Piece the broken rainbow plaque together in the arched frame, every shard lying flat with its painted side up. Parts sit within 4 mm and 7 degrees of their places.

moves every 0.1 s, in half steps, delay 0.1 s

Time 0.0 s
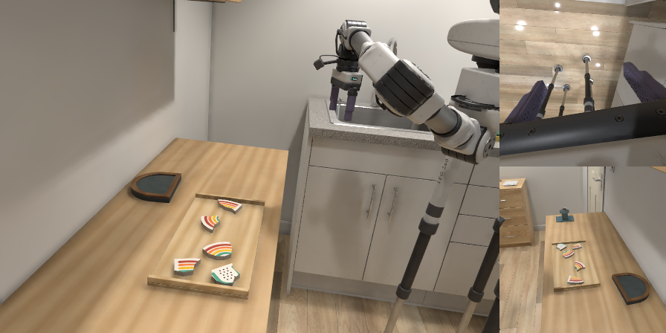C522 R574567525500600501483499599110e583530437

hold
B504499500
B514496500
B528491500
B542486500
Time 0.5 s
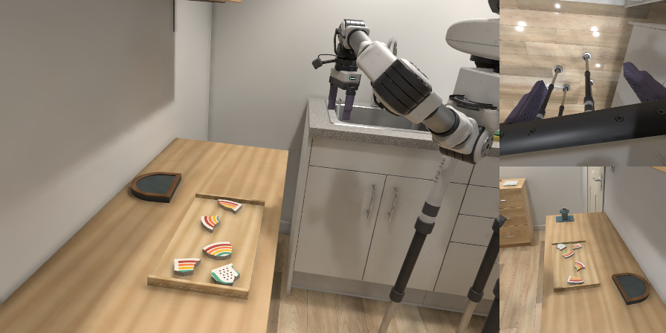C522 R572567525499600501483499599110e581530437

B552483500
B559481500
B563480500
B562480500
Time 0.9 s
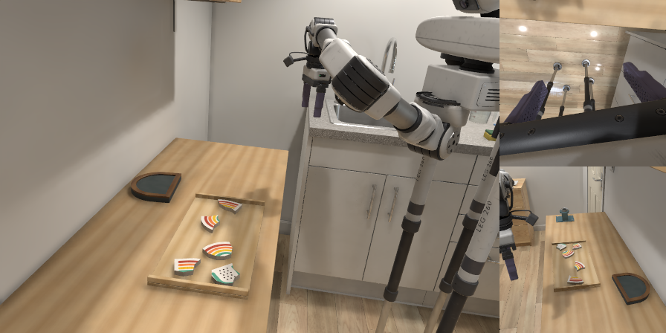C522 R549567528500600501483499599110e561530440

B557481500
B549484500
B538488500
B524493500
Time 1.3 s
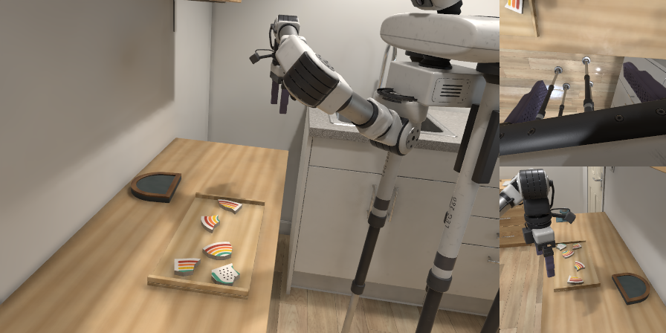C522 R526568532500600500483500599110e537530444

hold
hold
hold
hold
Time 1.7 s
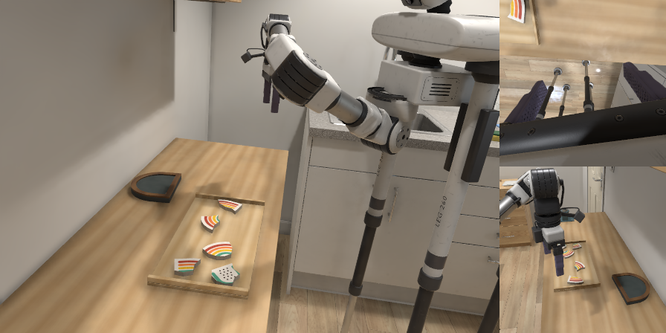C522 R522567532500600501483499599110e530530445

hold
hold
hold
R497512488500496500460
R491524475500490500460
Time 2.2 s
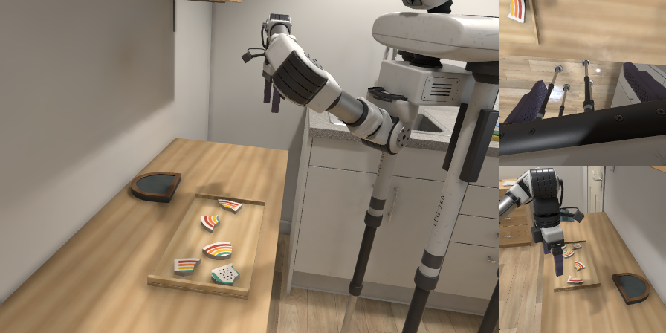C522 R522567532500600501483499599110e531530445

R484542457501484502460
R478554442499480504500
R470566421499472504461
R463570406499468502500
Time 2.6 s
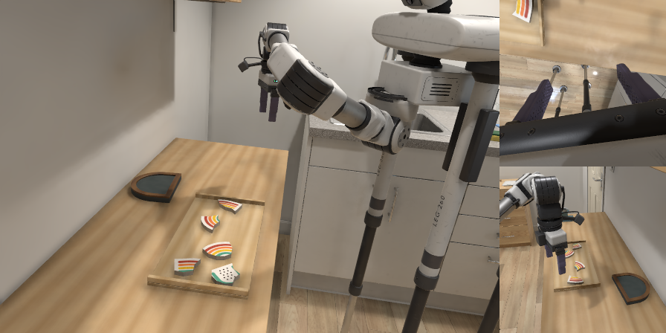C522 R519575525498600500474499596086e534534437

R459572397499466502500
R458570395497466505500
R456566394497466505500
R451562393497466505500
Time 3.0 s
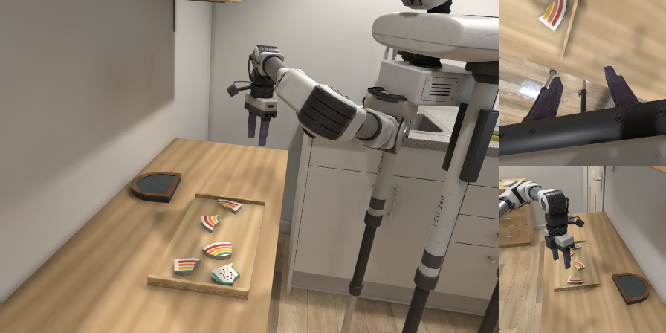C522 R512589505496600499453499588061e545543422

R448560394497466503500
R444558395495466504500
R440556396495466504500
R435554400495466505500
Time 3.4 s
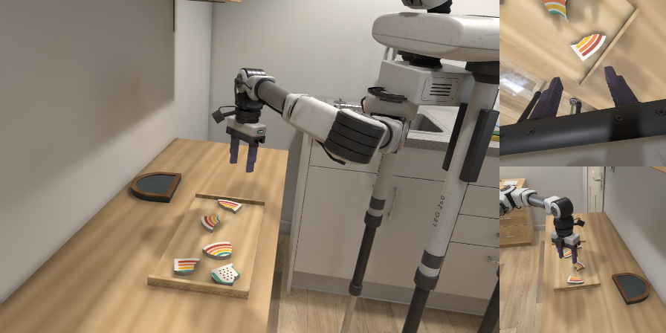C522 R502602484495600496433500574061e556551412

R435550416497470503500
R441542436497474503500
R449532460497480503500
R460524476497486503500
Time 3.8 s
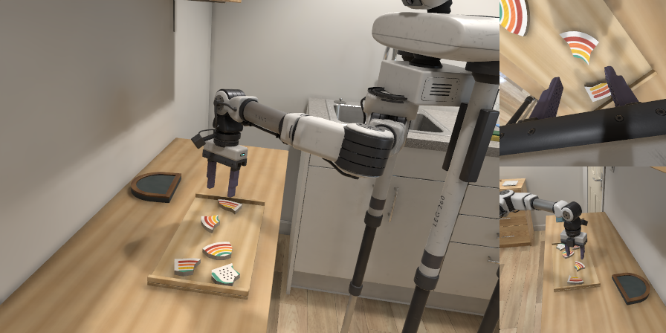C522 R490612466495600492419500559061e559556410

R476518490
R489516497
R499508502
hold
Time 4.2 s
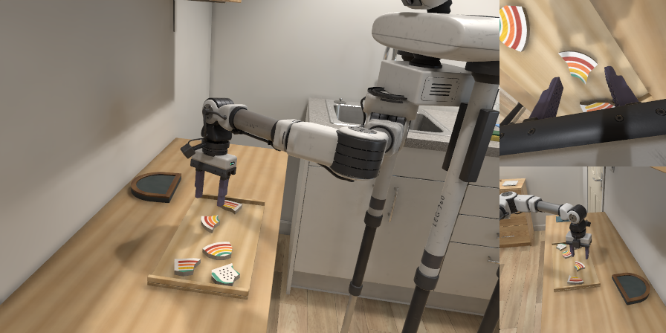C522 R484616463494599490415500553061e557557411

R501500502
hold
hold
R500512500
R502524499
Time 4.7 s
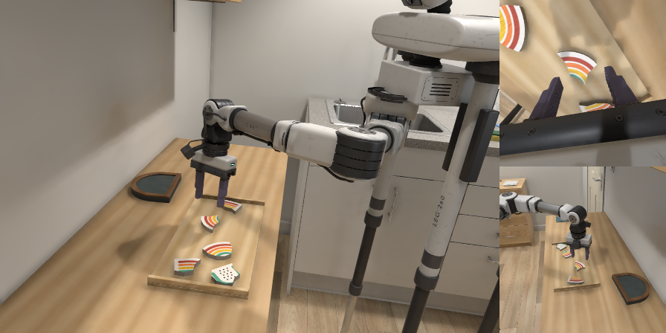C522 R484617463494599490416500554061e557557411

R501536498500498500500
R501538498
R499538498
R500536500
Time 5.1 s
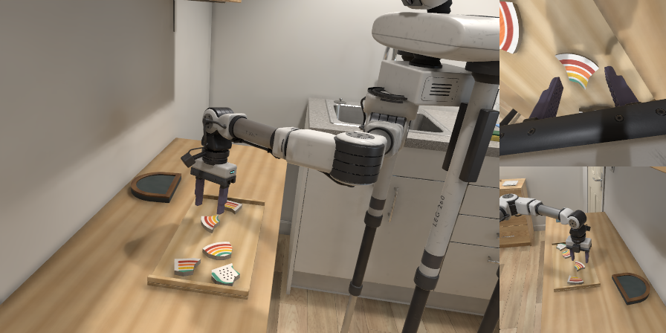C522 R485623463494599490415500553061e557560410

R500528500
R500522500
R500514500
R500512500
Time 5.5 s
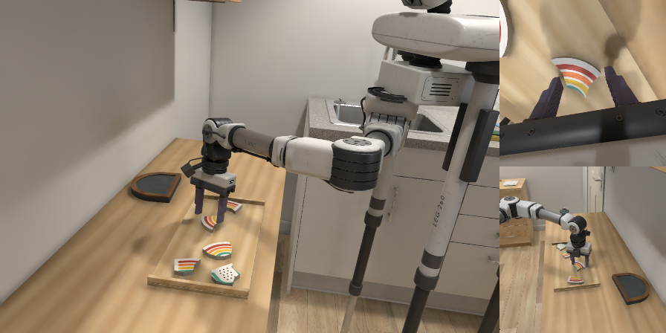C522 R485629463494599490415500553061e557563410

R500510500
hold
R500502500
hold
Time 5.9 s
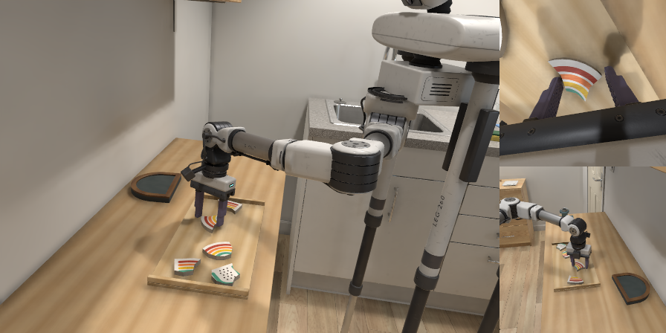C522 R485631463494599490415500553061e557564410

R500500500500500500482
hold
hold
hold
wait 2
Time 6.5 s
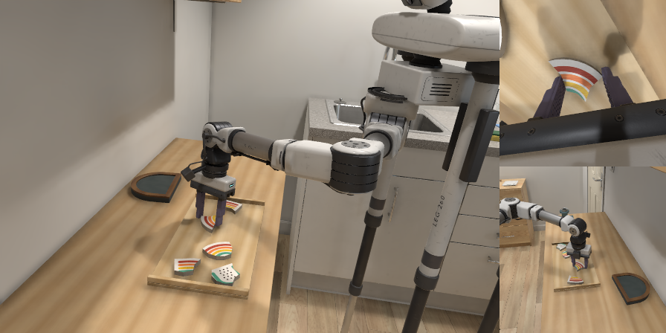C522 R485631463494599490415500553053e557564410

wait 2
R500494500
R500488500
R500478500
R499470502500502500500
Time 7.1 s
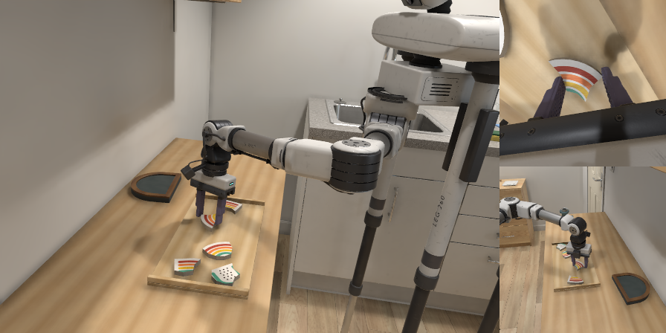C522 R485629463494599490415500553053e557564410

R487464514502508499500
R471462531500516500500
R450464553500526500500
R433466571500534500500
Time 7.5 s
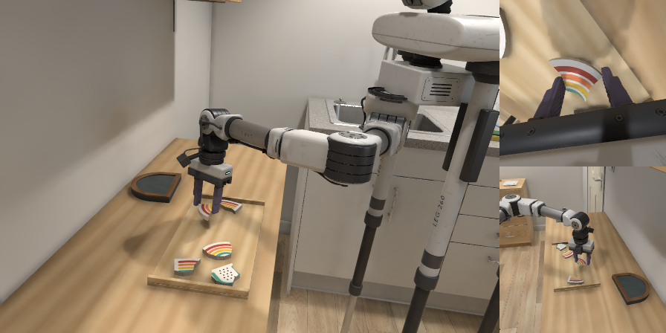C522 R482623465494599491418500557053e554560412

R420470585500538500500
R415476590501540502500
R412482593501542502500
R412486593501542502500
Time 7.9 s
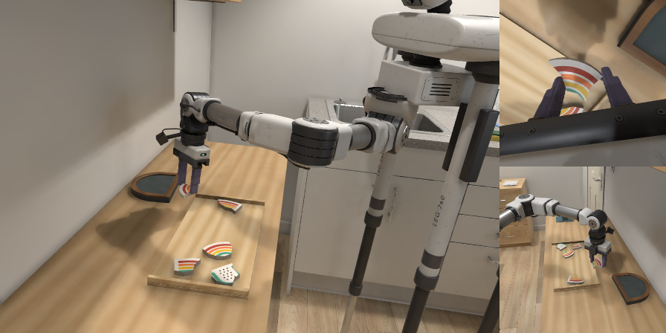C522 R465617483492599493438500578053e538558424

R410490594499542502500
R410496596499542504500
R410504596501542504500
R413510591501542502500
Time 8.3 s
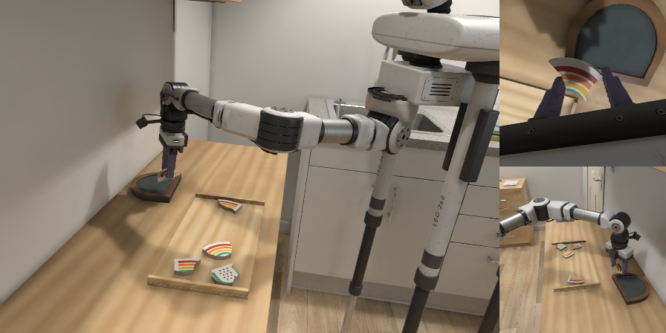C522 R448616502490599496463500593053e523558443

R423516580501538502500
R437522565499530502500
R455528546499522502500
R471528529501516502500
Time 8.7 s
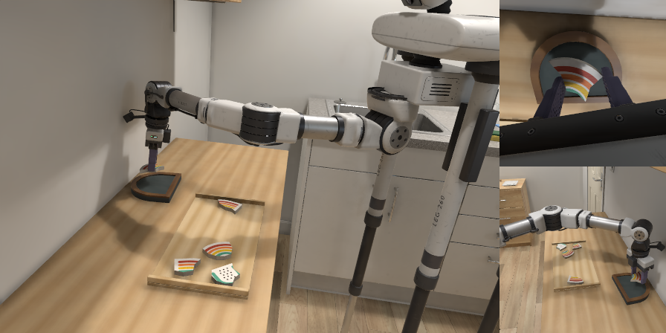C522 R434619517490599498486500599053e513561463

R485524513501510502500
R494520502
hold
hold
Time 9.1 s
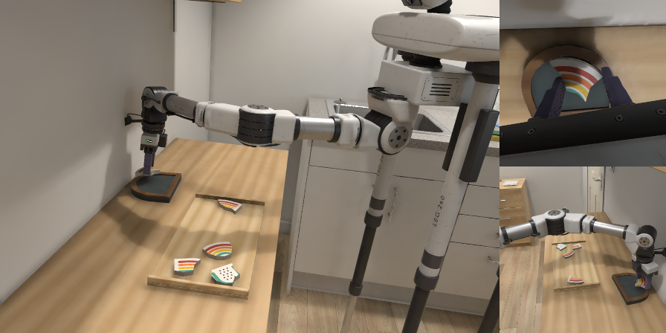C522 R431623520489599499492500600053e511564469

R500500500
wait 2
R502506499
R506510500
R506512500499500498500
R502508499
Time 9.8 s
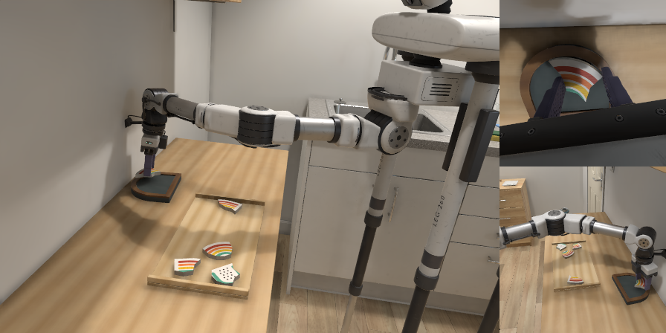C522 R431625520489599499492500600053e511565468

R500508500
R500508500
R500508500
R500508500
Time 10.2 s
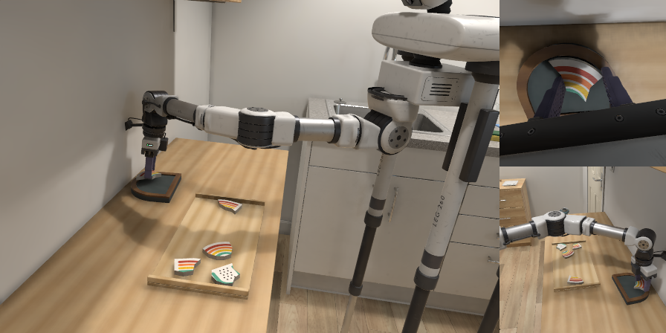C522 R432627520490599499492500600053e511566468

R500508500
R500508500
R500508500
R500508500
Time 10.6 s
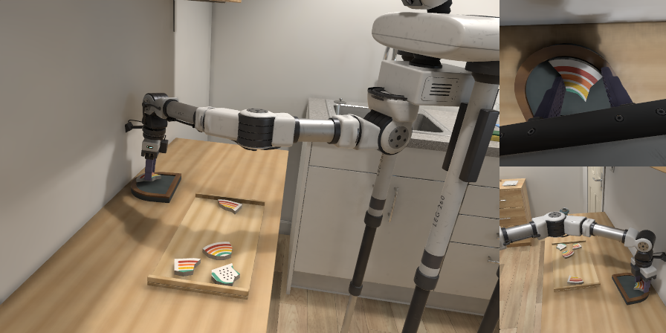C522 R432628520490599499492500600053e511566468

hold
R500502500
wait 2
R500500500500500500510
R500500500500500500505
hold
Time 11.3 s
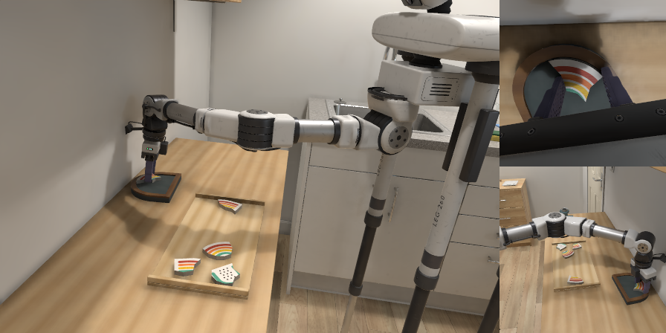C522 R432630520489599499492500600053e511567468

hold
hold
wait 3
R500494500
R500488500
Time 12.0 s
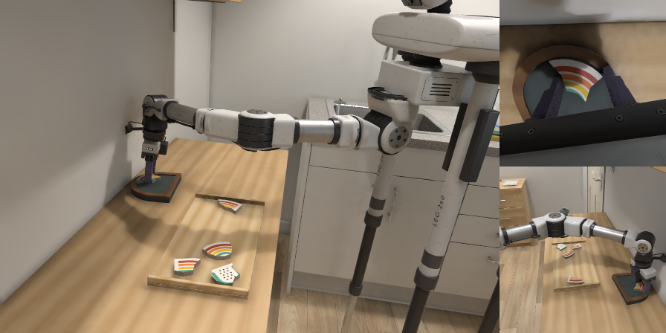C522 R432630520489599499492500600058e511567468

R500478500
R501474498500498500505
R514470482499496498500
R529470461499494498500
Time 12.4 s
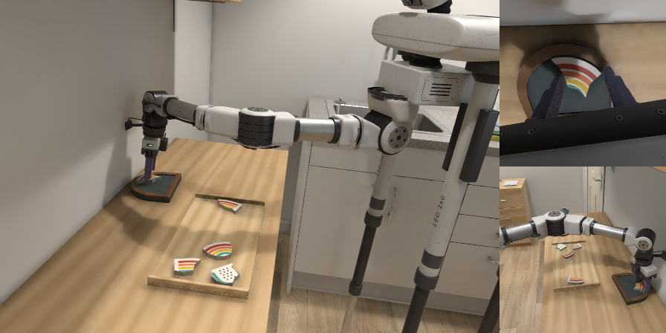C522 R432626520489599499492500600058e511565468

R545470431501492496500
R559474413502488493500
R567478398502486491500e550492395
R574482392502486491500e556496395
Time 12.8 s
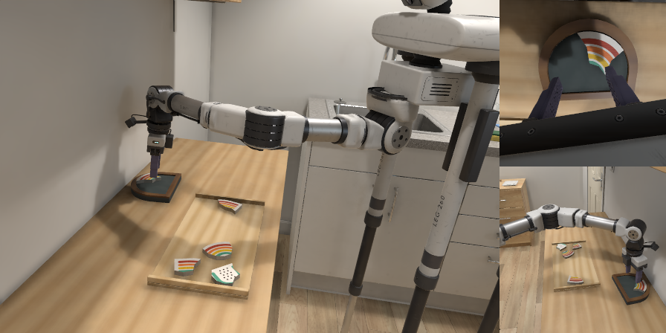C522 R440620508492600499486500599063e516561454

R577488389502486491500e565496397
R577490387502486491500e569496404
R577494387502486491500
R577496387501486489500
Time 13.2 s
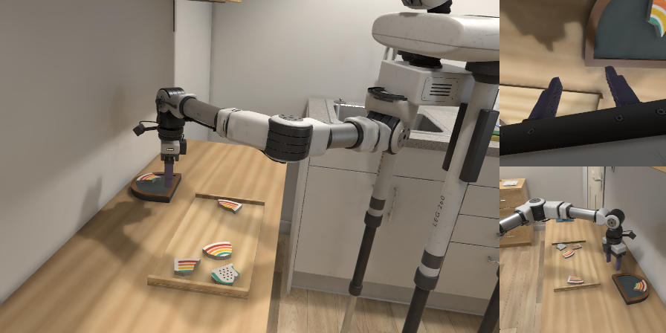C522 R454617487496600499477500597063e529560433

R577500389502486491500
R575502390502486491500
R577506387504484491500
R575508388504484491500
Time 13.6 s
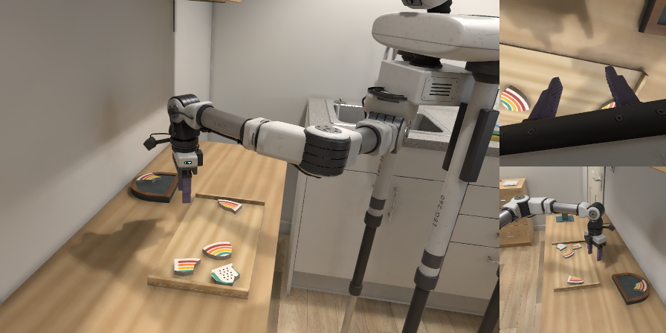C522 R470616465501600501467500594063e546560417

R575512390504486491500
R572516395502486493500
R565520405502488493500
R553524423502490493500
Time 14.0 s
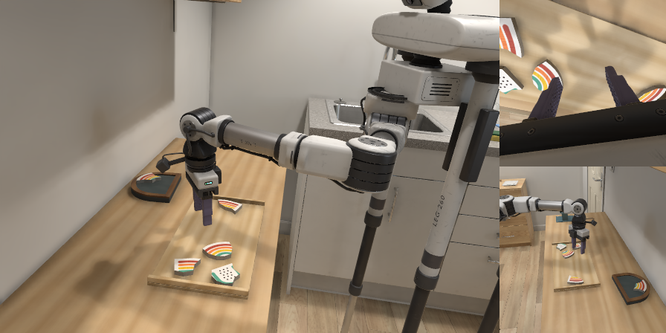C522 R485618443506600503458500591063e564562407

R538526444501492496500
R525526462501494498500
R512522482
R504518493
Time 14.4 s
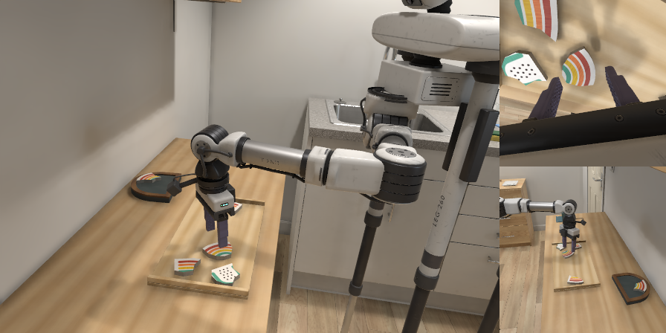C522 R493623431509599505453500588063e575564403

R500512500
hold
hold
hold
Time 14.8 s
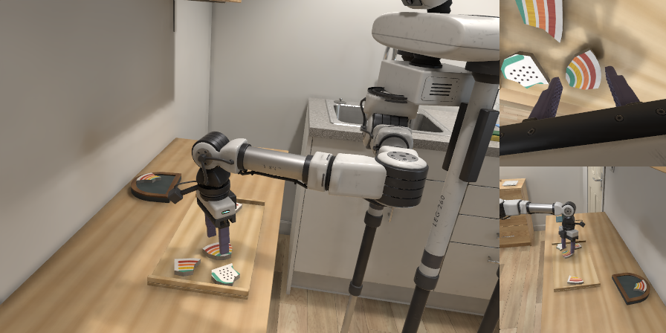C522 R494626430509599506452499588063e575566403

R500506500
R502514499499500498500
R502518499
R500518500
R500516500
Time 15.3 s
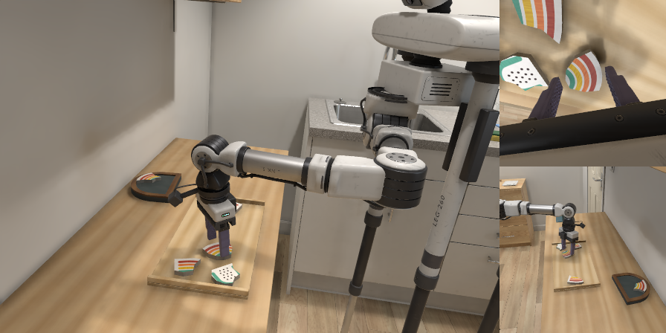C522 R494628430510599505452500588063e575566403

R500514500
R500508500
R500506500
hold
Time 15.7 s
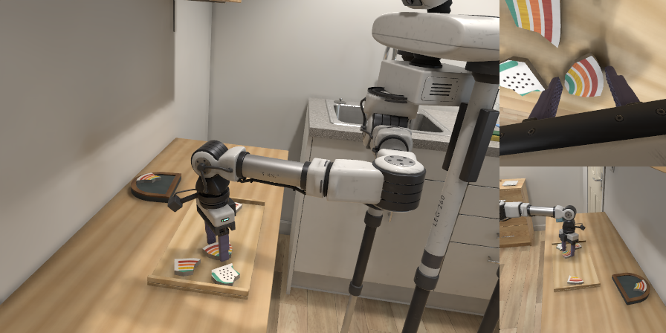C522 R494631430510599505452500588063e575568403

R500502500500500500482
hold
hold
hold
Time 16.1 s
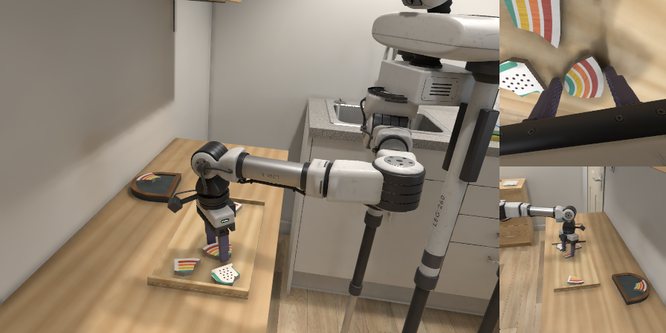C522 R494631429510599505452500588063e575568403

hold
hold
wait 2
R501494502
R501486502
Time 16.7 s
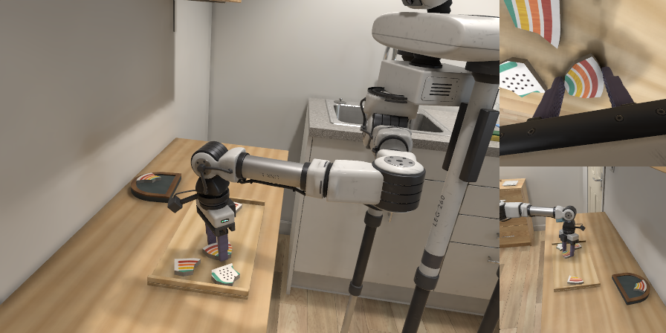C522 R494631430510599505452500588055e575568403

R500476500
R498470501500498500500
R486466516500486500500
R471464537500474500500e470490511
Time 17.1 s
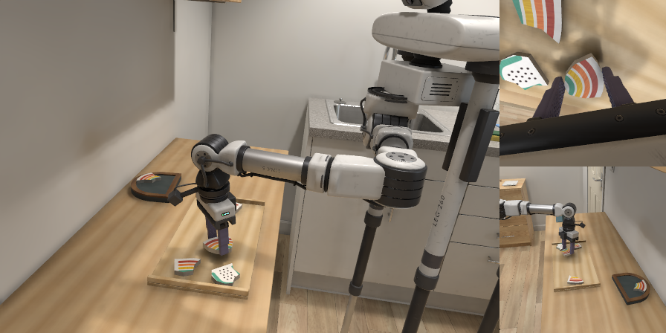C522 R494626430510599505451500587055e575566403

R451466563500458500500e447492517
R437470580500448500500
R424470594500438500500
R420482601500436500500
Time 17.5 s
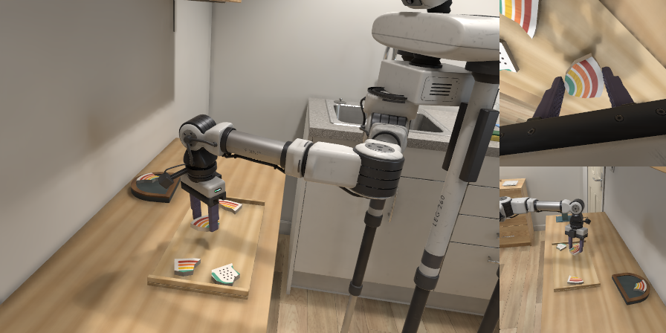C522 R483620443508599508427500569055e565563406

R416482607501434502500
R416486607501432502500
R417490606501432502500
R415496605501432502500
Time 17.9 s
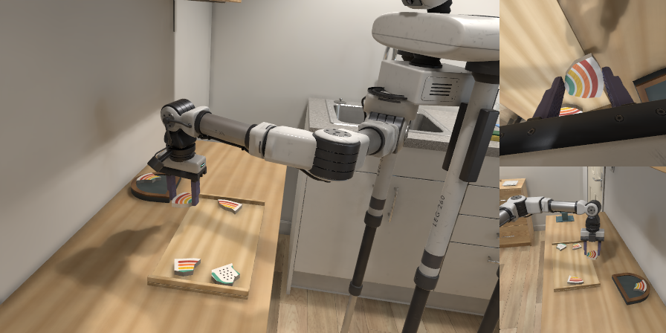C522 R467617464504599511404501529055e547561416

R415500605498434501500
R415502605500432500500
R415506605501432502500
R416512600501434502500
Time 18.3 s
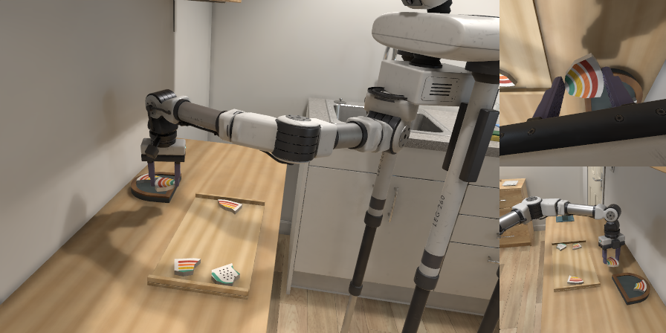C522 R450617485499599511402501483055e530559432

R427518589499442502500
R439522573499450502500
R458526549501462502500
R471528531501474502500
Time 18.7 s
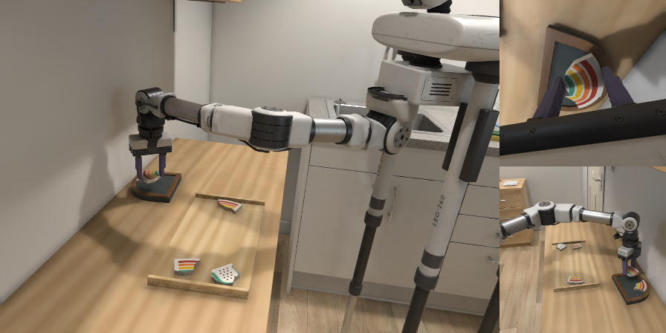C522 R437620500496600509413501450055e518560450

R485524514501486502500
R493518506
R498510499
hold
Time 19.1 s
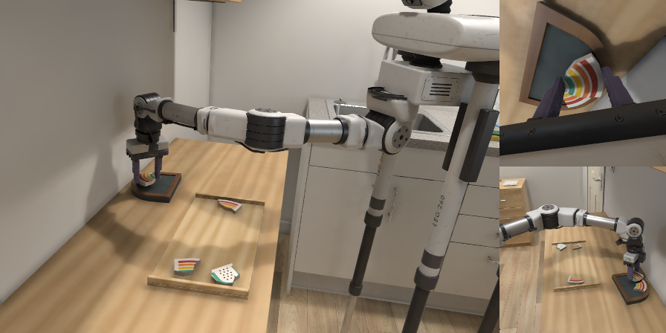C522 R433625505494599509420500440055e516563455

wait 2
R500504500
R500508500
R500512500
R500510500
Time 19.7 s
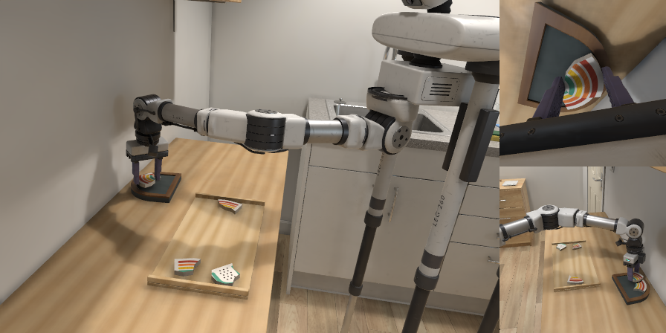C522 R433626505494599509420500440055e516563455

R501508502
R501508502
R501508502
R501508502
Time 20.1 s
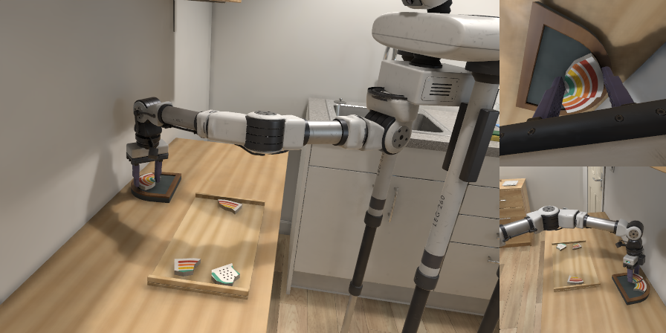C522 R433628505494599509420500440055e516564455

R501506502
R501508502
hold
hold
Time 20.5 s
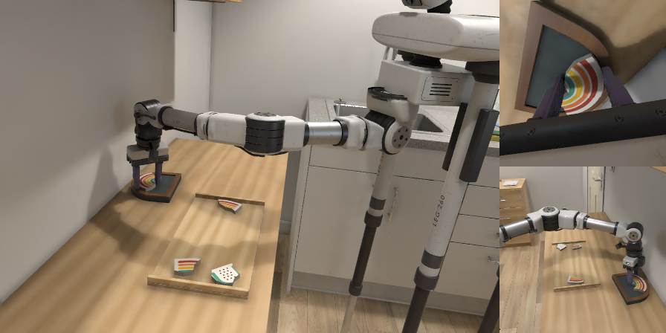C522 R434629505494599508420500440055e516565455

hold
R500500500500500500510
R500500500500500500506
hold
hold
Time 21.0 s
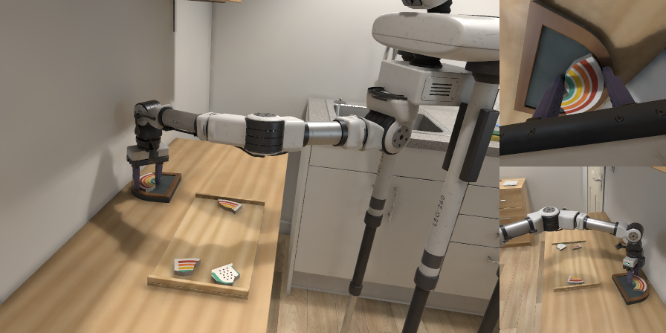C522 R434630505494599509420500440056e515565455

hold
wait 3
R500496500
R500488500
R500478500
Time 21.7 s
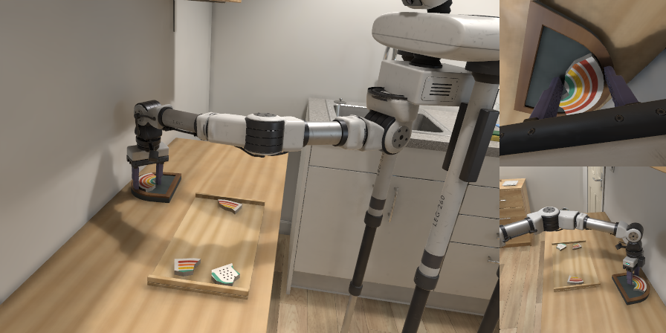C522 R434630505494599509420500440061e515565455

R501472496500498500507
R511470480500484500500
R525472462499468498500
R542474436499450498500
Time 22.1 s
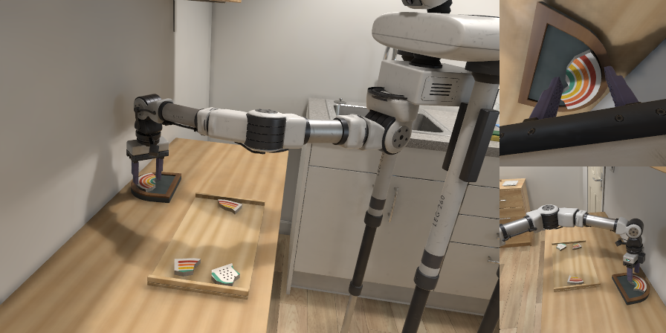C522 R434625504493599508422500437067e516562454

R556474418499438496500
R566478401499428496500e562476408
R570482395499422496500
R572488393499420496500
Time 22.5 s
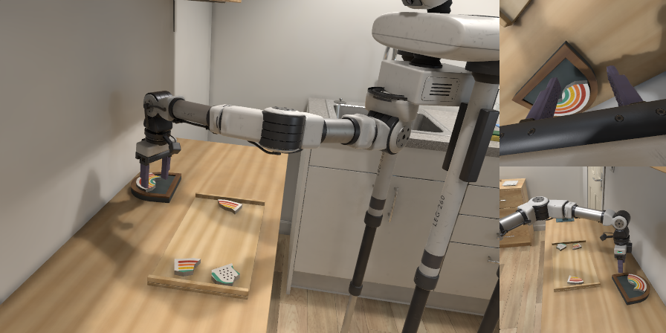C522 R444619489492600505453500412068e525557439

R572490393498420494500
R572494393500420494500
R574496392501420496500
R574498392501420496500
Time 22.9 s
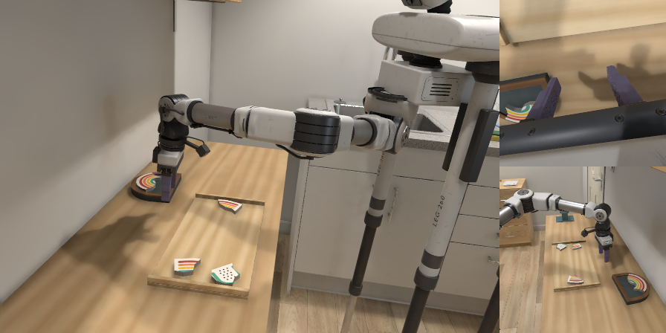C522 R458617468493600500507500400068e540552423

R574498394501420496500
R572500395503420495500
R572504395503420495500
R572506395503420495500e583494464
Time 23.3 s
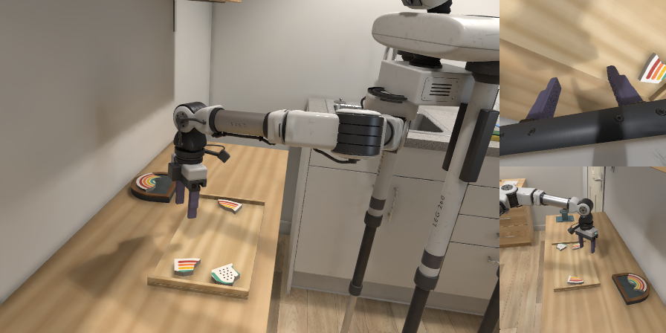C522 R473616447496600498558501419068e558548412

R572508395501420498500e585498468
R570512395501422498500
R570516400503424497500
R560520411503432497500
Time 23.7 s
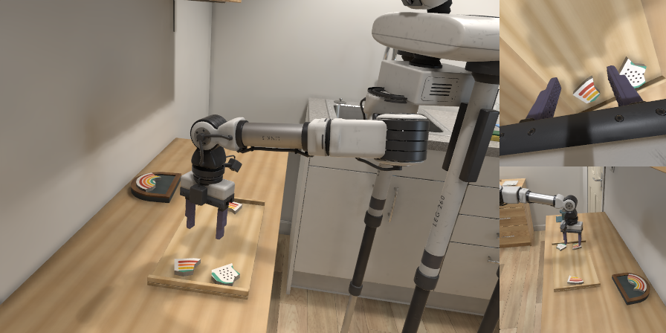C522 R486618428498600498590501456068e575547405

R550522428502442499500
R535524449502456499500
R524524466502468499500
R512522482500484500500
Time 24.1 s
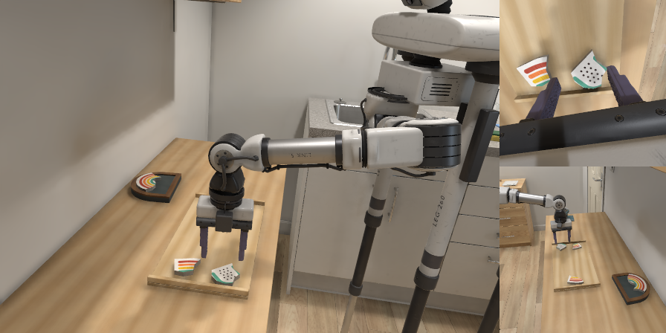C522 R498622411500600500600500502068e587548403

R504518493
R500512500500500500500
hold
hold
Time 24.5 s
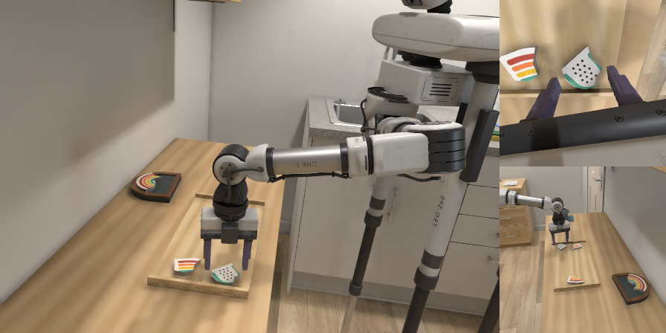C522 R500626408500600500600500510068e588550402

hold
R500506500
R500512500
R500518500
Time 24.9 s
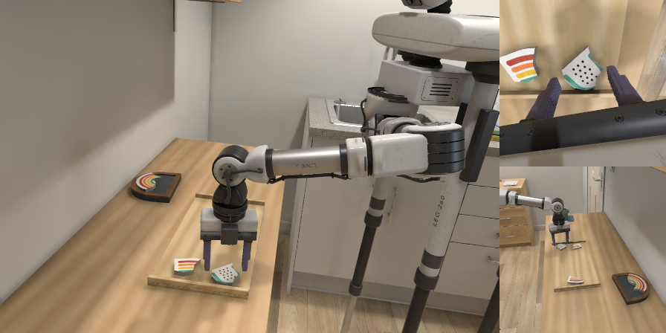C522 R500627408500600500600500510068e588550402

R500516500
R500514500
R500508500498500501500
R500506500
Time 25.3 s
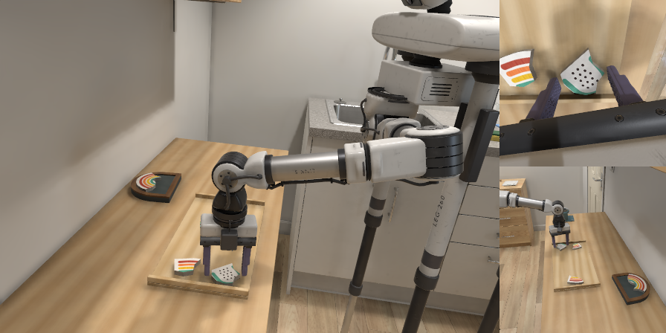C522 R500630408500600500600500510068e588551402

R500504500
hold
hold
R500500500500500500482
hold
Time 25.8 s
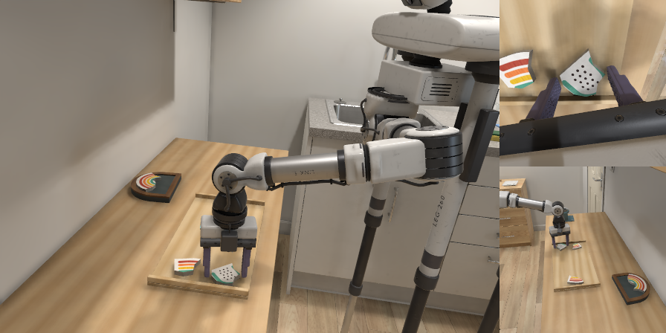C522 R500631408500600499600500510068e588552402

hold
hold
hold
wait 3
R500494500
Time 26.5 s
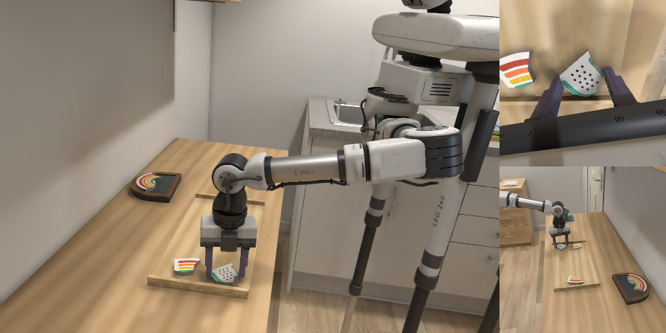C522 R500631408500600499600500510059e588552402

R500488500
R500476500
R499470502500502500500
R491466519499512498500
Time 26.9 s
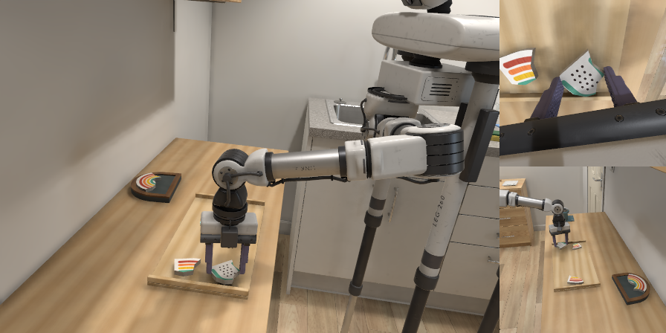C522 R500627408500600499600500510059e588550402

R478470541499526498500
R463470568500544500500
R454472588502554499500
R447474602502562499500
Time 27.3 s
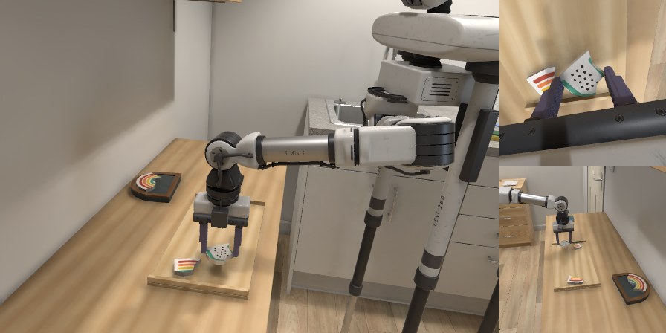C522 R495621418500600499599500488059e584547403

R443480609500564500500
R440484612501566502500
R441488614501568502500
R441490614502568499500
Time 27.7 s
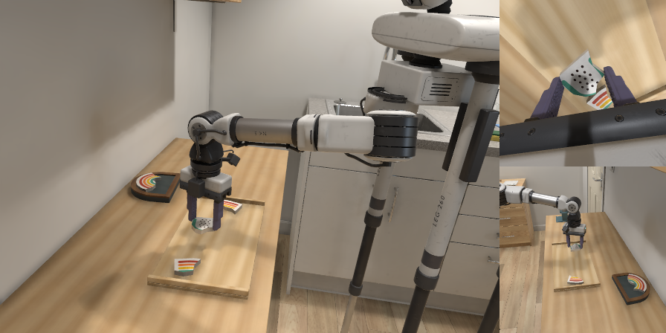C522 R483617440500600500584500446059e569547408

R438492613500566500500
R438494613501566502500
R441496614501566502500
R441498614501566502500
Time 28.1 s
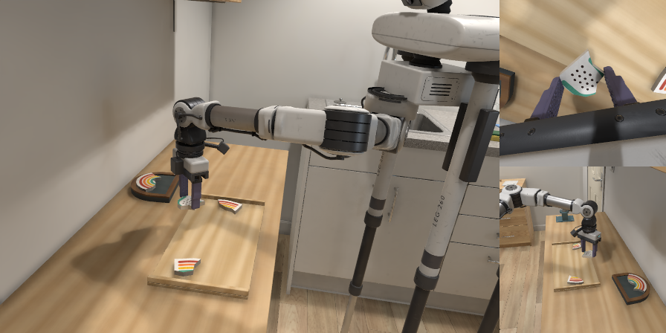C522 R471616462500600500551500414059e551548416

R438500613500566500500
R440502612500568500500
R441504614500568500500
R441508614502566501500
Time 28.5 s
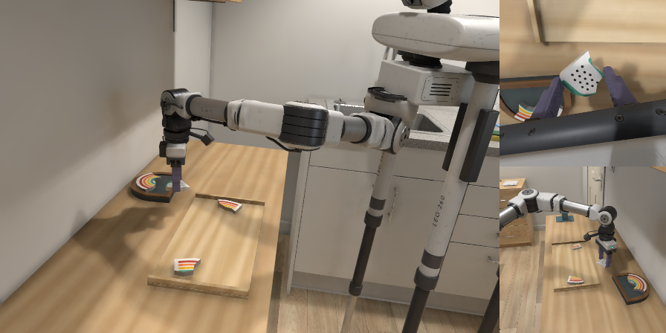C522 R459616485501600500507500400059e533551430

R439514610502564501500
R448518596501558502500
R456520581501550502500
R468522557501538502500
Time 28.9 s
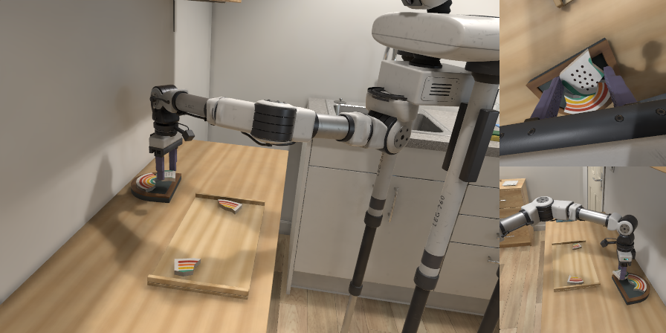C522 R448619506501600500465501406059e520556449

R479524537501526502500
R490522517
R496518507500504500500
hold
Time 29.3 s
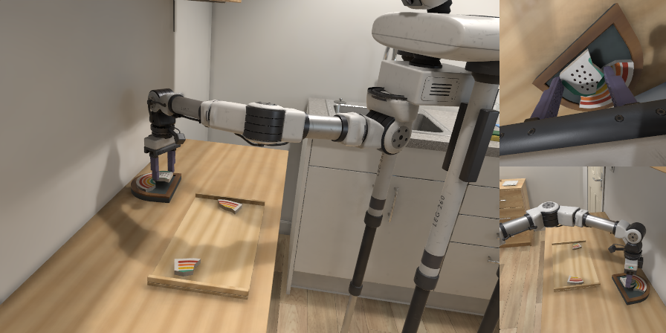C522 R444624513501600500450501413059e515559457

R500504500
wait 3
R500502500
R500506500
R500508500
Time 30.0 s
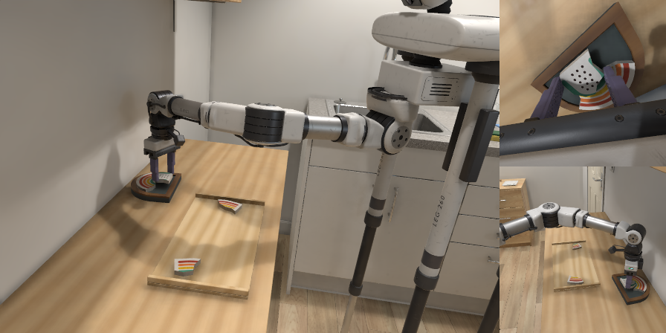C522 R444625513501600500450501413059e515560458

R500510500
R500510500
R498508499
R498508499
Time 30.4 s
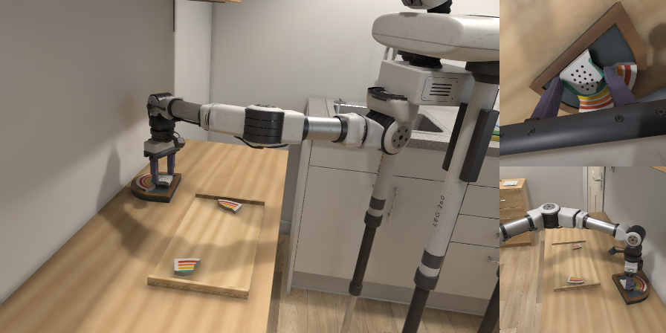C522 R444627513501600500450501413059e515561458

R498506501
hold
R500500500
hold
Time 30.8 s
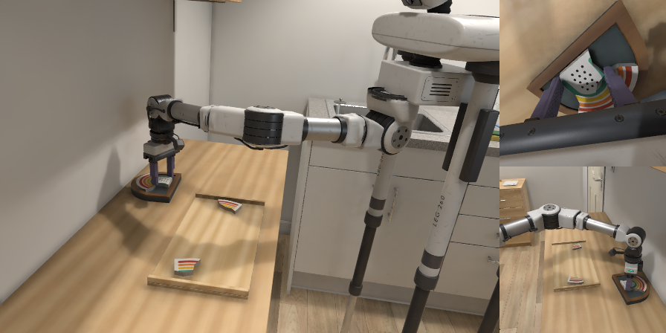C522 R444628513501600500450501413059e515562458

hold
hold
R500500500500500500510
R500500500500500500506
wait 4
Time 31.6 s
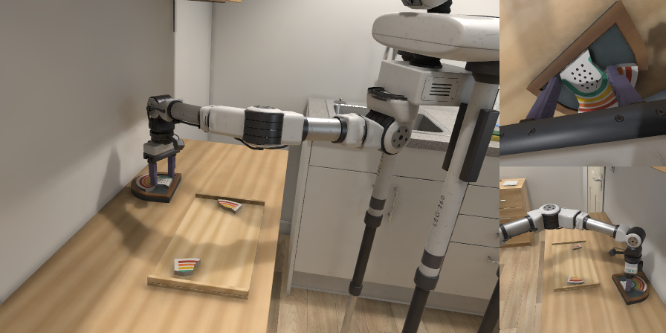C522 R444628513501600500450501413065e515562458

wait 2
R500496500
R500488500
R500478500
R501472498500500500489
R507470479500496500500
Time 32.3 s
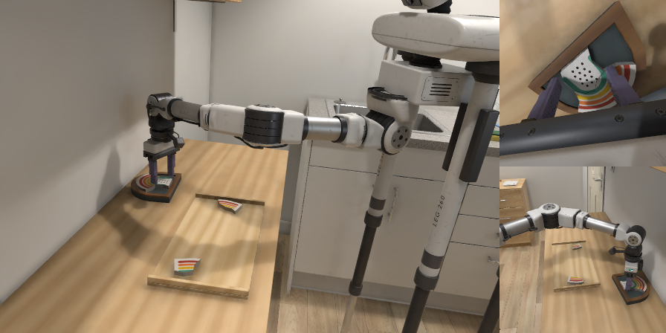C522 R444626513501600500450501413065e515560458

R515470456500490500500
R523472427500484500500
R532474406500482500500
R538478390500478500500
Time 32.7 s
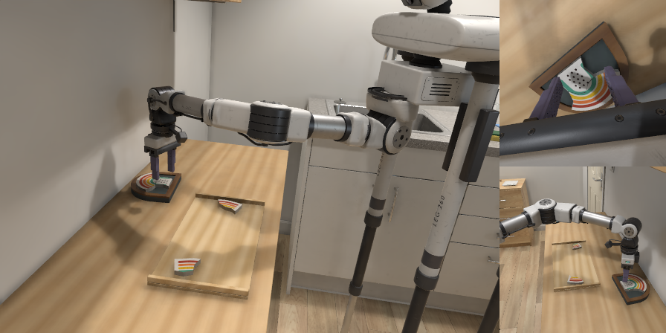C522 R446620505500600500455501410054e518557451

R540482383500476500500e557492414
R541488380499476498500
R541494379499476498500
R540496377499476498500
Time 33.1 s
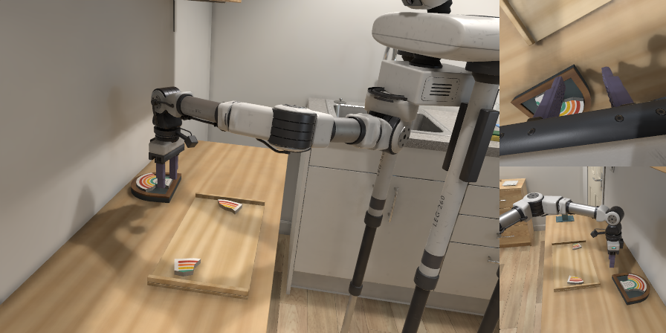C522 R453616485500600500468500405054e530554433

R541498379500476500500
R539500379500476500500
R539504379500476500500
R541506379499476498500
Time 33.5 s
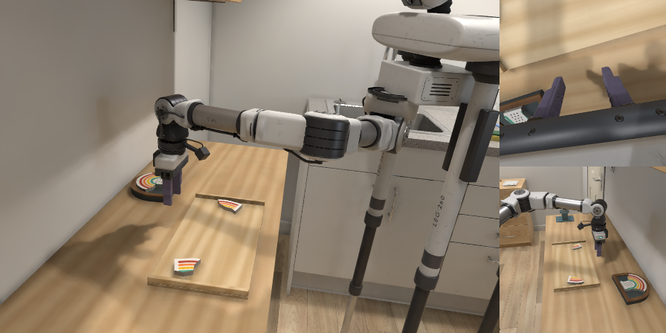C522 R462616458500600500486500401054e544553420

R541510379499476498500
R541514379500476500500
R539518381500476500500
R535522395498478501500
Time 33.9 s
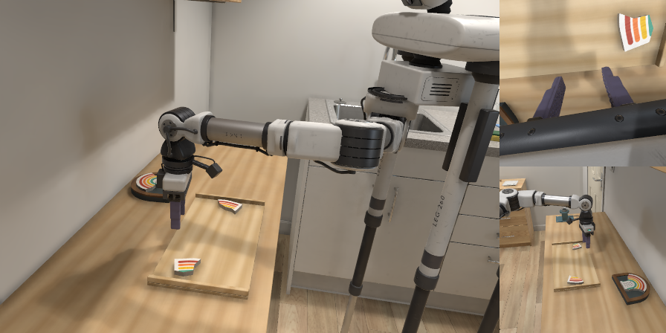C522 R470617434500600501503501400054e558554411

R526526416498482501500
R519526441500486500500
R512526459499490498500
R507522479
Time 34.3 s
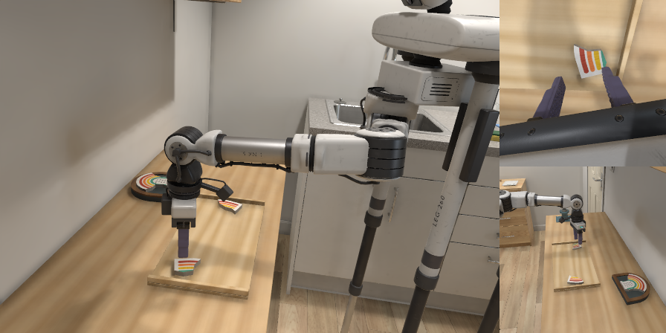C522 R476622416500600500516500401054e566556407

R502518493
R500510500
hold
hold
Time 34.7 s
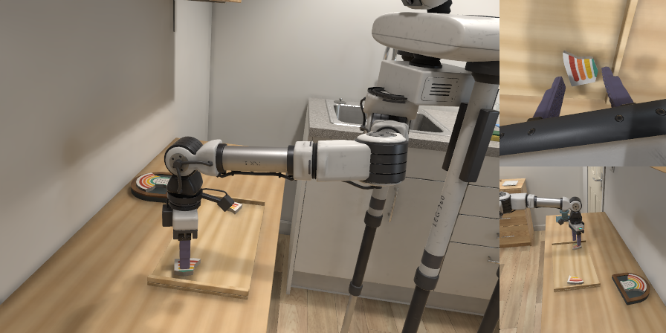C522 R477626413500600500518500402054e567558406

hold
R502508499
R502516499
R502520499
R500518500
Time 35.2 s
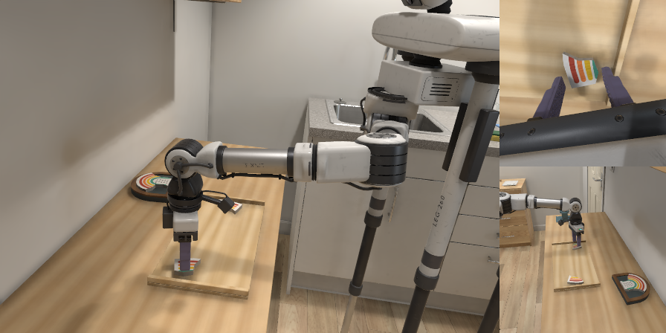C522 R477627413500600500518500402054e567558406

R500512500
R500508500
R500506500
R500506500
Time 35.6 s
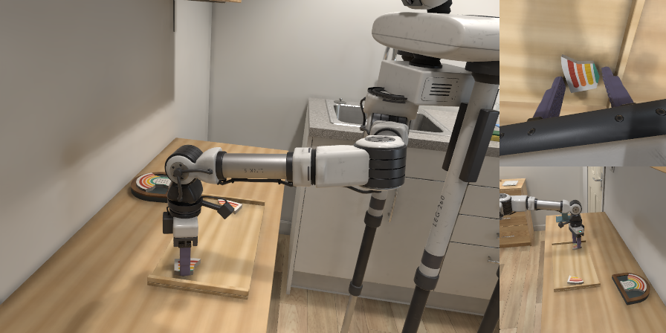C522 R477630413500600500518500402054e567560406

hold
hold
R500500500500500500482
hold
hold
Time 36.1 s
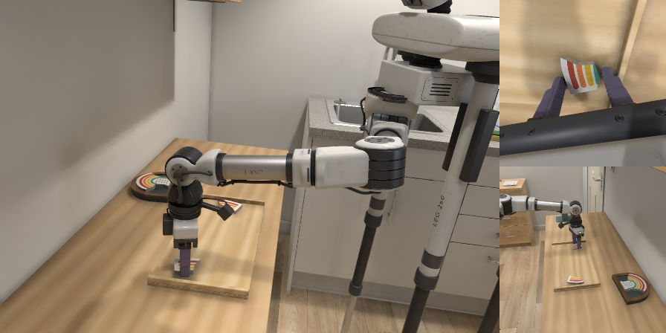C522 R477631413500600500518500402054e566560406

hold
hold
hold
R500494500
R500486500
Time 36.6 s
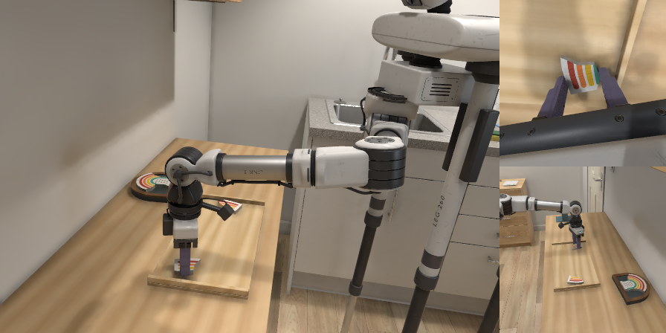C522 R477631413500600500518500402046e566560406

R500476500
R501470502500502500500
R497470511500516500500
R491472525500534500500
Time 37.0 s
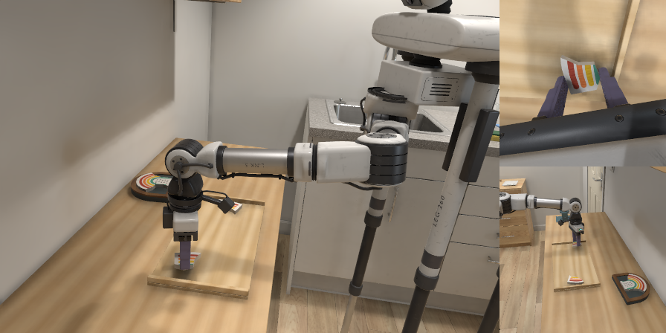C522 R477626413500600500517500401046e567558406

R482474547500554500500
R477474560500568500500
R474478570500576500500
R471480575500582500500
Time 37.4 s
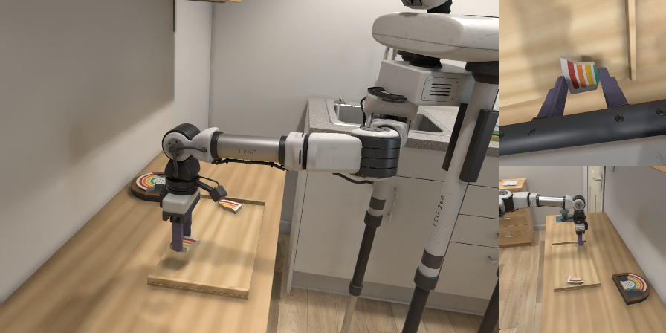C522 R474621423500600500478500402046e563556408

R470484577500584500500
R472486578500584500500
R472488578500584500500
R470490579500586500500
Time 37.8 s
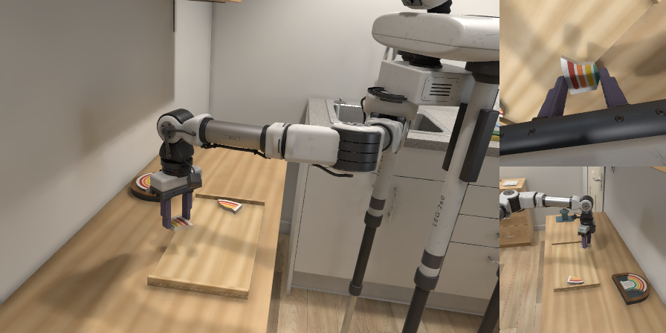C522 R468618438500600500428500430046e555555412

R470492579500586500500
R470494579502584499500
R470494579500584500500
R470496579500584500500
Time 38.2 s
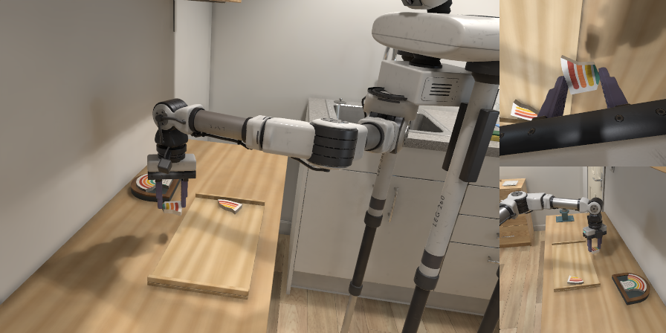C522 R462616454500600500402500482046e546556418

R470498579501586502500
R470500577500586500500
R470502577500586500500
R468502579500584500500
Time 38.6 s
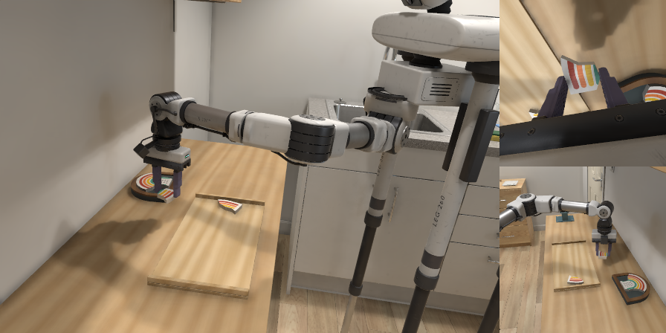C522 R456616470500600500408500540046e536557426

R470504579501584502500
R470506579501584502500
R470512577500586500500
R472514576498584501500
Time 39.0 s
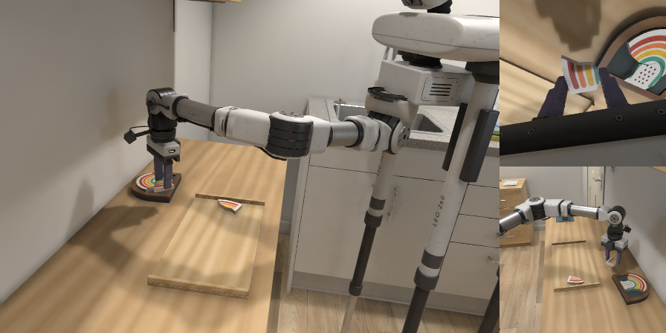C522 R450617485500600500446500584046e527559436

R475518567499574502500
R480520553501562502500
R485520535500546500500
R490520524500534500500
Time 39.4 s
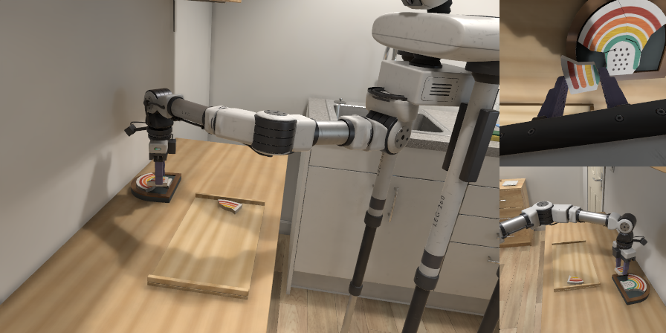C522 R445621498500600500492500600046e520561446

R496518514500518500500
R499518504
hold
hold
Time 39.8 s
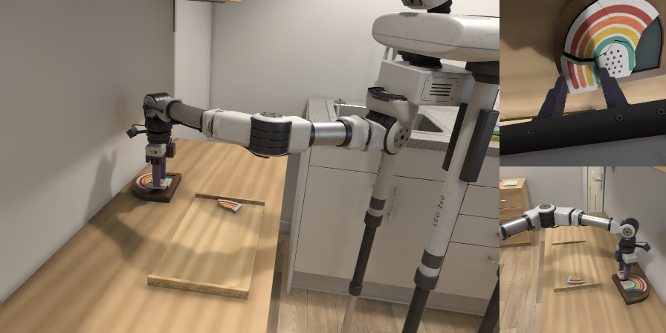C522 R444625500500600500503500600046e518563450

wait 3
R500504500
R500508500
R501510502
R501510502
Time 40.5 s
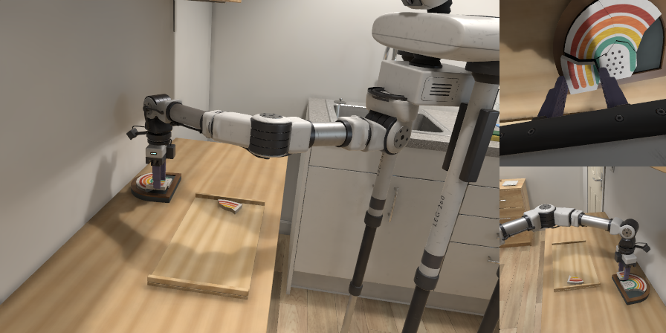C522 R444625500500600500503500600046e518564449

R501510502
R498508501
R498508501
R499506502
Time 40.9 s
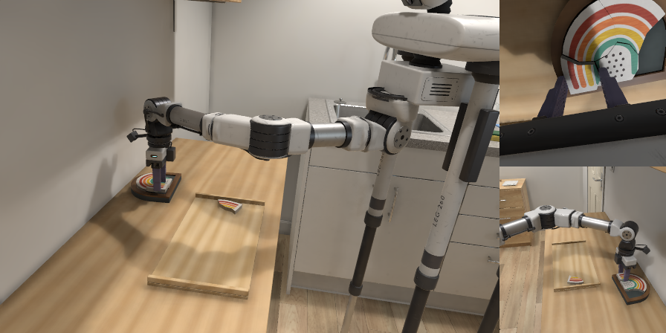C522 R444627500500600500503500600046e518565450

R501504502
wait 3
R500500500500500500510
R500500500500500500505
hold
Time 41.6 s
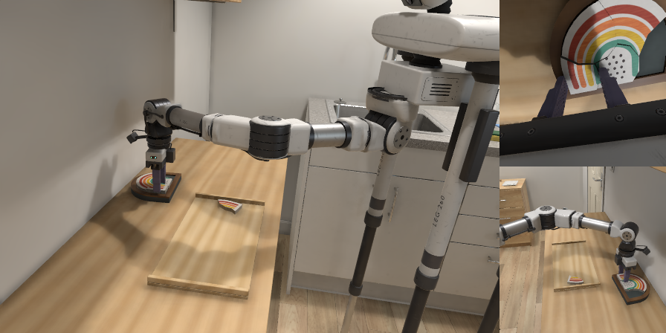C522 R444628501500600500503500600046e518565450

hold
hold
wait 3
R500496500
R500488500
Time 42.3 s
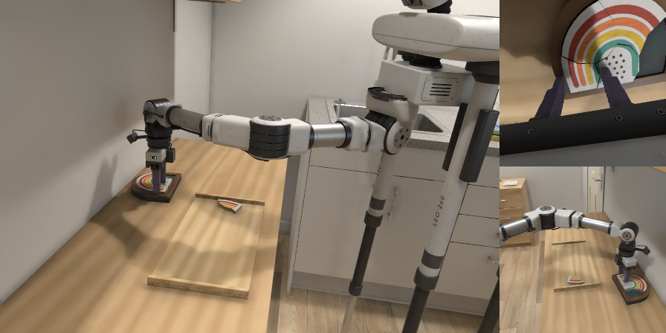C522 R444628501500600500503500600051e518565450

R500478500
R504472499500502500495
R519466495500506500500
R542462488500510500500
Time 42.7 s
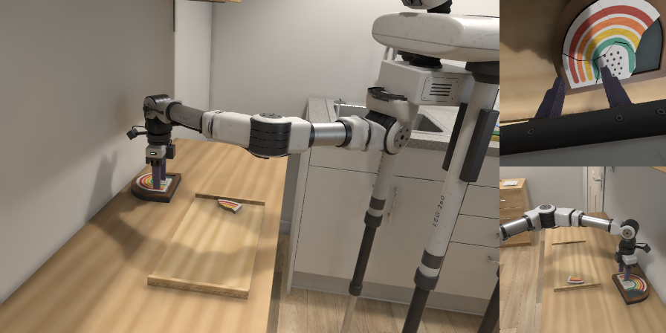C522 R444624501500600500503500600051e518564450

R575462479500514500500
R602468472499518498500
R623480466499522498500
R631492463499524498500e575498411
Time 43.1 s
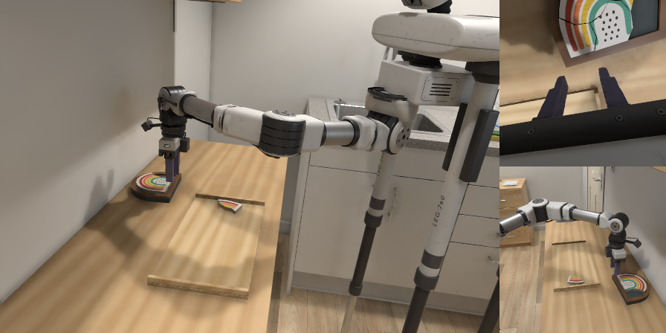C522 R457617497499600500512500599046e525559438

R635504462499524498500
R633514463501524498500
R616526468501522498500
R594532474501518498500
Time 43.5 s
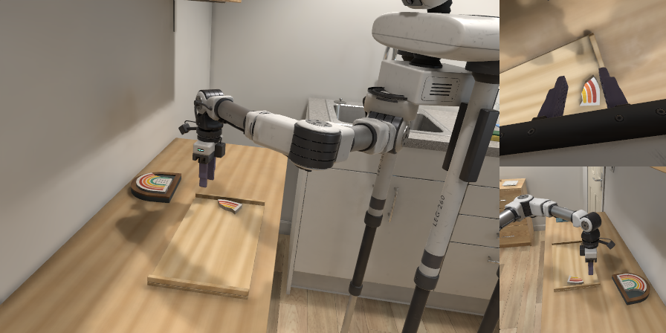C522 R483617490499600500529501596046e541559421

R565536482499514498500
R541536491499510498500
R519530495
R506522498
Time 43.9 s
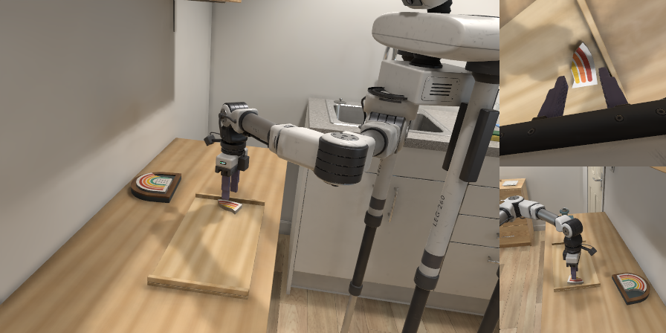C522 R497622486499600500538501593046e551562414

hold
R500504500
R500500500
hold
hold
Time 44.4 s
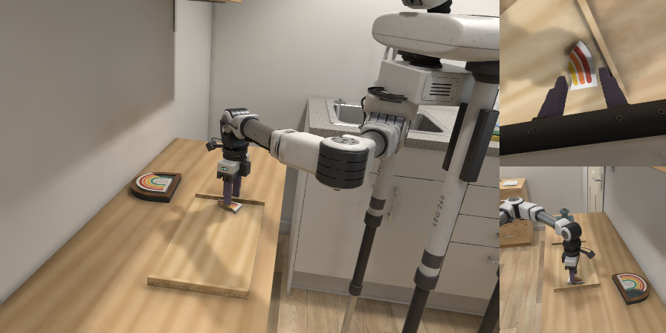C522 R498626486500600500539500592046e552564413

R498504501
R496510501
R496516501
R496516501
R498512501
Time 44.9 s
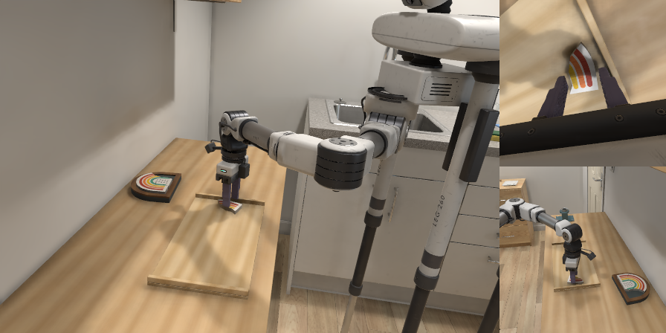C522 R497628486500600500539500592046e551564414

R500510500
hold
R499506498
hold
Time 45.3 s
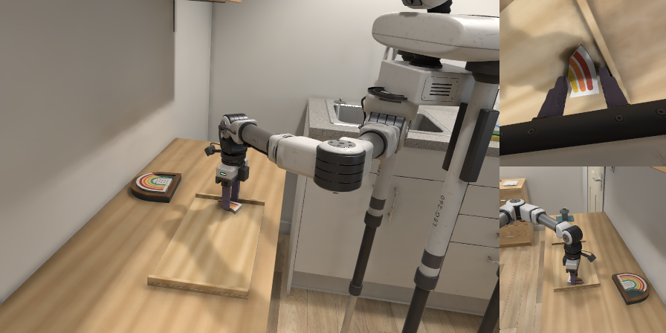C522 R497630486500600500539500592046e551565414

hold
hold
R500500500500500500482
hold
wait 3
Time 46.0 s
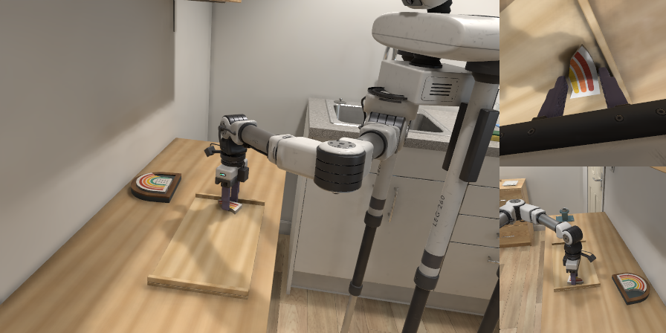C522 R497631486500600500539500592040e551566414

hold
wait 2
R501494502
R501486502
R500476500
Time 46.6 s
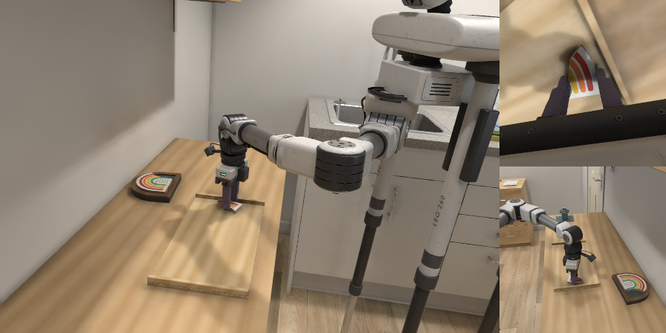C522 R497630486500600500539500592038e551565414

R498470501
R484464511500496500500
R466460526500492500500
R440460544500486500500
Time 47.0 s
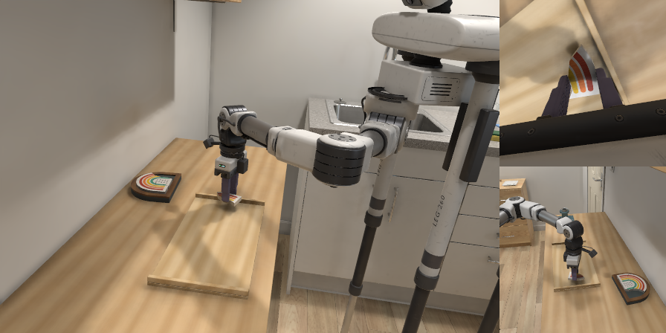C522 R495623487500600500537500593038e550563414

R419464558500482500500
R403472569500480500500
R396478575500480500500
R393486578501480502500
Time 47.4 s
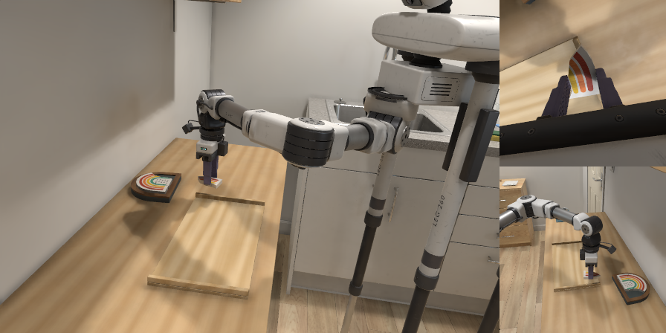C522 R479617499501600500526500597038e536559426

R391492578501478502500
R391502578499478502500
R393510578499480502500
R407518568501482502500
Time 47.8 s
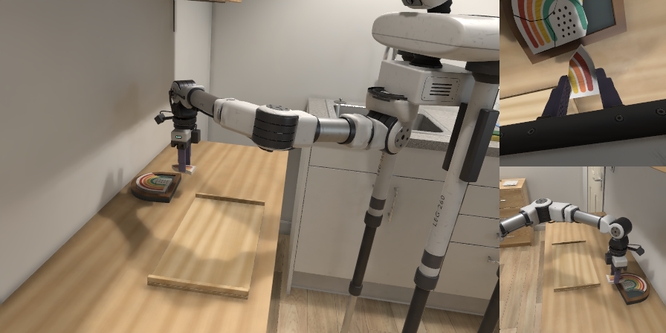C522 R458616514501600499511500599038e521558446

R424524554501484502500
R446530536501488502500
R463532525501492502500
R482528509
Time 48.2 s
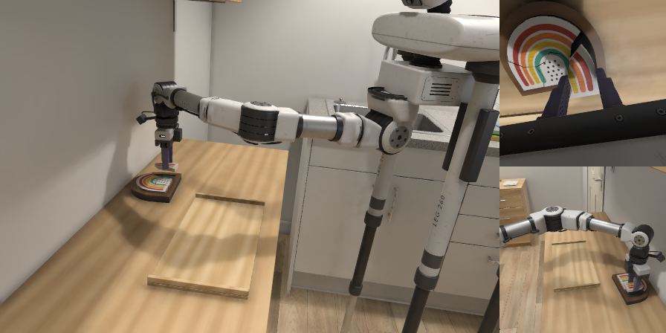C522 R444621524502600500502500600038e512561465

R494520502
R499512498
hold
hold
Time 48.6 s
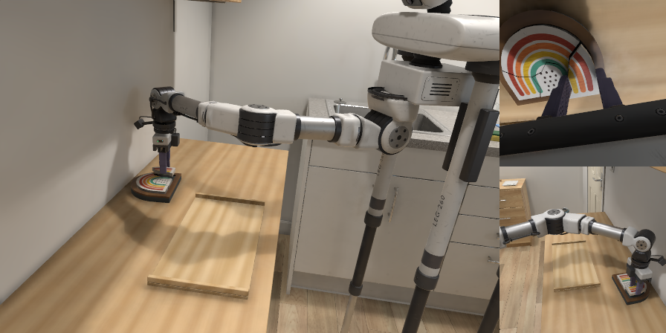C522 R443625525501600500500500600038e511564468

hold
R500502500
R500506500
R500510500
R499510498
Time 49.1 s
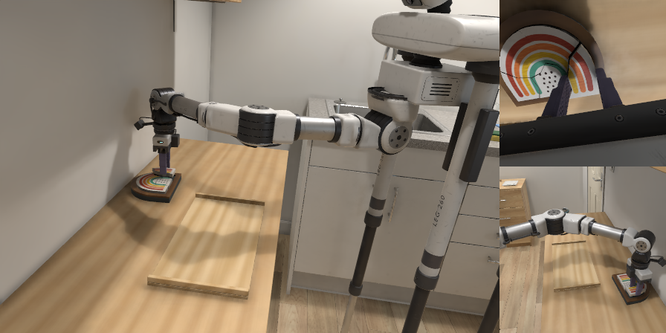C522 R443625525501600500501500600038e511564468

R499508498
R499508498
R499508498
R499506498
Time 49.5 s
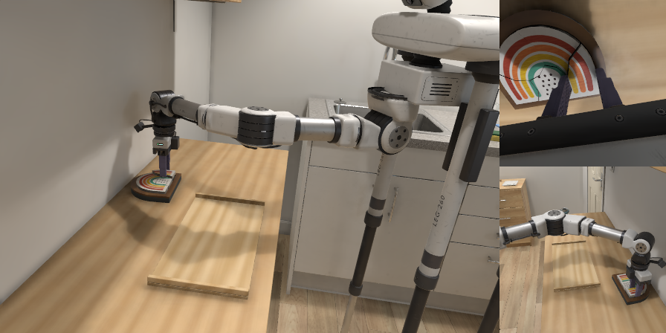C522 R443627525501600500501500600038e511565468

R499504498
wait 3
R500500500500500500510
R500500500500500500506
hold
hold
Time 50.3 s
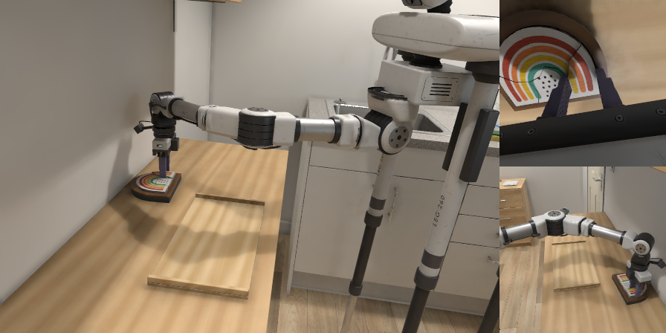C522 R442628525501600500501500600038e511565467

hold
hold
hold
hold
R500494500
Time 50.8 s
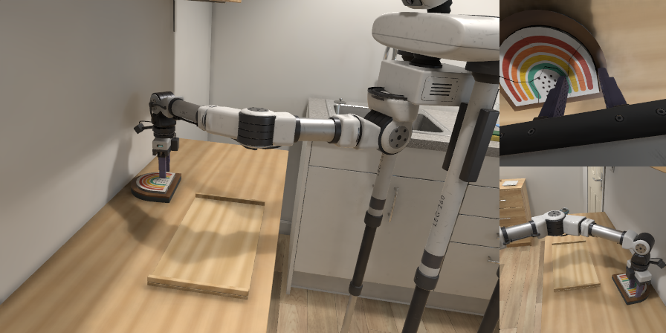C522 R442628525501600500501500600044e511565467

R502488499500500500540
R506478498500500500540
R513468494500500500540
R533458485500500500540
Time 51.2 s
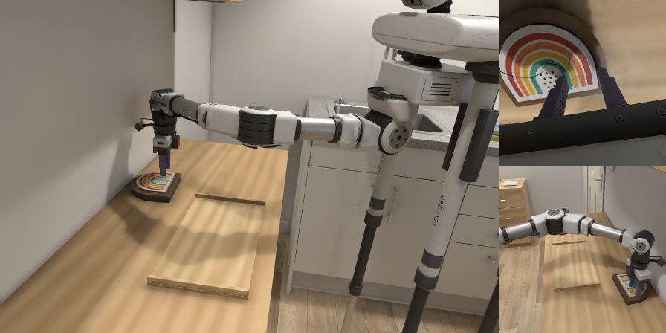C522 R443626525501600500500500600044e512564467

R558454476500500500540
R577454464500500500540
R585458462e536480419
R579468463499500498500
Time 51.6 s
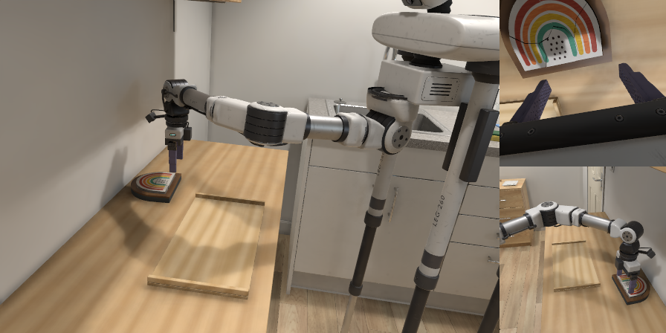C522 R455616519500600500501500600106e516559456

R565478472
R539488483
hold
hold
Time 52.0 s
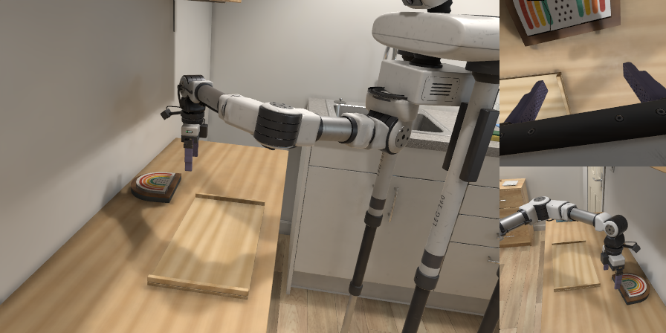C522 R466612515500600500501500600110e522556445

hold
hold
hold
hold
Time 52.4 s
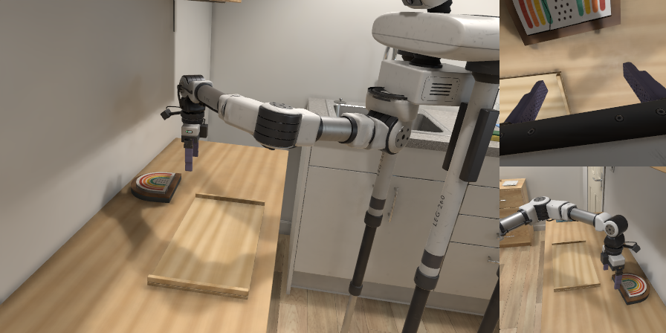C522 R465612515501600500500500600110e522556445

hold
hold
hold
hold
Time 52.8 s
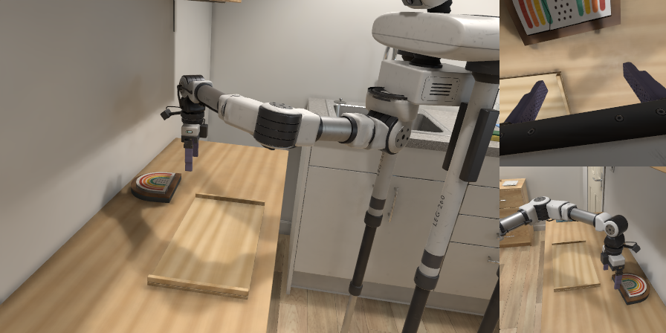C522 R465612515501600500500500600110e522556445

done
